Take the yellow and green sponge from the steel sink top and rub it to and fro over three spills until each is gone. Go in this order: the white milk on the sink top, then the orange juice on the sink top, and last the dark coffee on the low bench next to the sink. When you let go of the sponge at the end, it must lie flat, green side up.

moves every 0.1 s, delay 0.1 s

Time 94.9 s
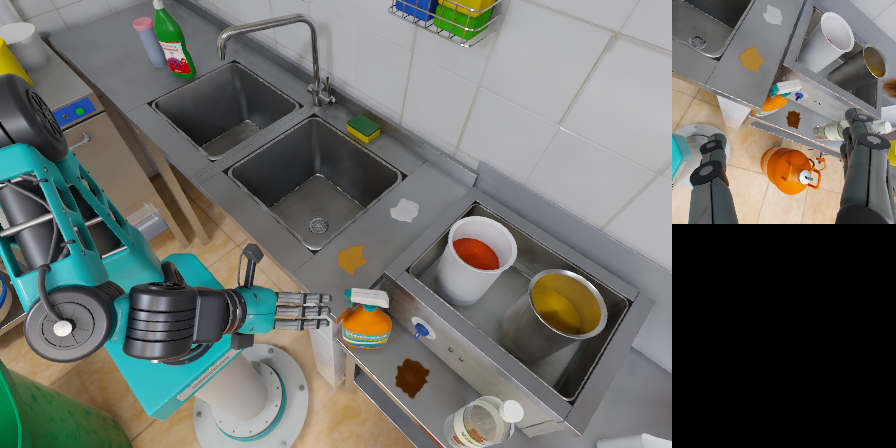C556 R483644305555574538582457463106t500436622i519562623m500562623r481562623

hold
R503502506501501500500
R507505515502501501500
R512509527503502503500
R517513537504504503500
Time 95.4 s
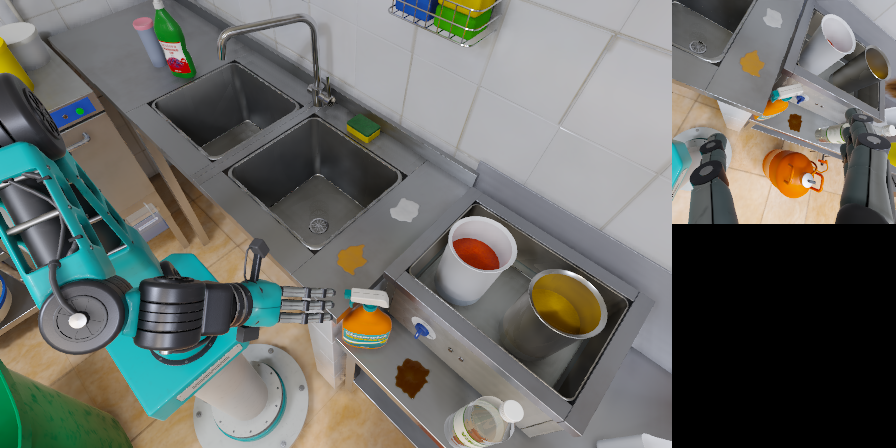C556 R485645310555574538582459461106t500436622i519562623m500562623r481562623

R520515544504505503500
R521516547504505503500
R521516549505504503500
R521516550505504503500
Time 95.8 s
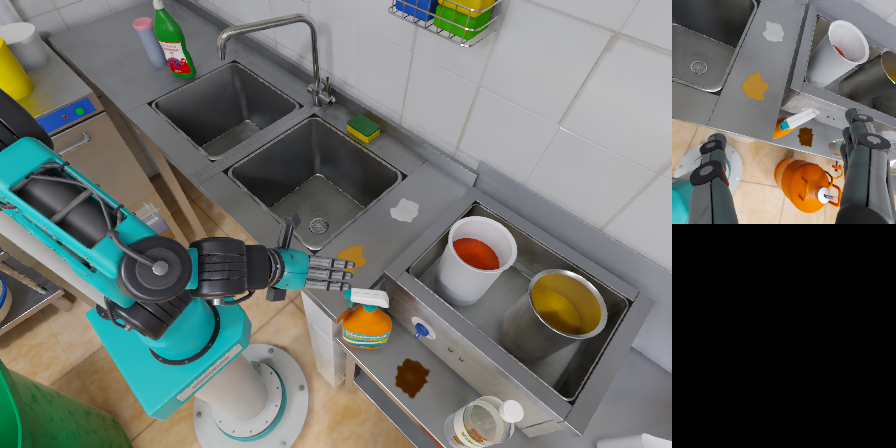C556 R494652329554574539581466453106t500436622i519562623m500562623r481562623

R520515550504504503500
R519515551503504502500
R518515551503504501500
R517514551503504501500
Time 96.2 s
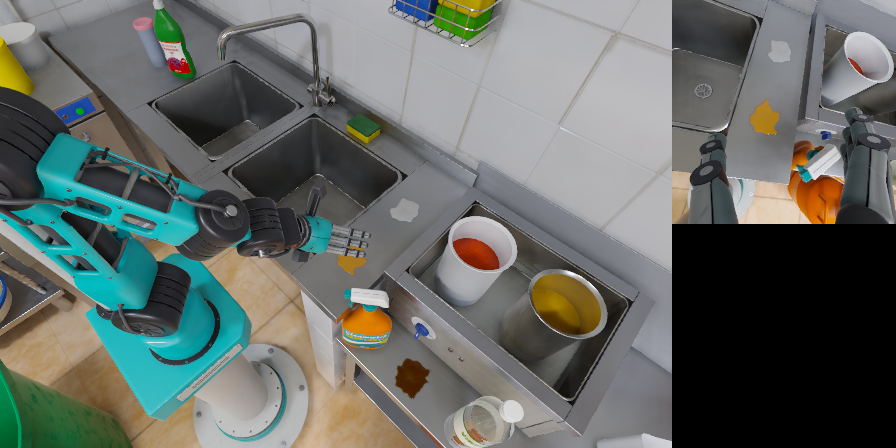C556 R503659351553574541580472447106t500436622i519562623m500562623r481562623

R515514552504504501500
R514514553504503501500
R512514553503503500500
R511513553503503500500
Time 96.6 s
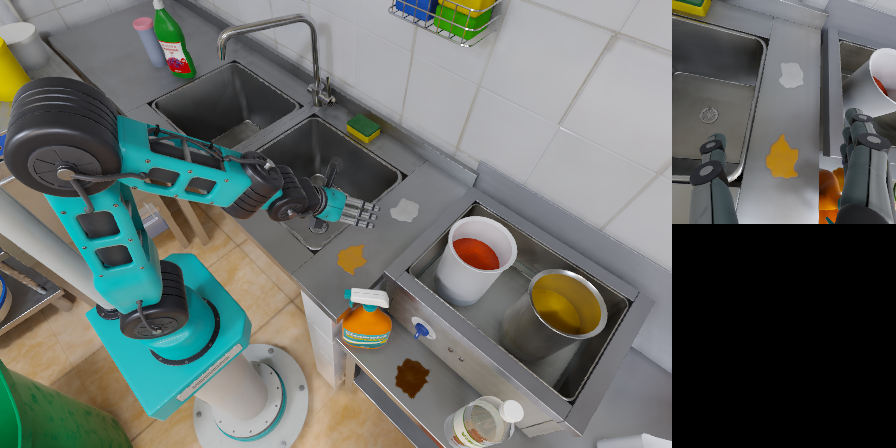C556 R510665373554573542577476441106t500436622i519562623m500562623r481562623

R509513553503503500500
R508513554503502500500
R505513554504502499500
R504513554504502499500
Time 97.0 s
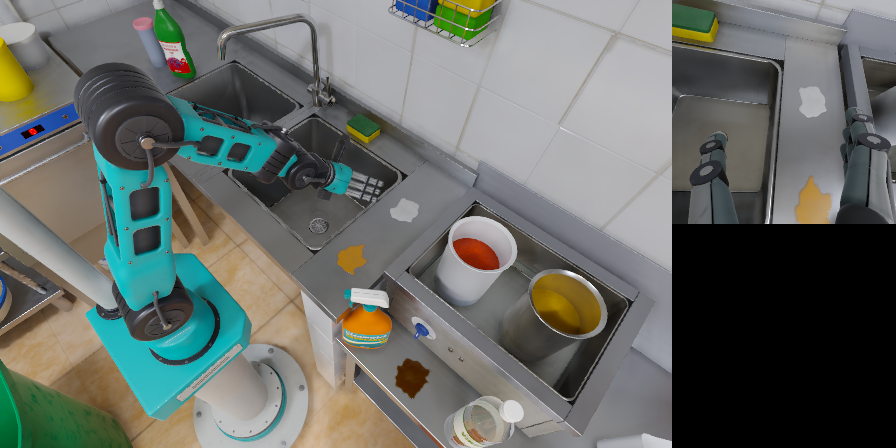C556 R514670397556571543575479437106t500436622i519562623m500562623r481562623

R502512554504502499500
R500512555504502500500
R498512555504502500500
R497512555504502499500
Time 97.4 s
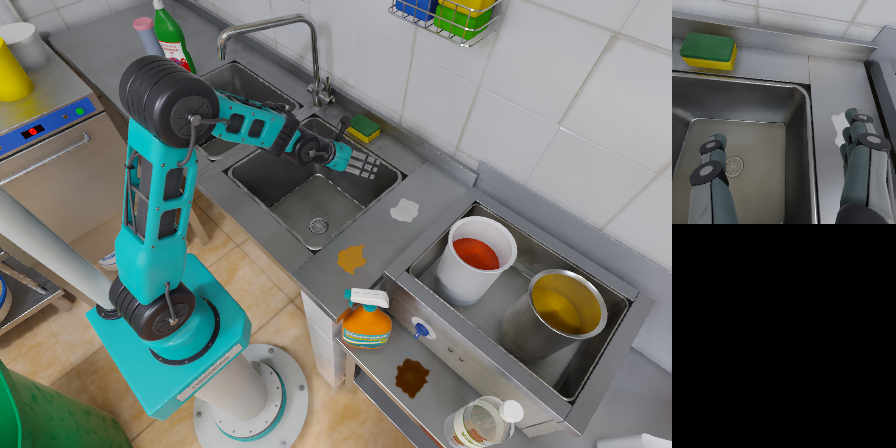C556 R514676420558568545573482434106t500436622i519562623m500562623r481562623

R495512554504502499500
R493512554505501499500
R491511554505501499500
R489511553505501498500
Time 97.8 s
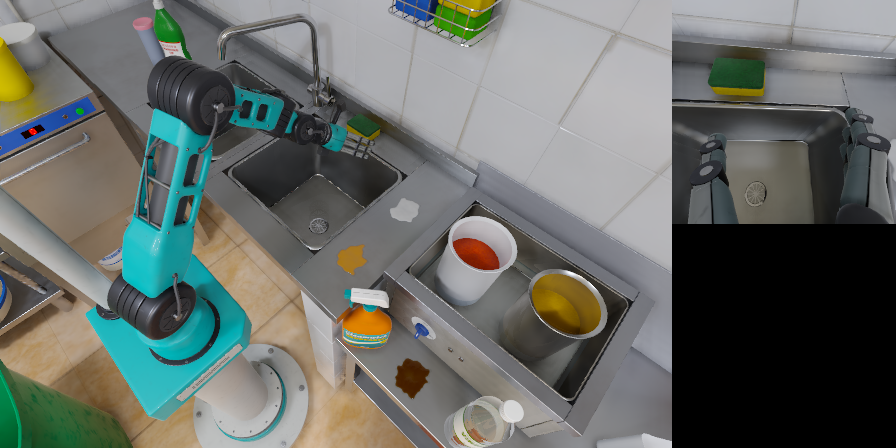C556 R512681444559565548571486431106t500436622i519562623m500562623r481562623

R489510548505501499500
R491508540504500499500
R493506529503500499500
R495504518
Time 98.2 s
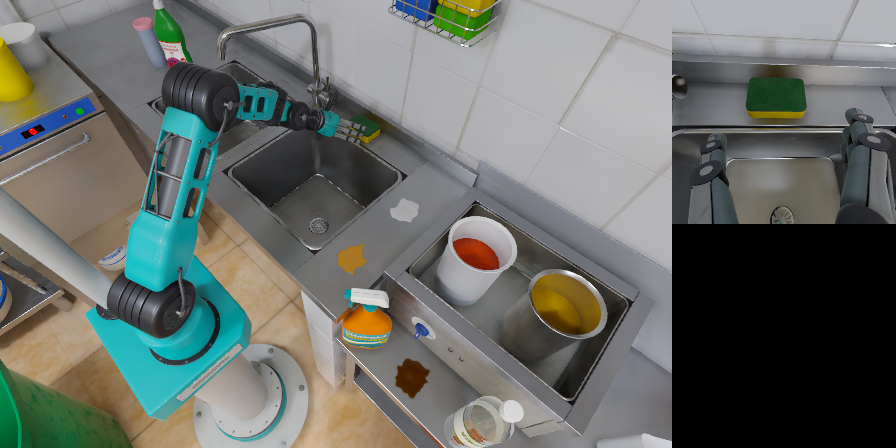C556 R508684463561561551570489430106t500436622i519562623m500562623r481562623

R498501509501500500500
hold
hold
R502501501
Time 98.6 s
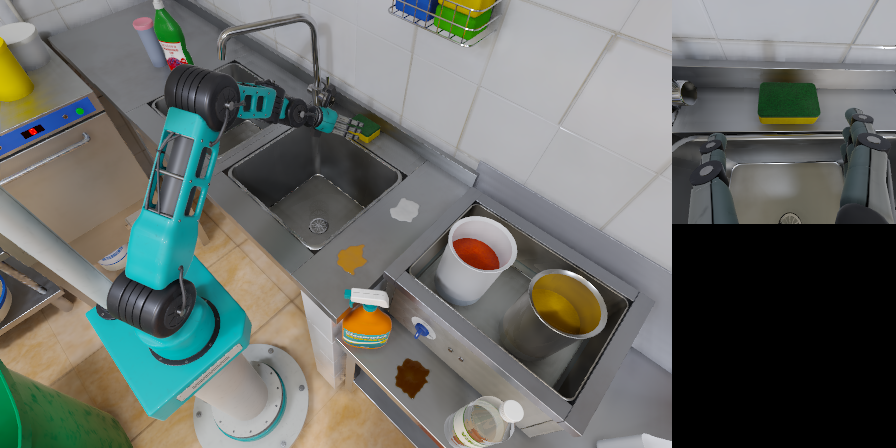C556 R507685467561560552570490429106t500436622i519562623m500562623r481562623

R508505506
R516510511
R523515516500501500500
R526518519
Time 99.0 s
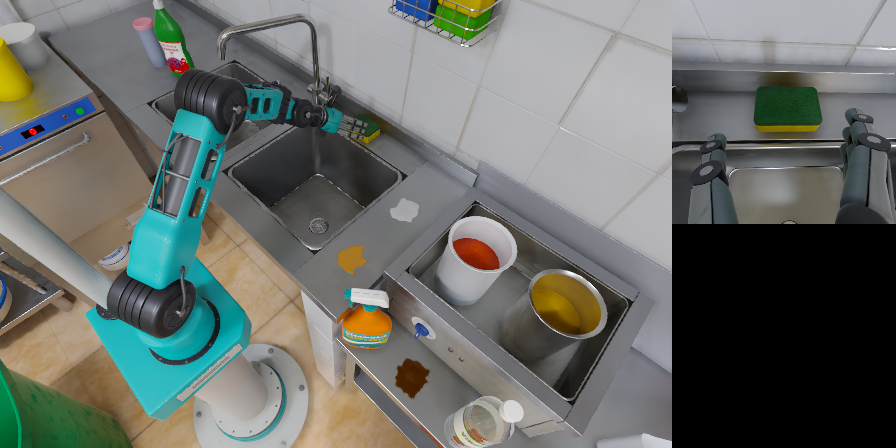C556 R512688470561560551570489429106t500436622i519562623m500562623r481562623

R524520519
R520518517
R515515513
R511510509
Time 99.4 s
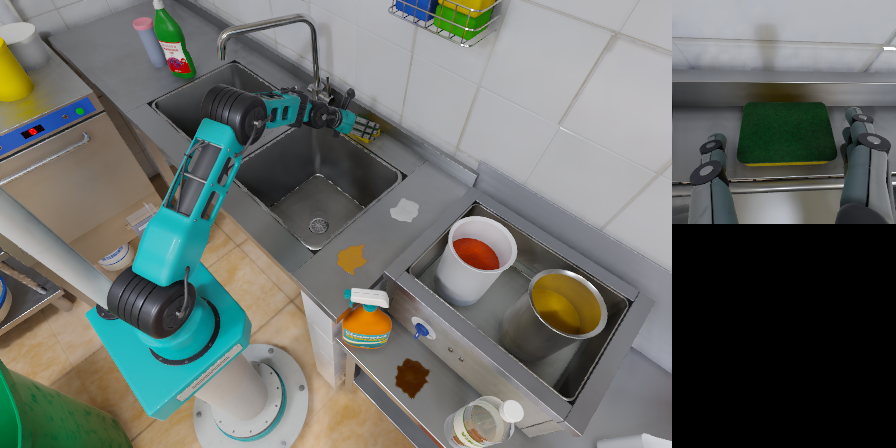C556 R521696478561560551569489429106t500436622i519562623m500562623r481562623

R506506505
hold
hold
hold
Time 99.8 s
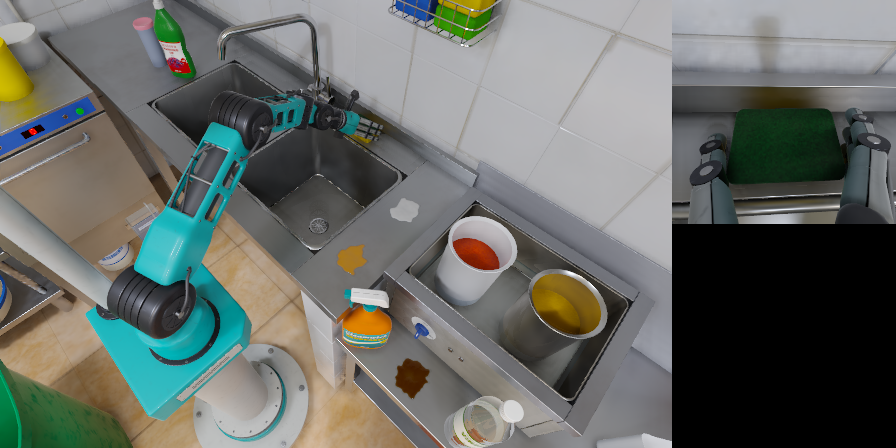C556 R523698479561560551569489429106t500436622i519562623m500562623r481562623

Rt500503500i500497500m500497500r500497500
Rt500507500i500493500m500493500r500493500
Rt500510500i500491500m500491500r500491500
Rt500510500i500490500m500490500r500490500
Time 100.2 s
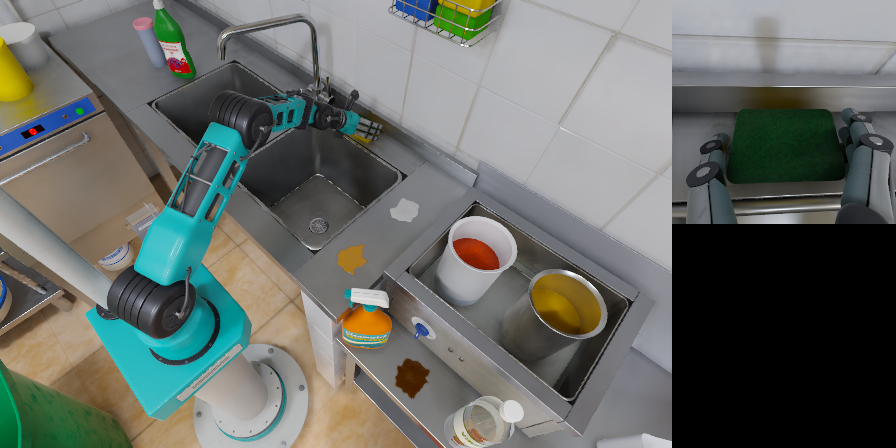C556 R523698479561560551569489429101t500441622i519557624m500557624r481557624

Rt500509499i500490499m500490499r500490499
Rt500508500i500489500m500489500r500489500
Rt500507500i500489500m500489500r500489500
Rt500508500i500490500m500488500r500488500
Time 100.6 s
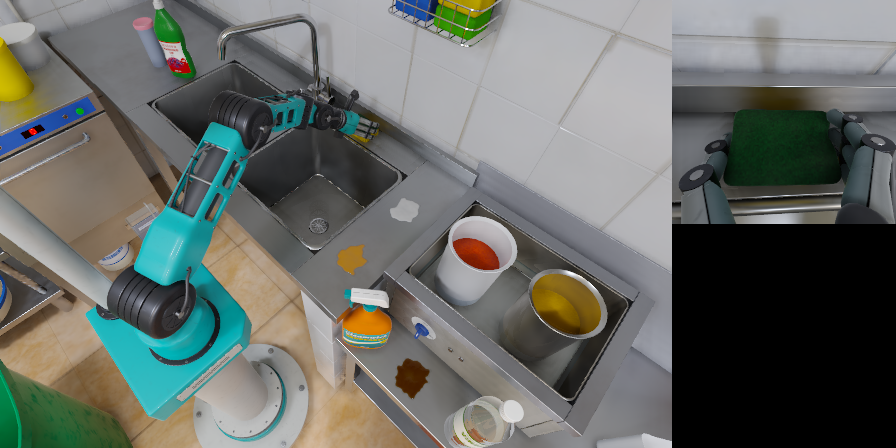C556 R523698479561560551569489429083t500449622i519544623m500546623r481547623

Rt500502500i500496500m500495500r500495500
Rt500496500i500496500m500495500r500495500
R500500500m500495500r500495500
hold
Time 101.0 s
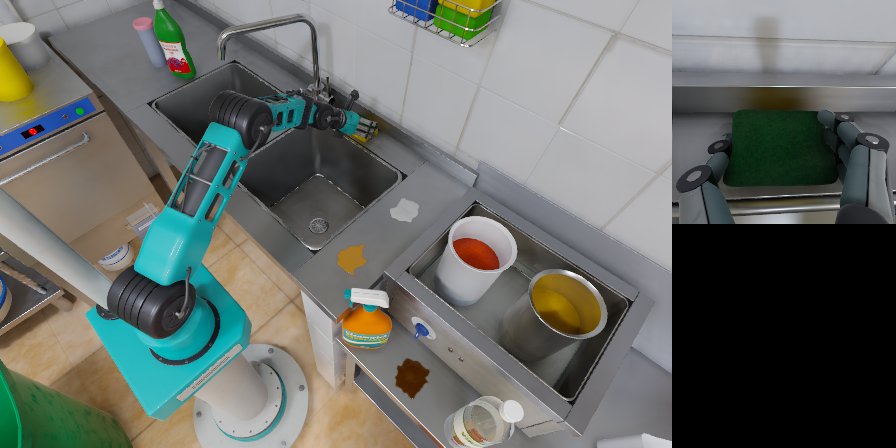C556 R523698479561560551569489429081t500447622i519537623m500542623r481542623

Rm500495500r500495500
Rt500505501m500499500r500499500
Rt500513501i500498500m500498500r500498500
Rt500517501i500496499m500496500r500495500
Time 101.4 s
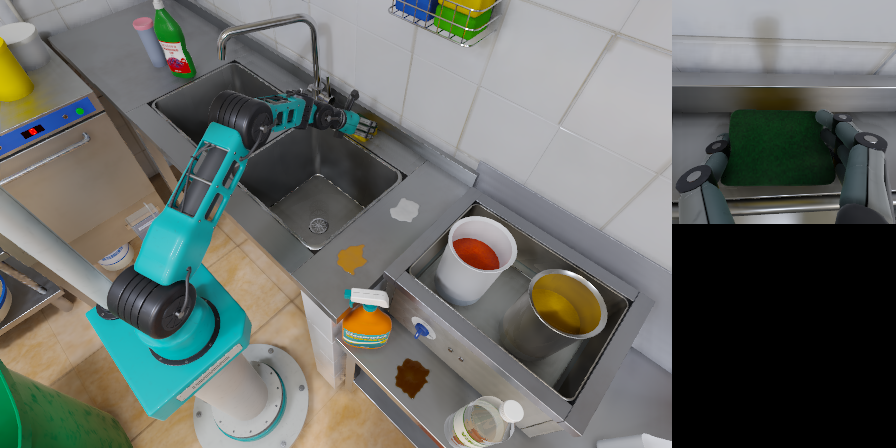C556 R523698479561560551569489429081t500445621i519536623m500541623r481541623

Rt500517500i500495499m500494500r500493500
Rt500514500m500493500
R500496497500501500500t500512500i500496500m500492500r500492500
R501489491500503500500t500511500m500492500r500492500
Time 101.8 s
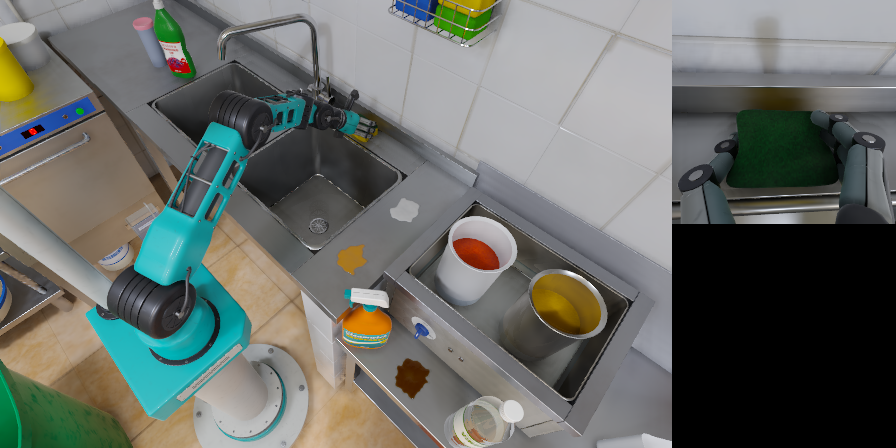C556 R523698479562560551569490429069t500456622i519531622m500540623r481540623

R502481482500506500500i500497500m500492500r500492500
R504474474500509500500t500510500i500497500m500492500r500491500
R505475468500513500500t500510500i500497500r500491500
R507481464500516500500i500497500m500493500
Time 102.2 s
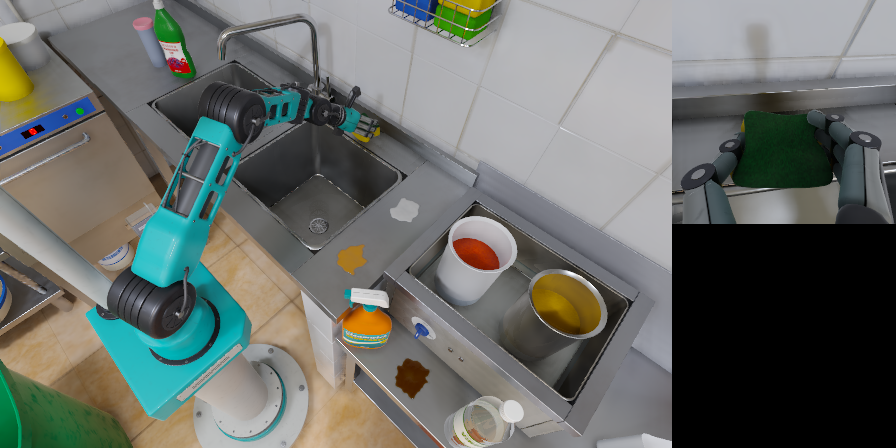C556 R525689470567560545562490422061t500460622i519528623m500535623r481538623

R509489463500518500500t500508500
R511496464500518500500t500505500i500499500m500496500
R511500465499518500500t500504500r500494500
R510501466499518500500t500503500i500501501
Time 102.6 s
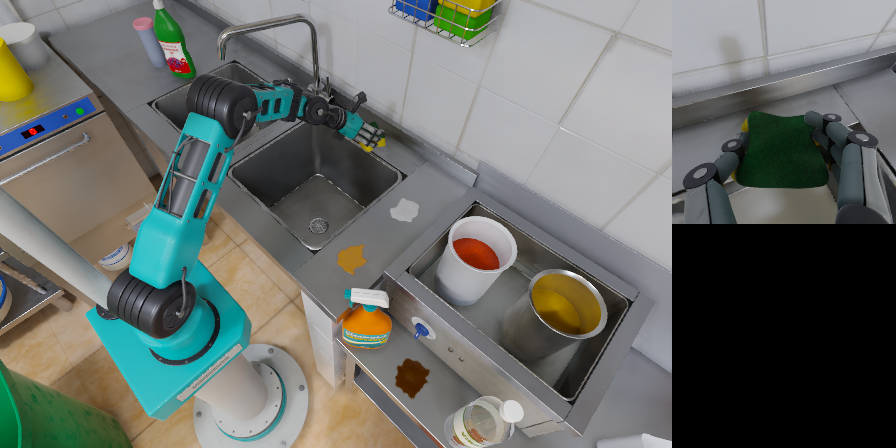C556 R529685454576560527540490409057t500461622i519526623m500533623r481536623

R510501467499519500500t500502500m500498500r500495500
R511501467500519499500t500502500i500501500
R511501466500518499500t500502500
R511501466499518500500i500501500r500496500
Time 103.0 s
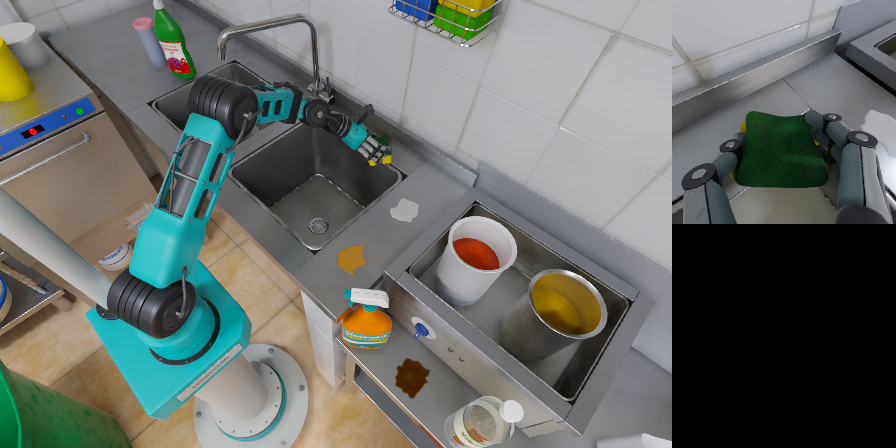C556 R533685439580560505514490401060t500459622i519527623m500534623r481537623

R511501466499518500500t500503500
R511502466500518500500m500498500
R511502466500518500500t500503500
R511504465500519500500
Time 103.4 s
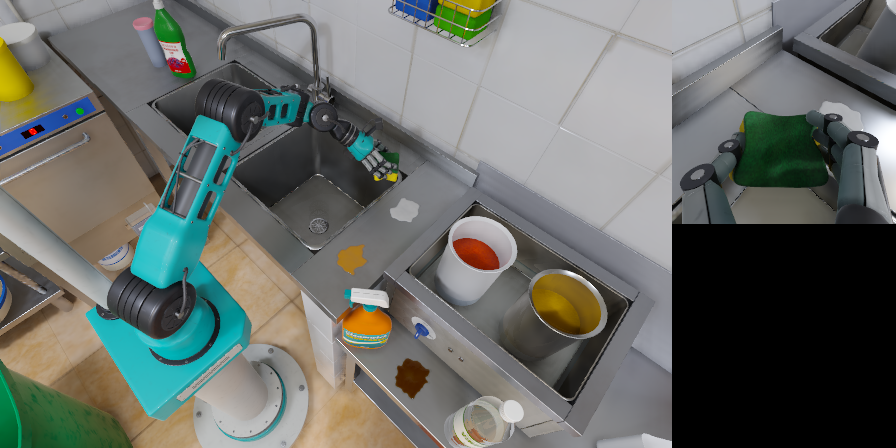C556 R538686424578560484487490401062t500458622i519528623m500534624r481537624

R511506464500518500500
R511509466499516500500t500504500
R509509472499513500500t500505500
R506507480500509500500
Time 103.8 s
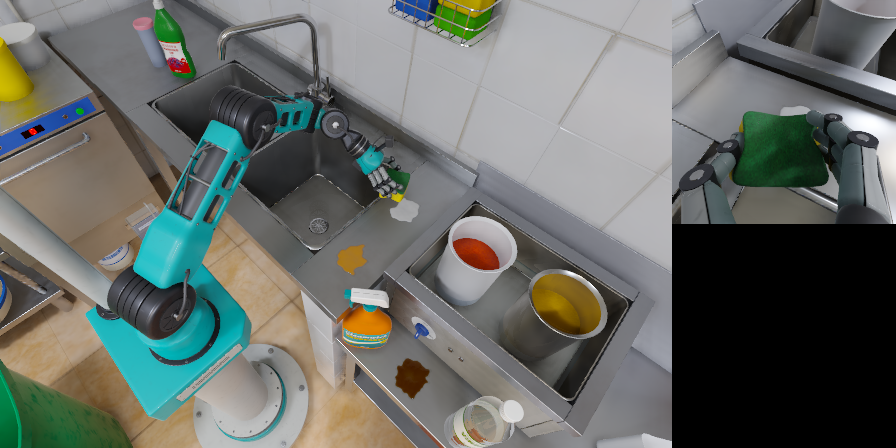C556 R542689409572560465463490408063t500457622i519528623m500534624r481537624

R503504488500505500500
R501502494
R500501499
hold
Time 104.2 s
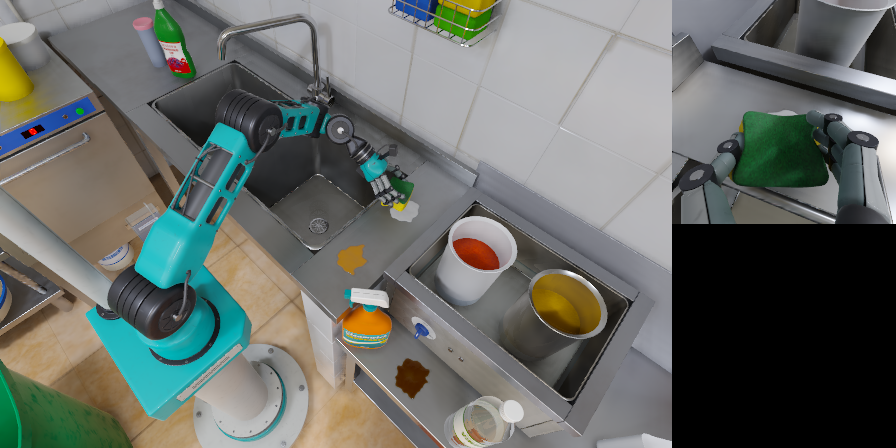C556 R543691404569560460457490410062t500457622i519528623m500534624r481537624

hold
R500508500
R500516500
R500519500
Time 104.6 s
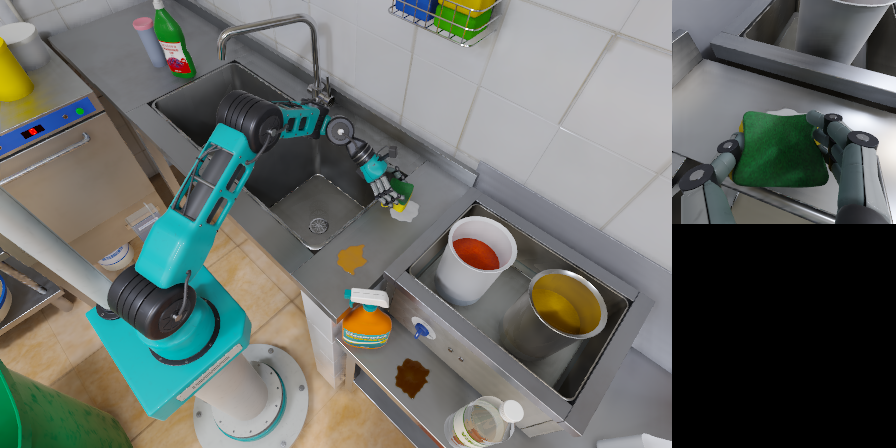C556 R543693404569560460457490410062t500457622i519528623m500534624r481537624

R501517500
R507511497
R514505494t500506500m500496499r500494499
R523502490t500508500i500499499m500494499
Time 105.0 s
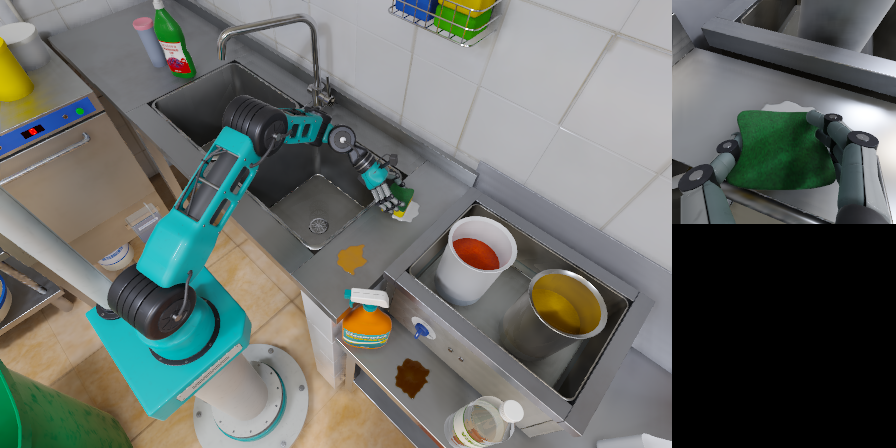C556 R545698404570560460457490410065t500457621i519528623m500537624r481538623

R528501487t500509500i500498499r500493499
R525501488m500494500
R518501491t500507500r500494500
R504501498t500506500i500501500m500495500r500495500
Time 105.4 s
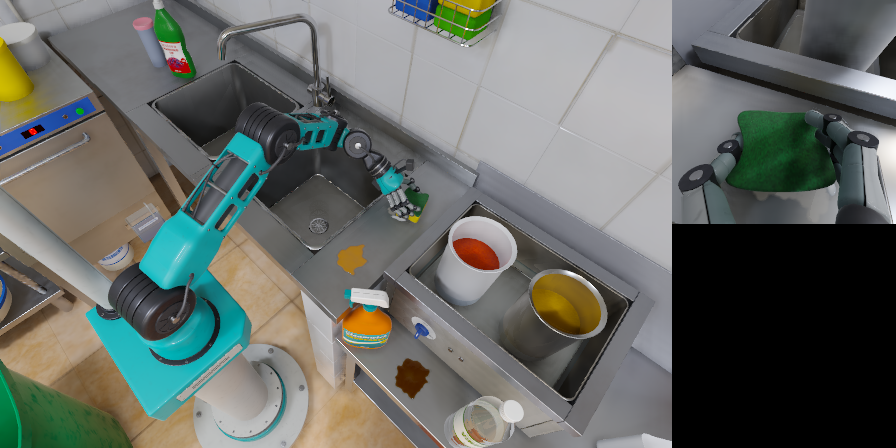C556 R555699399569560460457490410063t500458621i519526622m500536623r481536623

R491501504t500505500m500496500
R479501510
R473501512t500504501i500501501r500495500
R474500512t500505501
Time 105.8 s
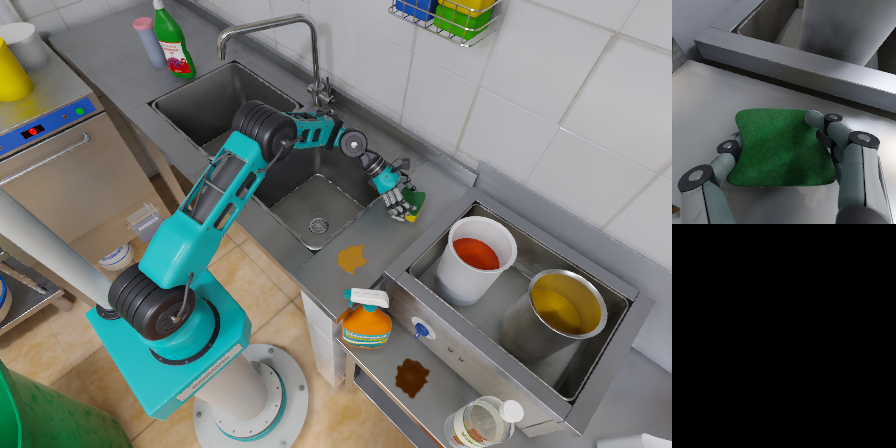C556 R550699401570560460457490410065t500457621i519527622m500537623r481537623

R482500508
R495501501t500508500i500499500m500494500
R509501493t500509500r500494500
R519501486
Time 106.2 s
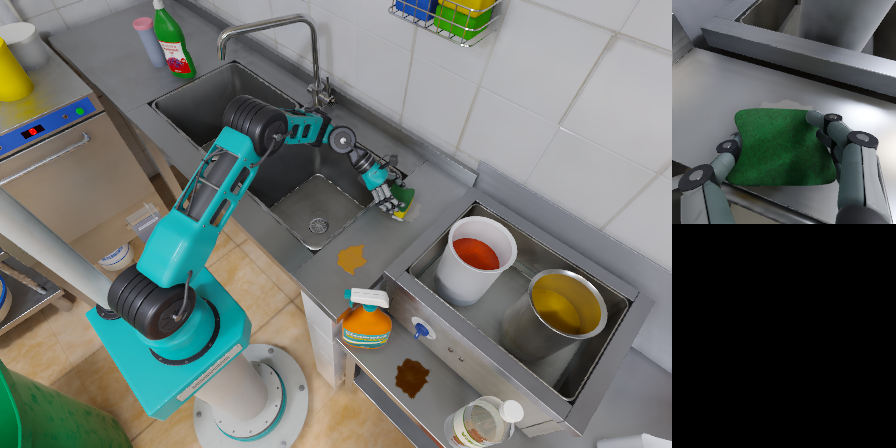C556 R545699403570560460458490410065t500456621i519527623m500536623r481537623

R525501481
R523501483t500507500
R517501487t500506501m500495500
R503500495r500495500
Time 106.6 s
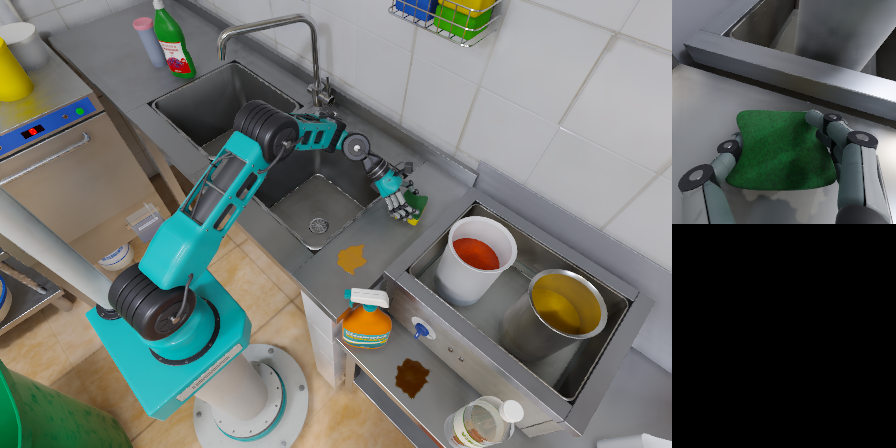C556 R554699397569560460457490410064t500457621i519527623m500536623r481537623

R489500501t500505500i500501500
R476501505
R471501507t500506500
R473500507t500507500i500499500
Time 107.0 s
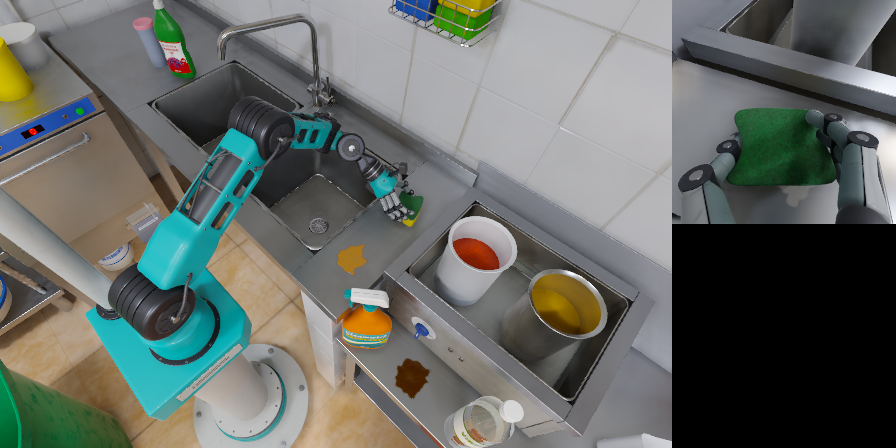C556 R548699397570560460458490410065t500456621i519527623m500537623r481537623

R480500504m500494500r500494500
R495501499
R511501495
R522501490r500495500
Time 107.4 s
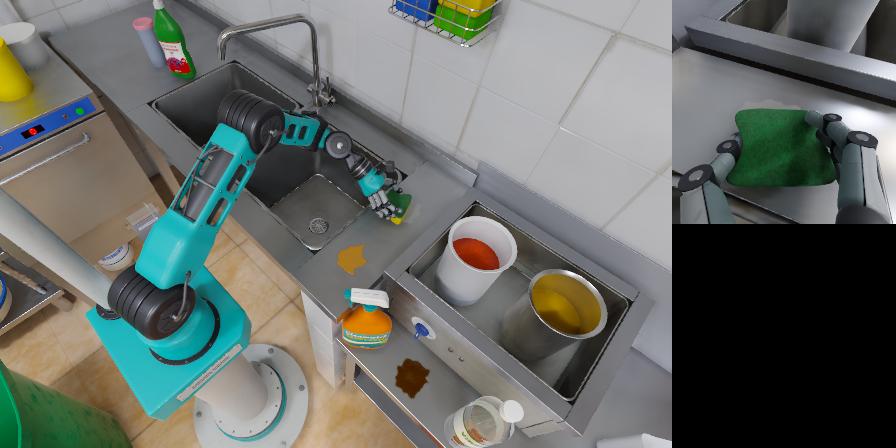C556 R542699398570560460458490410065t500457621i519527623m500536623r481537623

R528500487i500501500m500495500
R526501488t500506501
R519501492t500505501
R504501498r500495500
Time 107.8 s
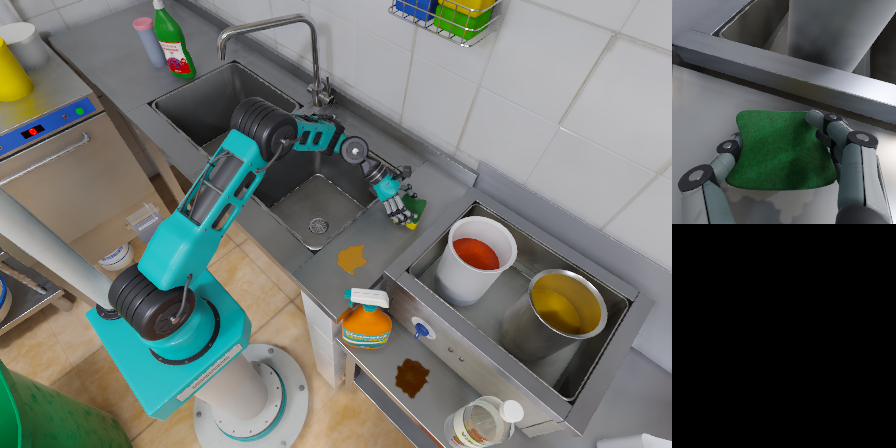C556 R552699394569560460457489410065t500457621i519527623m500536623r481537623

R490500504t500506500
R479500510t500508500i500499500m500494500r500494500
R473501513t500509500
R475501512t500509500
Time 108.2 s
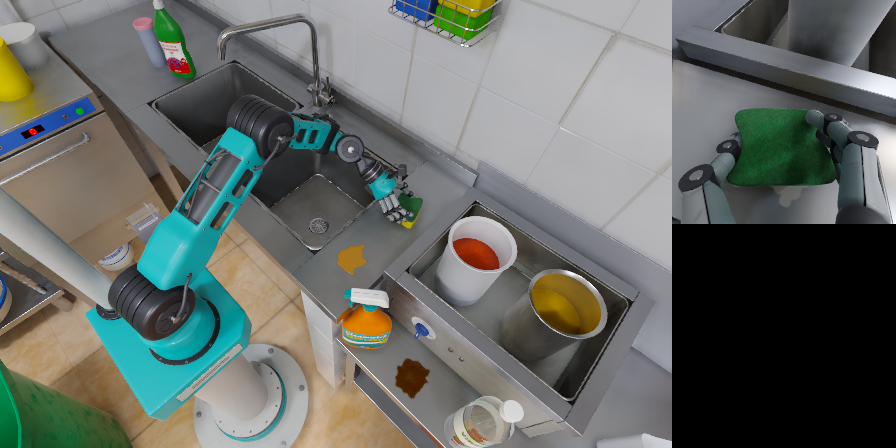C556 R547699396570560460458490410065t500457621i519527623m500536623r481537623

R481499508
R487491502t500507501
R490483495
R486475488t500505501i500501500m500495500r500495500
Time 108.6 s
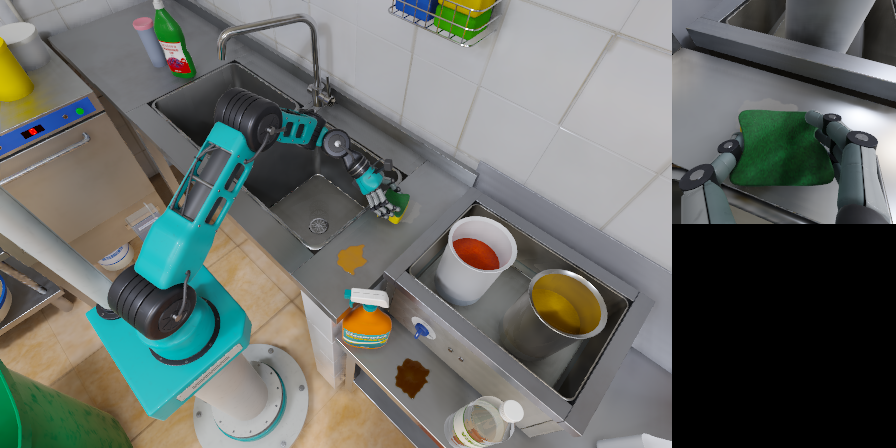C556 R540696398570560460458490410063t500458622i519527623m500536623r481537623

R479472481500500501500t500505500
R471481474501500502500t500504500m500497500
R465493468
R462501465501501502500t500505500
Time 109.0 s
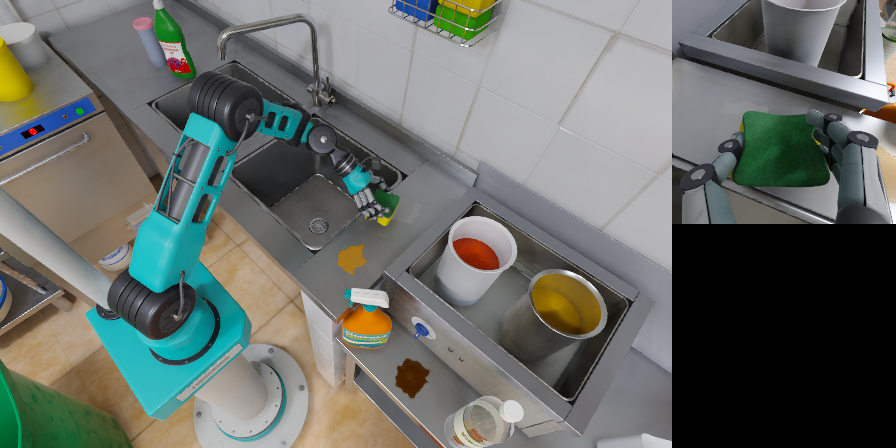C556 R530687389569561461458490410062t500458622i519527623m500535624r481537623

R463505465
R465506468500500502500
R467506471500500502500
R474505476
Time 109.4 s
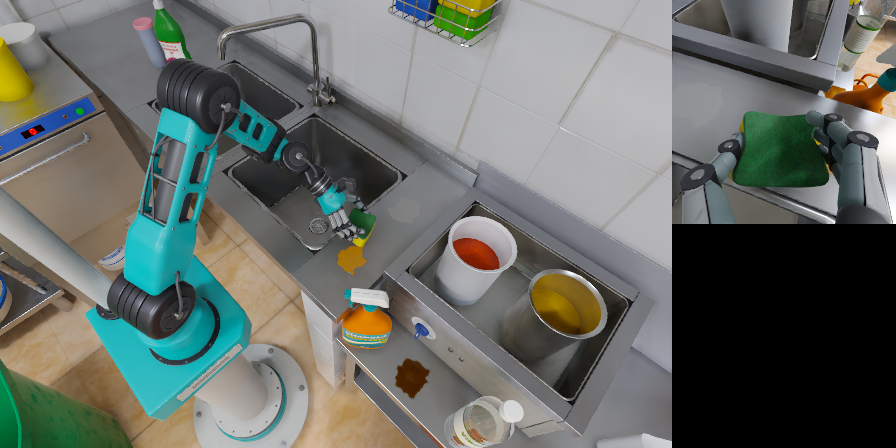C556 R514689375568563462458490410062t500458622i519527623m500535624r481537623

R482503483500501501500
R489502489500501501500
R494501495
R498500498
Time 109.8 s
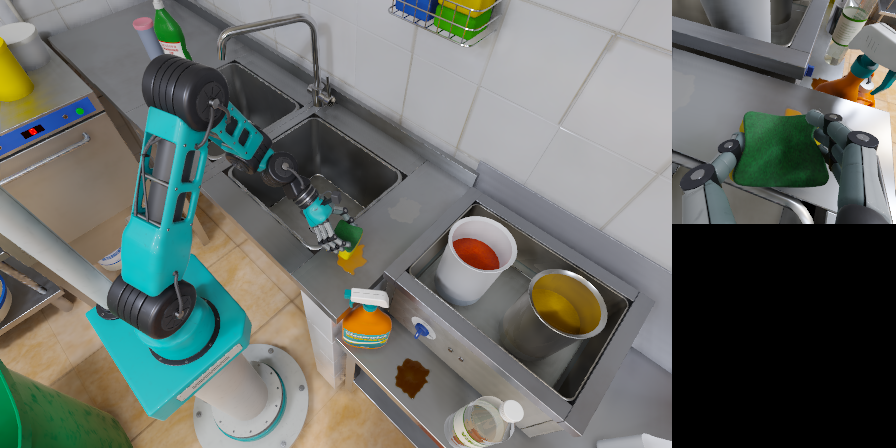C556 R507691369567564461458490410062t500458622i519527623m500535624r481537623

hold
R500500500
hold
R500502500
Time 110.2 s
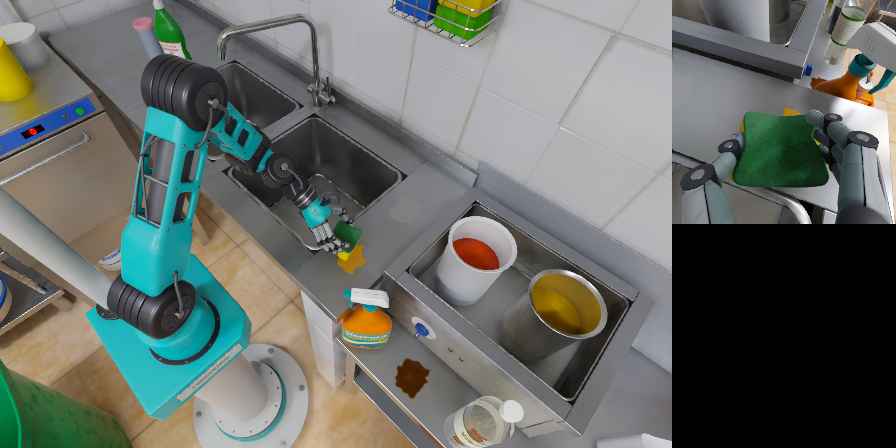C556 R506691368567564461458489410062t500458622i519527623m500535624r481537623

R500508500
R500515500
R500518500
R501517500
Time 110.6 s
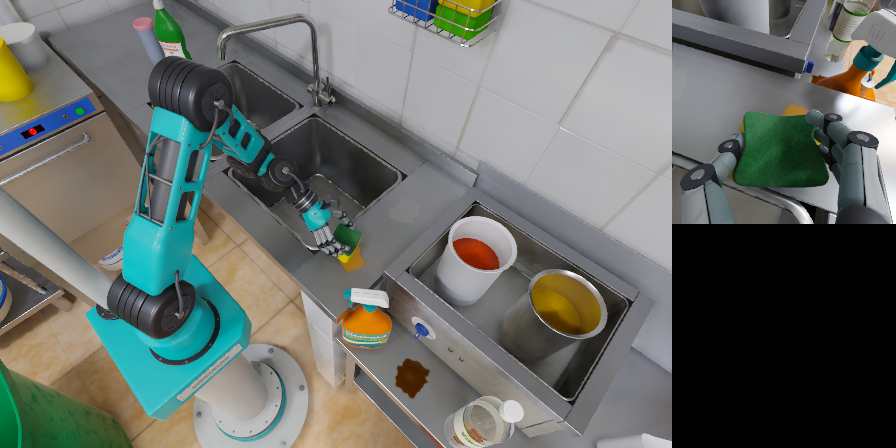C556 R506695368567564461458489410062t500458622i519527623m500535624r481537623

R507511497
R514505494t500506500m500495500
R522502489t500507500i500499500r500494500
R527501487t500508500
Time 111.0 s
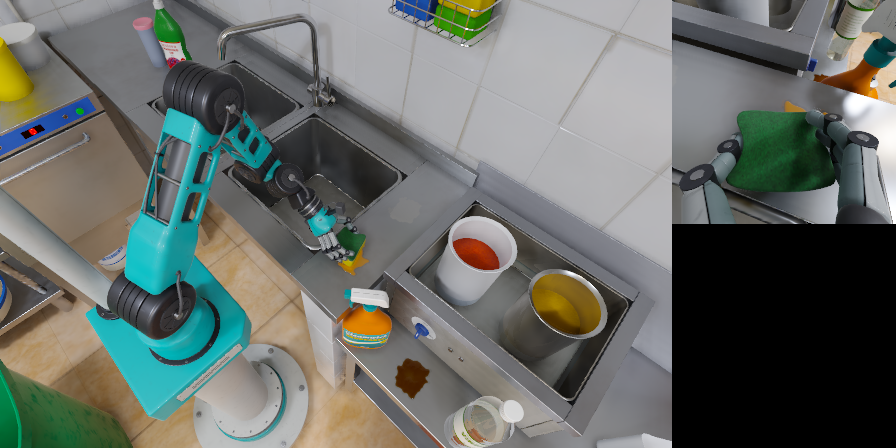C556 R510699367567564461458489410064t500457622i519527623m500536624r481537623

R526501488
R518500492
R504500498
R491500504t500506501
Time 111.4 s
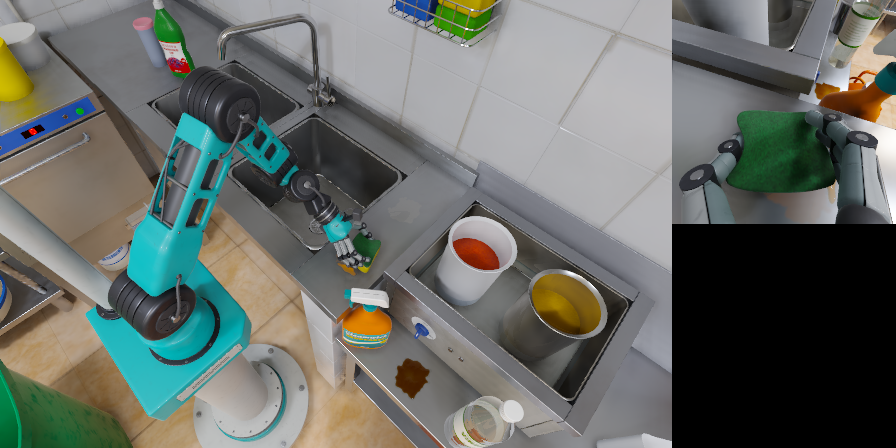C556 R519699363566564461458489410064t500458621i519527623m500536624r481537623

R479501510
R473501512
R475500511t500506500
R482500508t500508500
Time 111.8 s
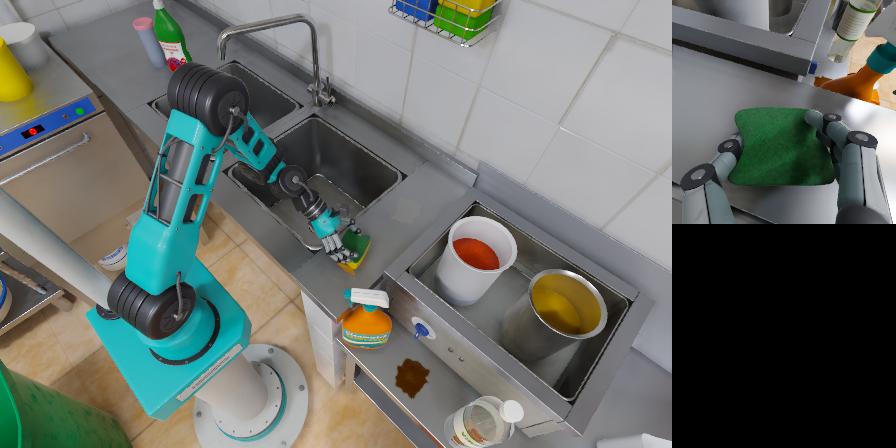C556 R510699367567564461458490410064t500457622i519527623m500537624r481537623

R495500500r500493500
R508501491
R518501483
R523501480t500507500r500494500
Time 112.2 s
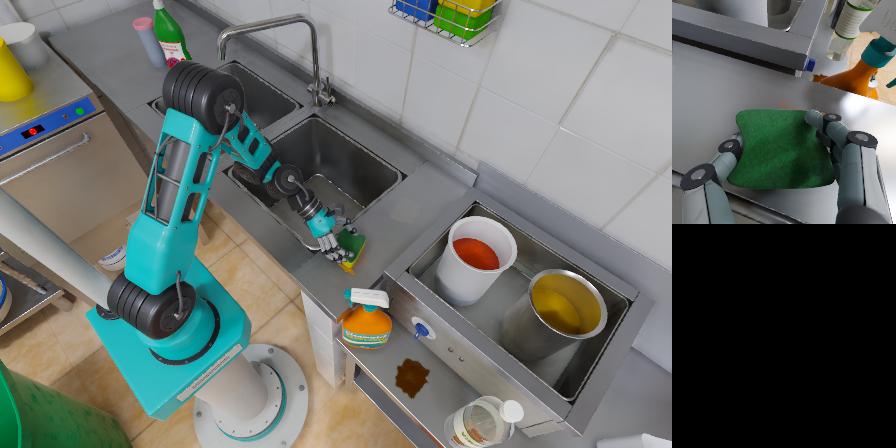C556 R510699366567564461458489410064t500458622i519527623m500536624r481536624

R522500481
R516500485t500506500
R502500493r500495500
R487501499
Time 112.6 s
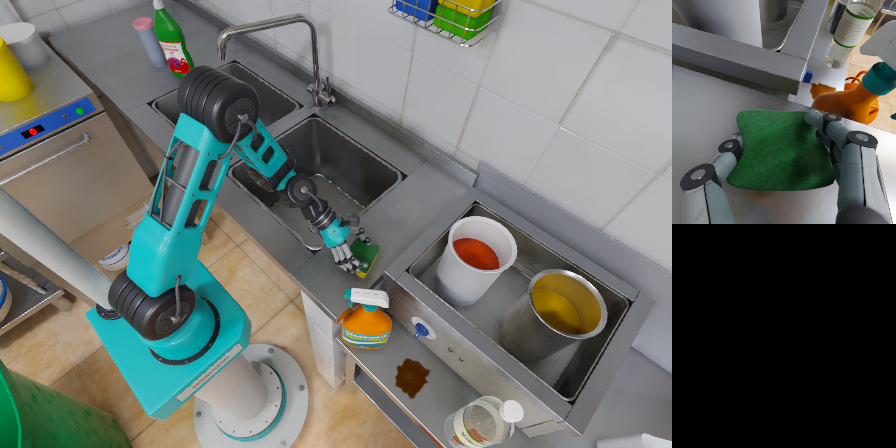C556 R517698359567564461458489410064t500458622i519527623m500536624r481536624

R475501503t500506500
R469500505
R472500504
R480500502
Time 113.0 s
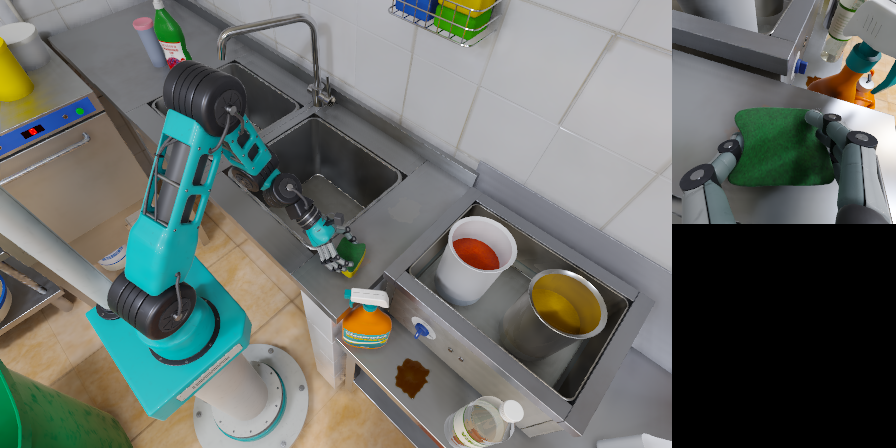C556 R507698360567564461458490410064t500458622i519527623m500536624r481537624

R495501498
R509501494
R521500490
R527500487
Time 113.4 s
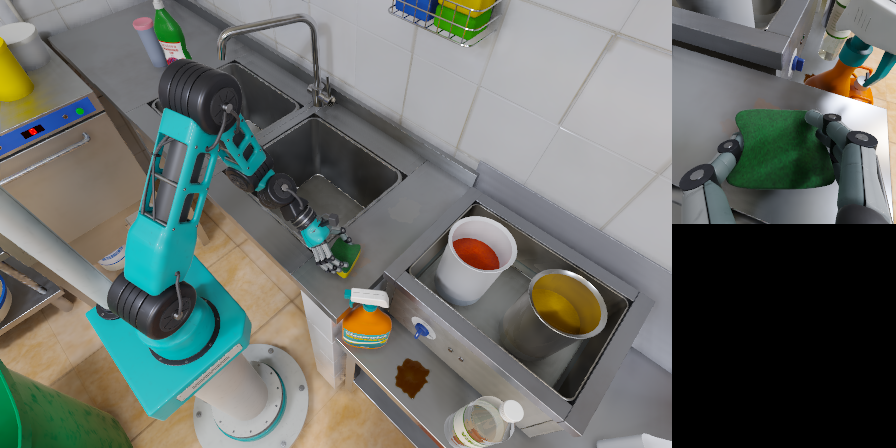C556 R506699359567564461458489410064t500457622i519527623m500536624r481537624

R525501488
R518501492
R504500498
R491500504
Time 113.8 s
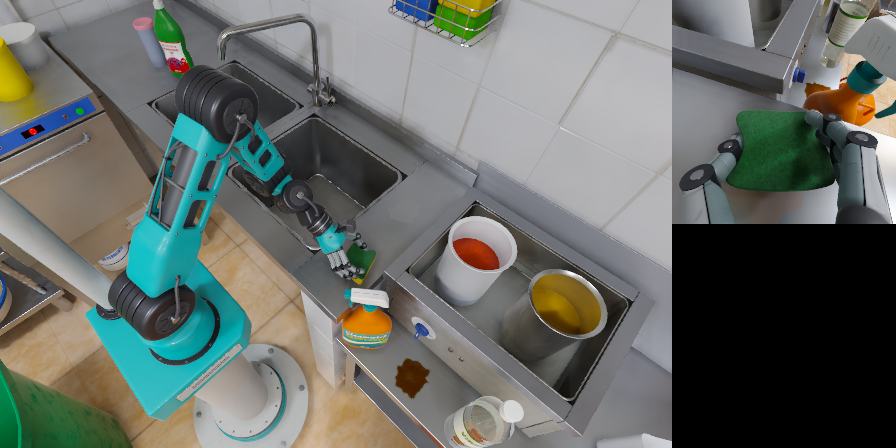C556 R515699355566564461458489410064t500458622i519527623m500536624r481537624

R479500510
R473501513
R475501511
R482498508
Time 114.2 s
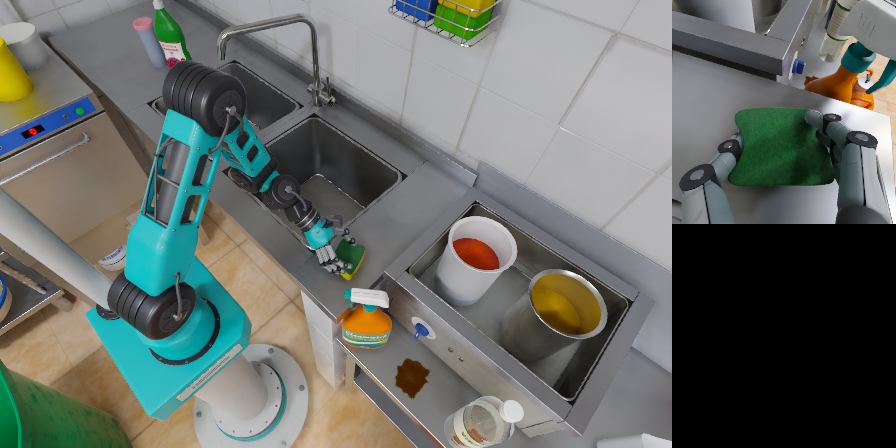C556 R506699359567564461458489410064t500458622i519527623m500536624r481537624

R496485503500499500500
R509471498500498500500
R521461493500495500500m500495499
R529458491500493500500t500506500
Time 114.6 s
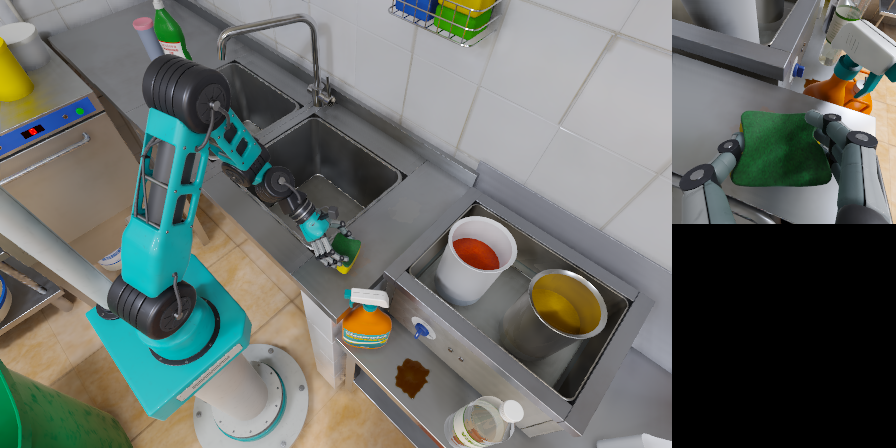C556 R506690360568564463460489409063t500458622i519527623m500535624r481537624

R537463489500490499500t500505500i500501500
R543471487500487498500m500497500
R547479483500484498500t500504500m500498500r500495499
R547486478500483498500
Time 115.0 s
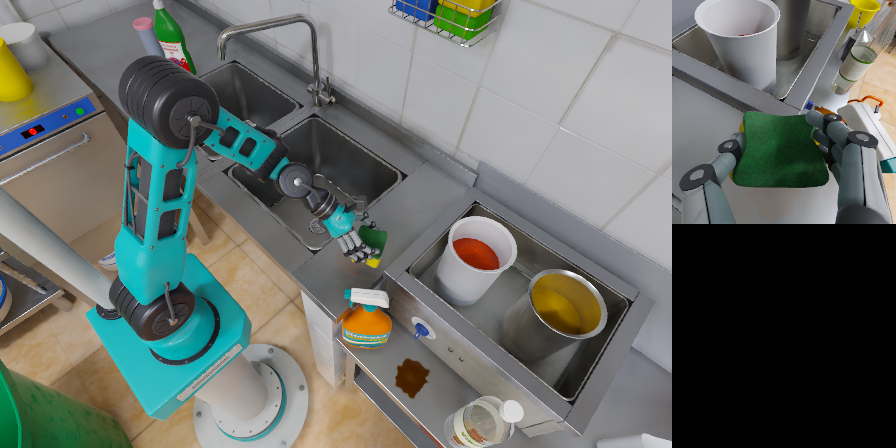C556 R523676355574563474475490404062t500458622i519527623m500534623r481537624

R543493470500482498500
R537498462500481499500r500496500
R529502455501480499500t500504500
R523505450501481499500
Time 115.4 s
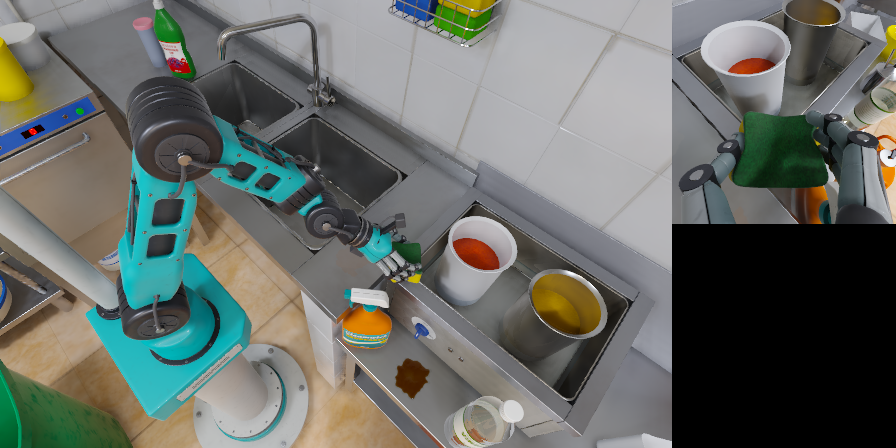C556 R541673341579561494502489401062t500457621i519527623m500534623r481537623

R518508448501482499500
R516512448501482500500
R513520450501483500500
R510528453501484499500
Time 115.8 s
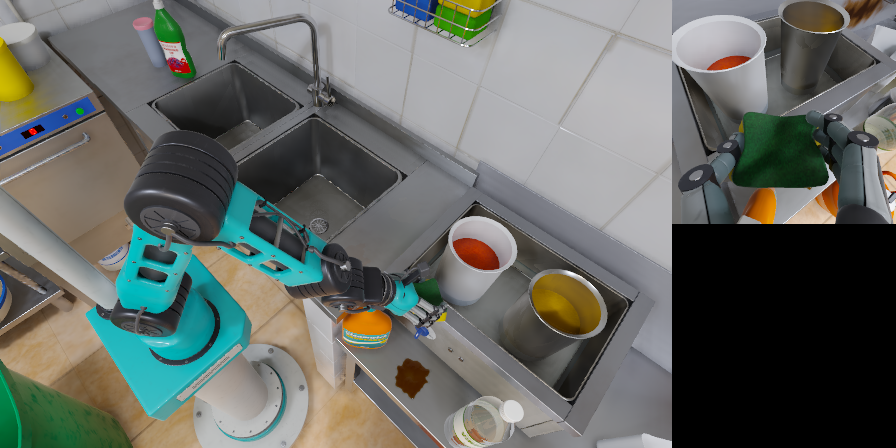C556 R549677319578561515527489404063t500457621i519527623m500534623r481537623

R505537460501486499500
R501543467500488499500
R498549476500490500500
R496552481500493500500
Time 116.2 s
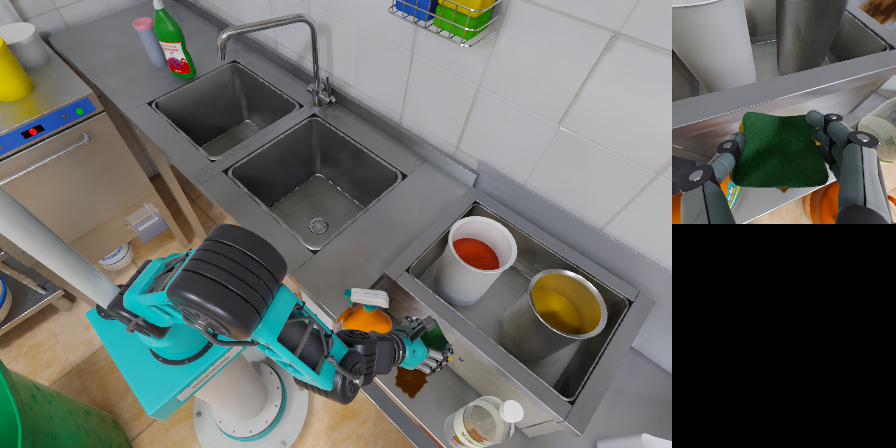C556 R550694302574560530545489411063t500457621i519527623m500534623r481537623

R493554487501495500500
R492554489501496499500
R492554490500496499500
R492553490500496500500
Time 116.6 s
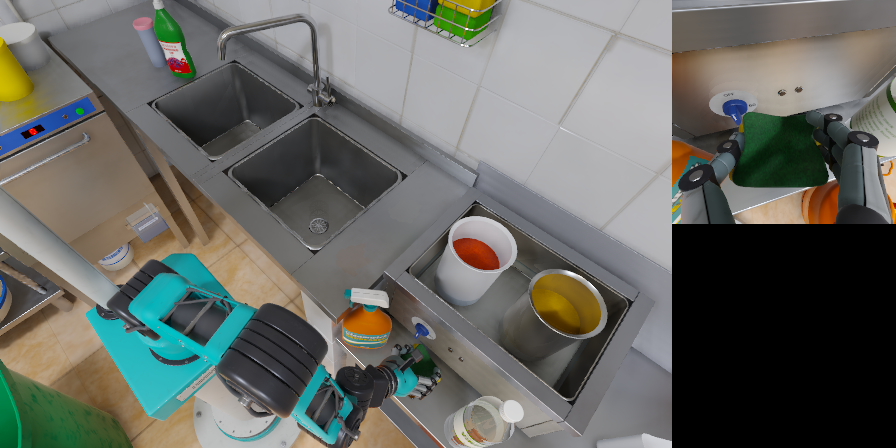C556 R547717297572560536552490415063t500457621i519527623m500534623r481537623

R492550492500496500500
R493544492500497500500
R495532494
R497520497500499500500
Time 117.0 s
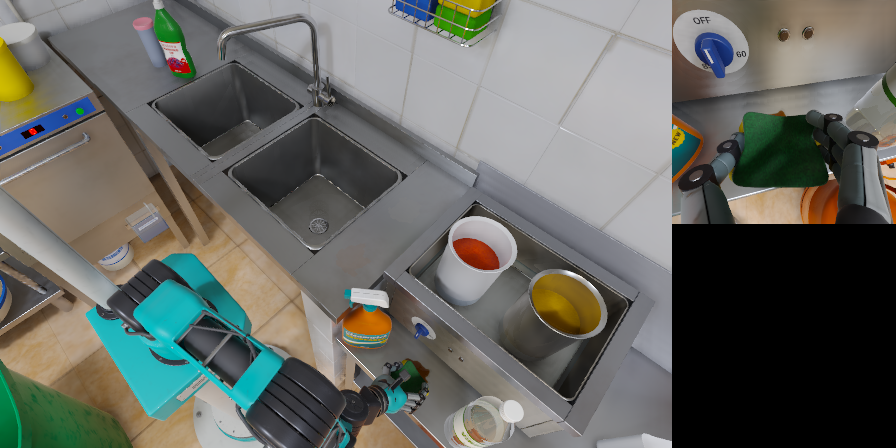C556 R544737293570560540556490418063t500457621i519527623m500534623r481537623

R499509499
R499502499
hold
hold
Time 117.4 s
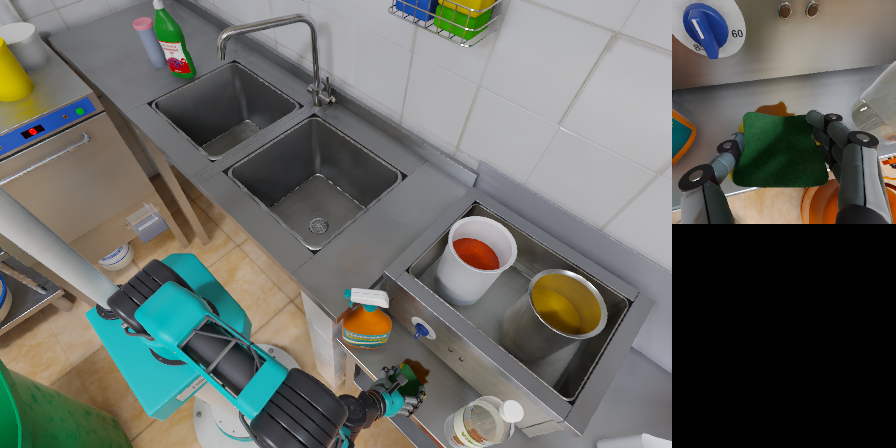C556 R543741293569560540556490418063t500457621i519527623m500534623r481537623

R500508500
R500516500
R501519500
R501517501
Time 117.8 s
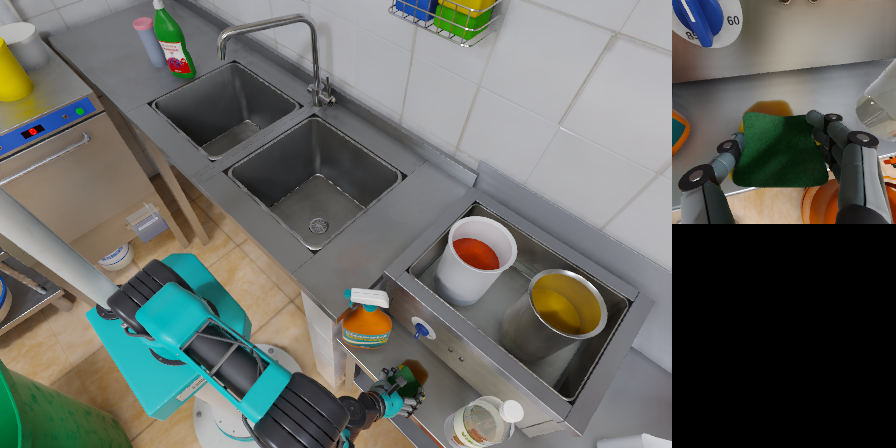C556 R543745293569560540556490418063t500457621i519527623m500534623r481537623

R507510506
R514504511t500506501r500495500
R523502517t500507501i500499500m500495500r500494500
R529501520t500508501
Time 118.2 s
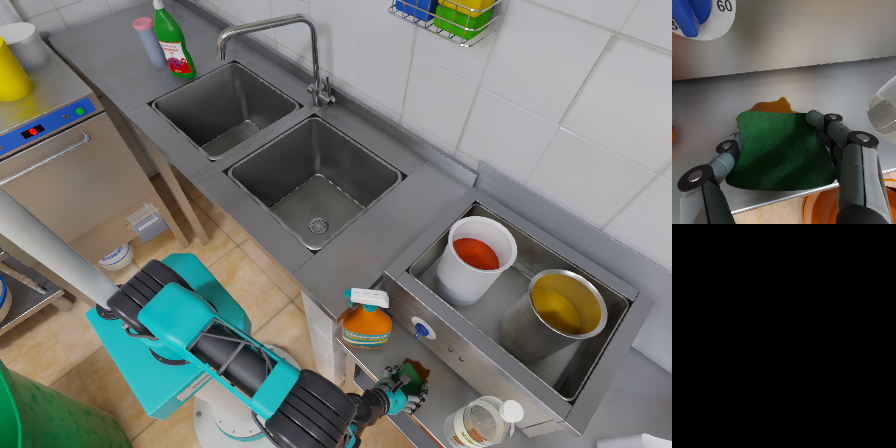C556 R548749296569560540556490418065t500456621i519527623m500536623r481538623

R526501519t500509500m500494500r500493500
R519500514
R504501503
R489501493t500507500m500495500
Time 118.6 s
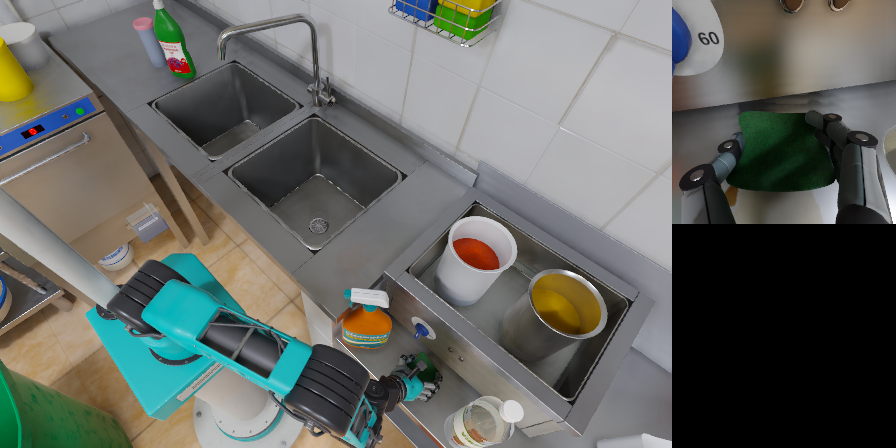C556 R557749302569560540556490418063t500458621i519527623m500536623r481537623

R477501484t500505501r500494500
R471500480
R473500481t500505500i500501500m500496500r500495500
R481501487m500495500
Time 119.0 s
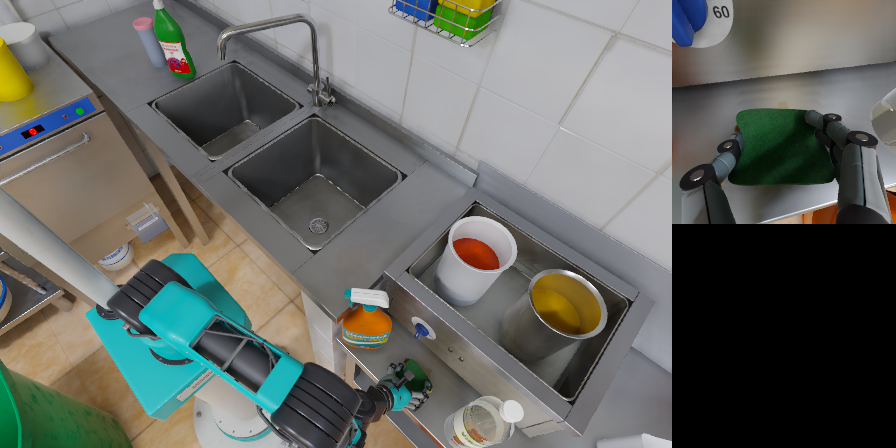C556 R547749296570560540556490418064t500457622i519527623m500536623r481537623

R495501498t500507500i500500499r500494500
R508501510t500508500i500499500
R519500520
R525500526
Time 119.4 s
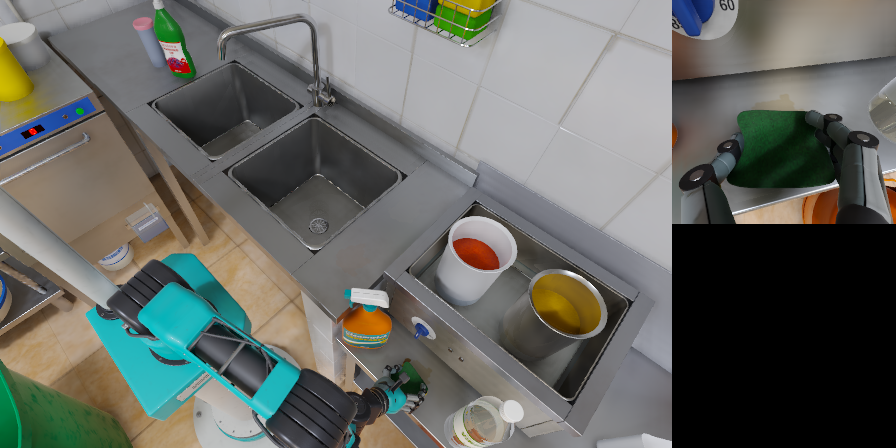C556 R547749297570560540556490418064t500457621i519527623m500536623r481537623

R522501524
R515501517t500506501
R501501505i500501500
R487500496t500505500
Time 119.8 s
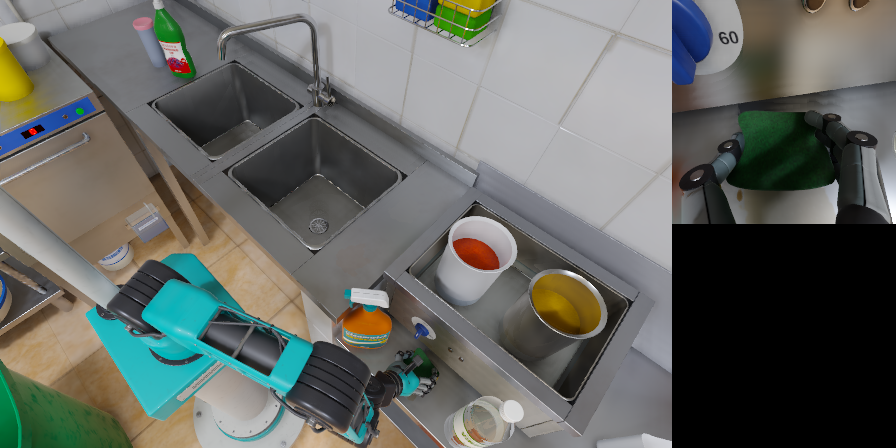C556 R555749305569560540556490418064t500458622i519526623m500536623r481537623

R474500488
R468501485t500507500
R470501486
R478500490i500499500
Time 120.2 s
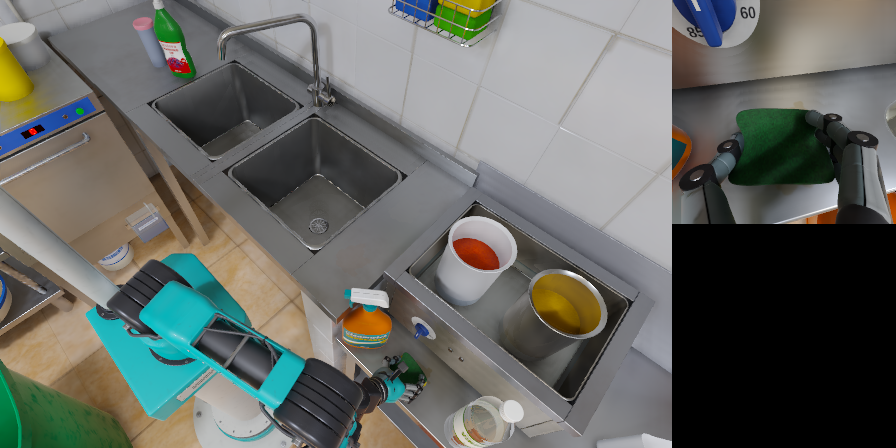C556 R544749300570560540556490418064t500457622i519527623m500536623r481537624

R494500499
R509501508
R522501516
R528501519
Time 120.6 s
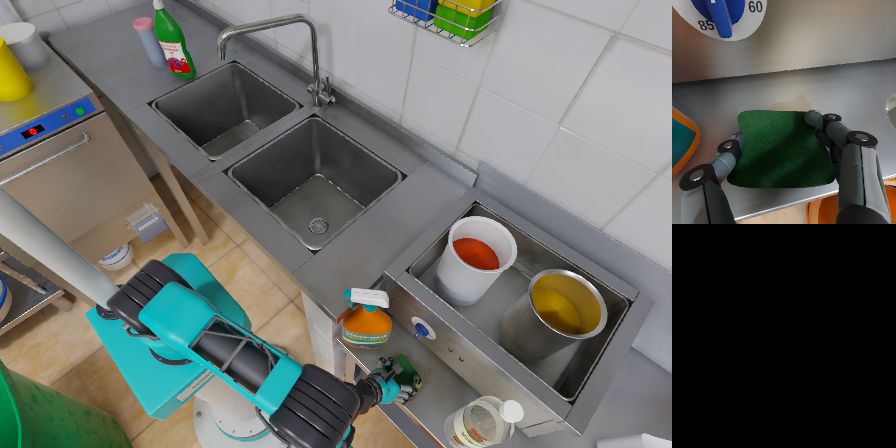C556 R544749301569560540556490418064t500457622i519526623m500536623r481537623

R526500518t500506500
R518500513i500501500
R503500503
R489501492
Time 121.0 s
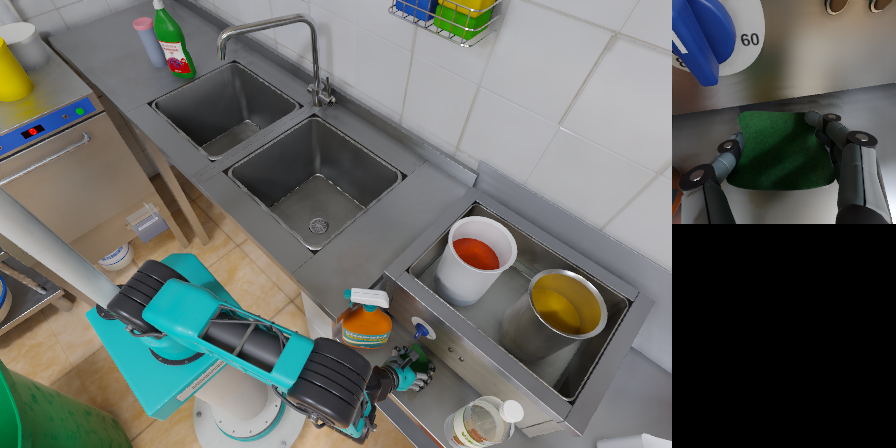C556 R553749308569560540556490418064t500457622i519526623m500536623r481537623

R478501484
R471501480
R473500481
R480500486
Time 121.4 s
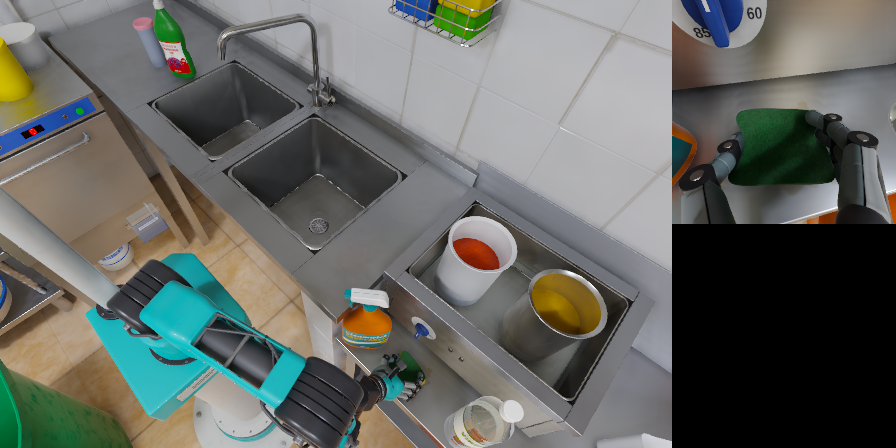C556 R544749301570560540556490418064t500457621i519527623m500536623r481537624

R495501493
R509500500
R517500504
R518500505
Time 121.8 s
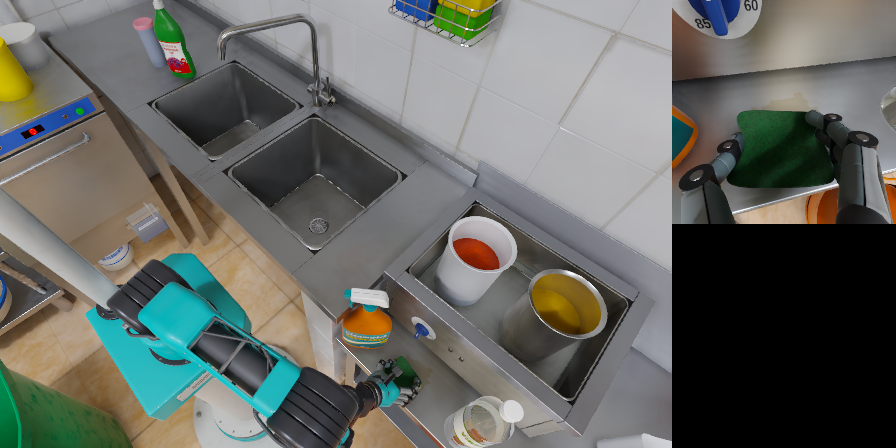C556 R543748299569560540556490418064t500457621i519527623m500536623r481537624

R514500504
R509499502
hold
hold
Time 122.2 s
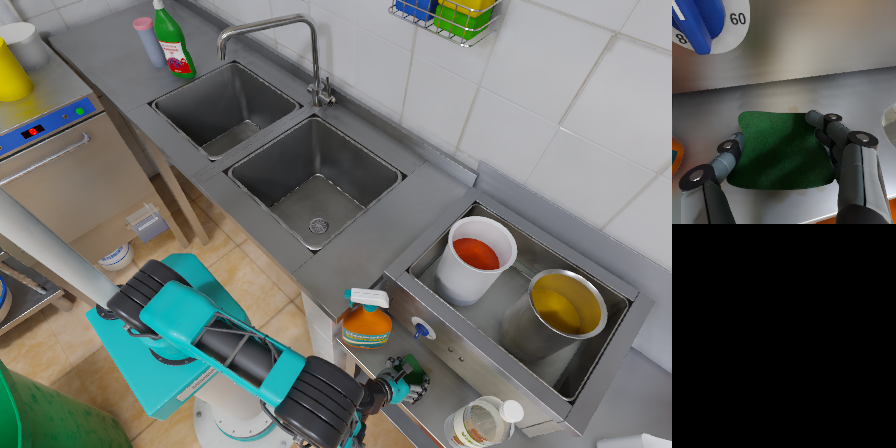C556 R549748301569560540556490418064t500457621i519527623m500536624r481537624

hold
Rt500504501i500503501m500498500r500497500
Rt500493503i500516503m500509502r500509502
Rt500485502i500530501m500520501r500519501
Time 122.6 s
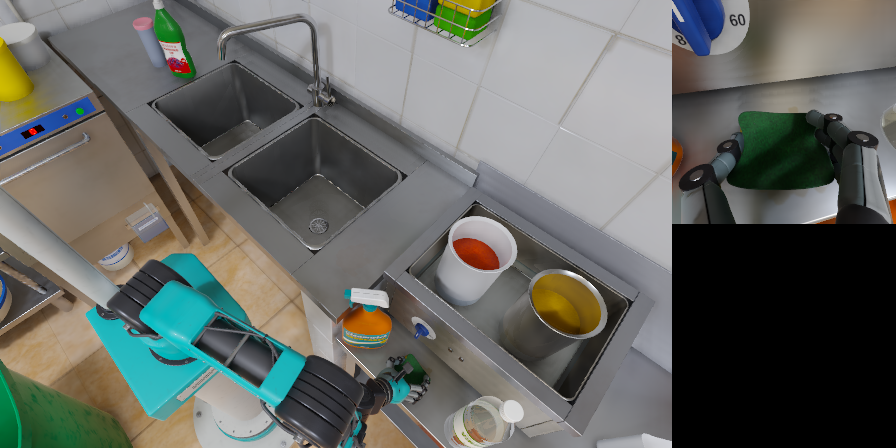C556 R549748301569560540556490418066t500456622i519529624m500537624r481538624

Rt500482499i500531498m500522499r500521499
Rt500486498i500521497m500518497r500517497
Rt500489497m500510498r500509498
Rt500496499m500504499
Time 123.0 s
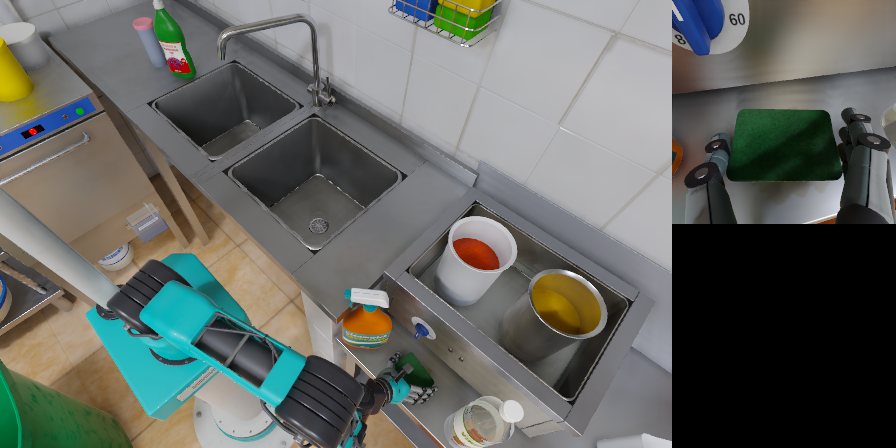C556 R549748301569560540556490418106t500438622i519561624m500561623r481561623

Rt500499500
R498496498
R494488494
R489480489
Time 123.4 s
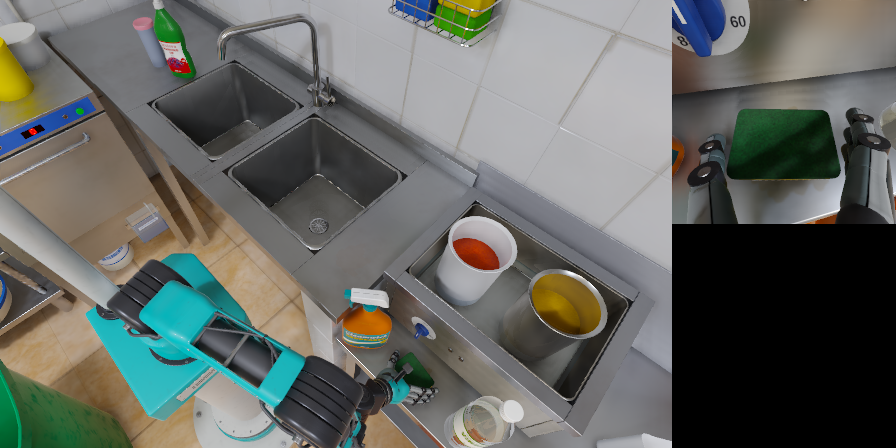C556 R548747300569560540556490418106t500435621i519563623m500563623r481563623

R484473485
R480469480
R476468476
R474469473
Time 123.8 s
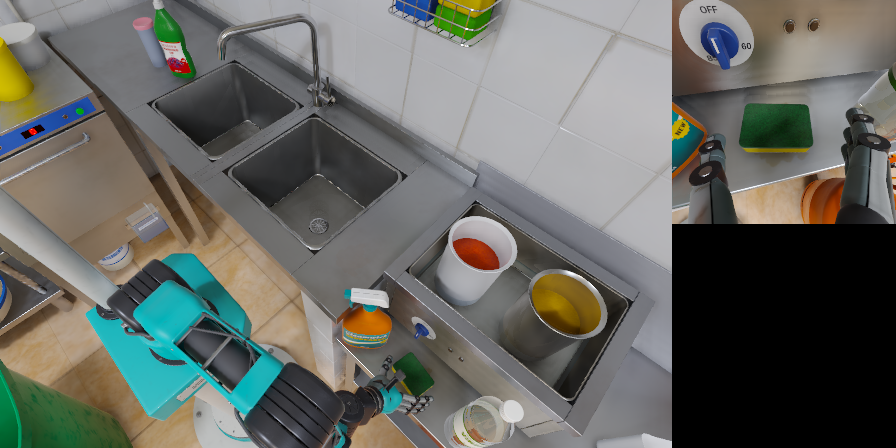C556 R541735293570560540556490418106t500435622i519563623m500563623r481563623

R473470473
R475473476
R480478480
R487485486
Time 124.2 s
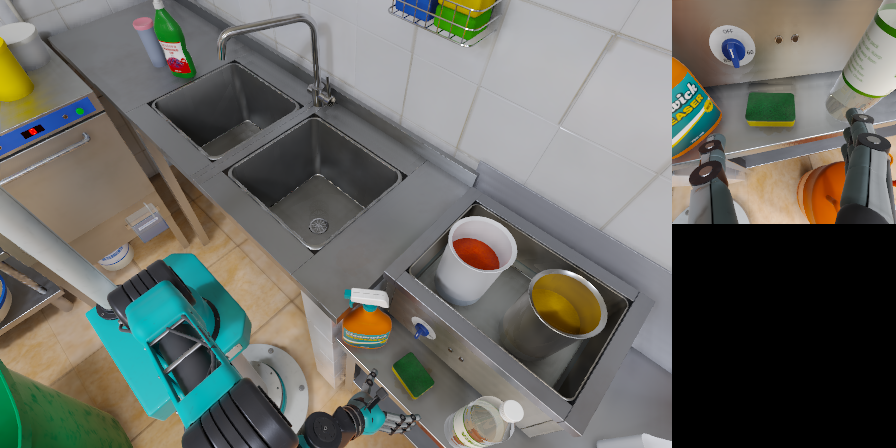C556 R530723282570560540556490418106t500435622i519563623m500563623r481563623

R493492492
R496496496
hold
hold
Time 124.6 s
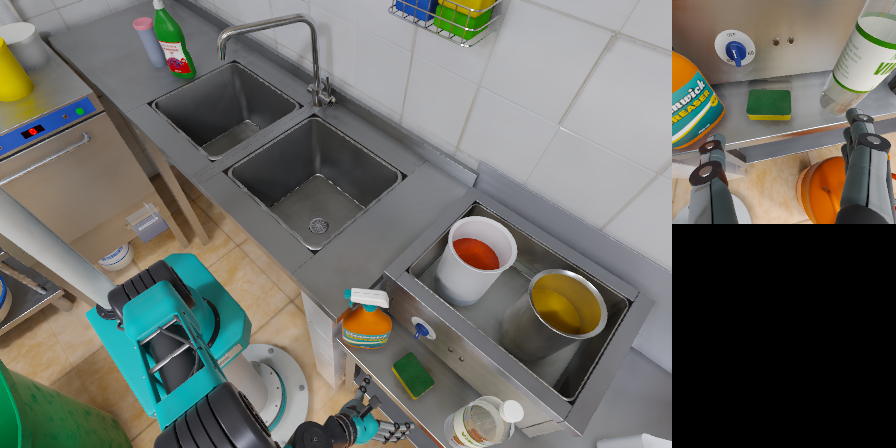C556 R526720278569560540556490418106t500435622i519563623m500563623r481563623

hold
hold
hold
hold
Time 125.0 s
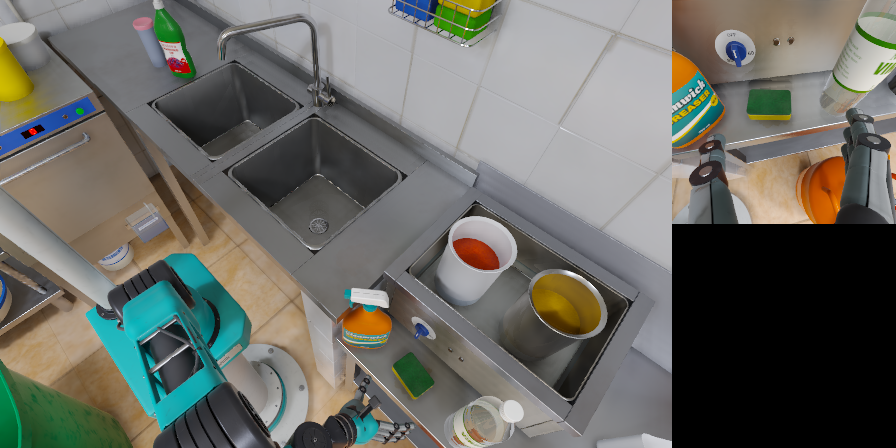C556 R526720278569560540556490418106t500435622i519563623m500563623r481563623

hold
hold
hold
hold
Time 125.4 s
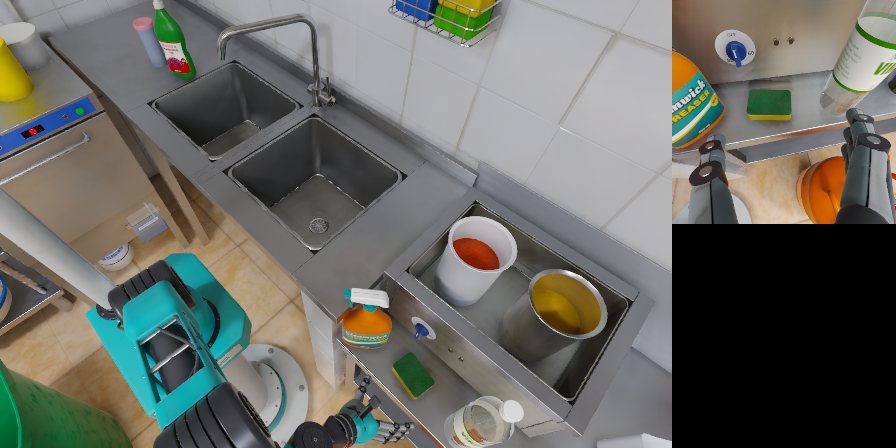C556 R526720279569560540556490418106t500435622i519563623m500563623r481563623

hold
hold
hold
hold
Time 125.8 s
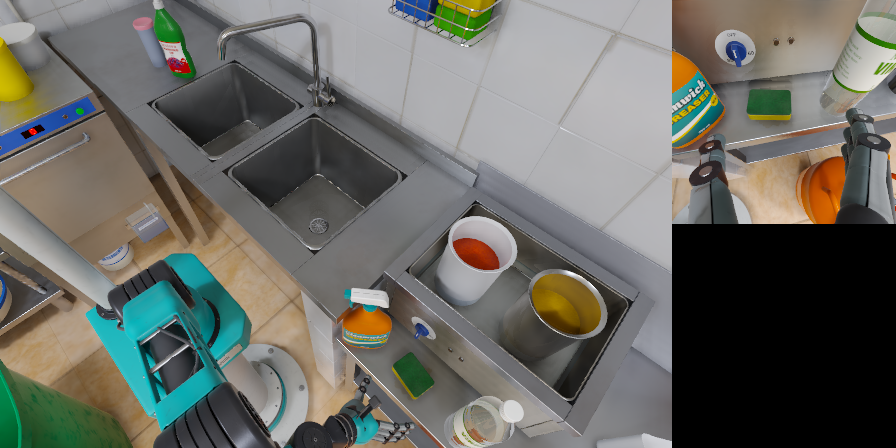C556 R526720279569560540556490418106t500435622i519563623m500563623r481563623

hold
hold
hold
hold
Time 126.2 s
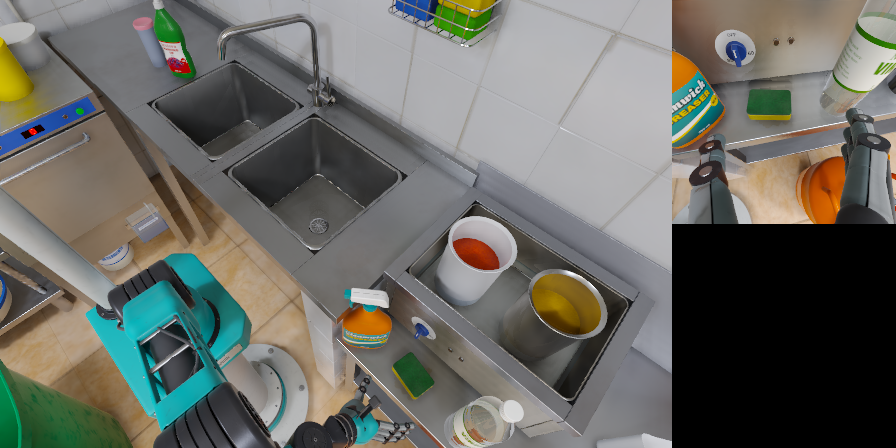C556 R526720279569560540556490418106t500435622i519563623m500563623r481563623

done
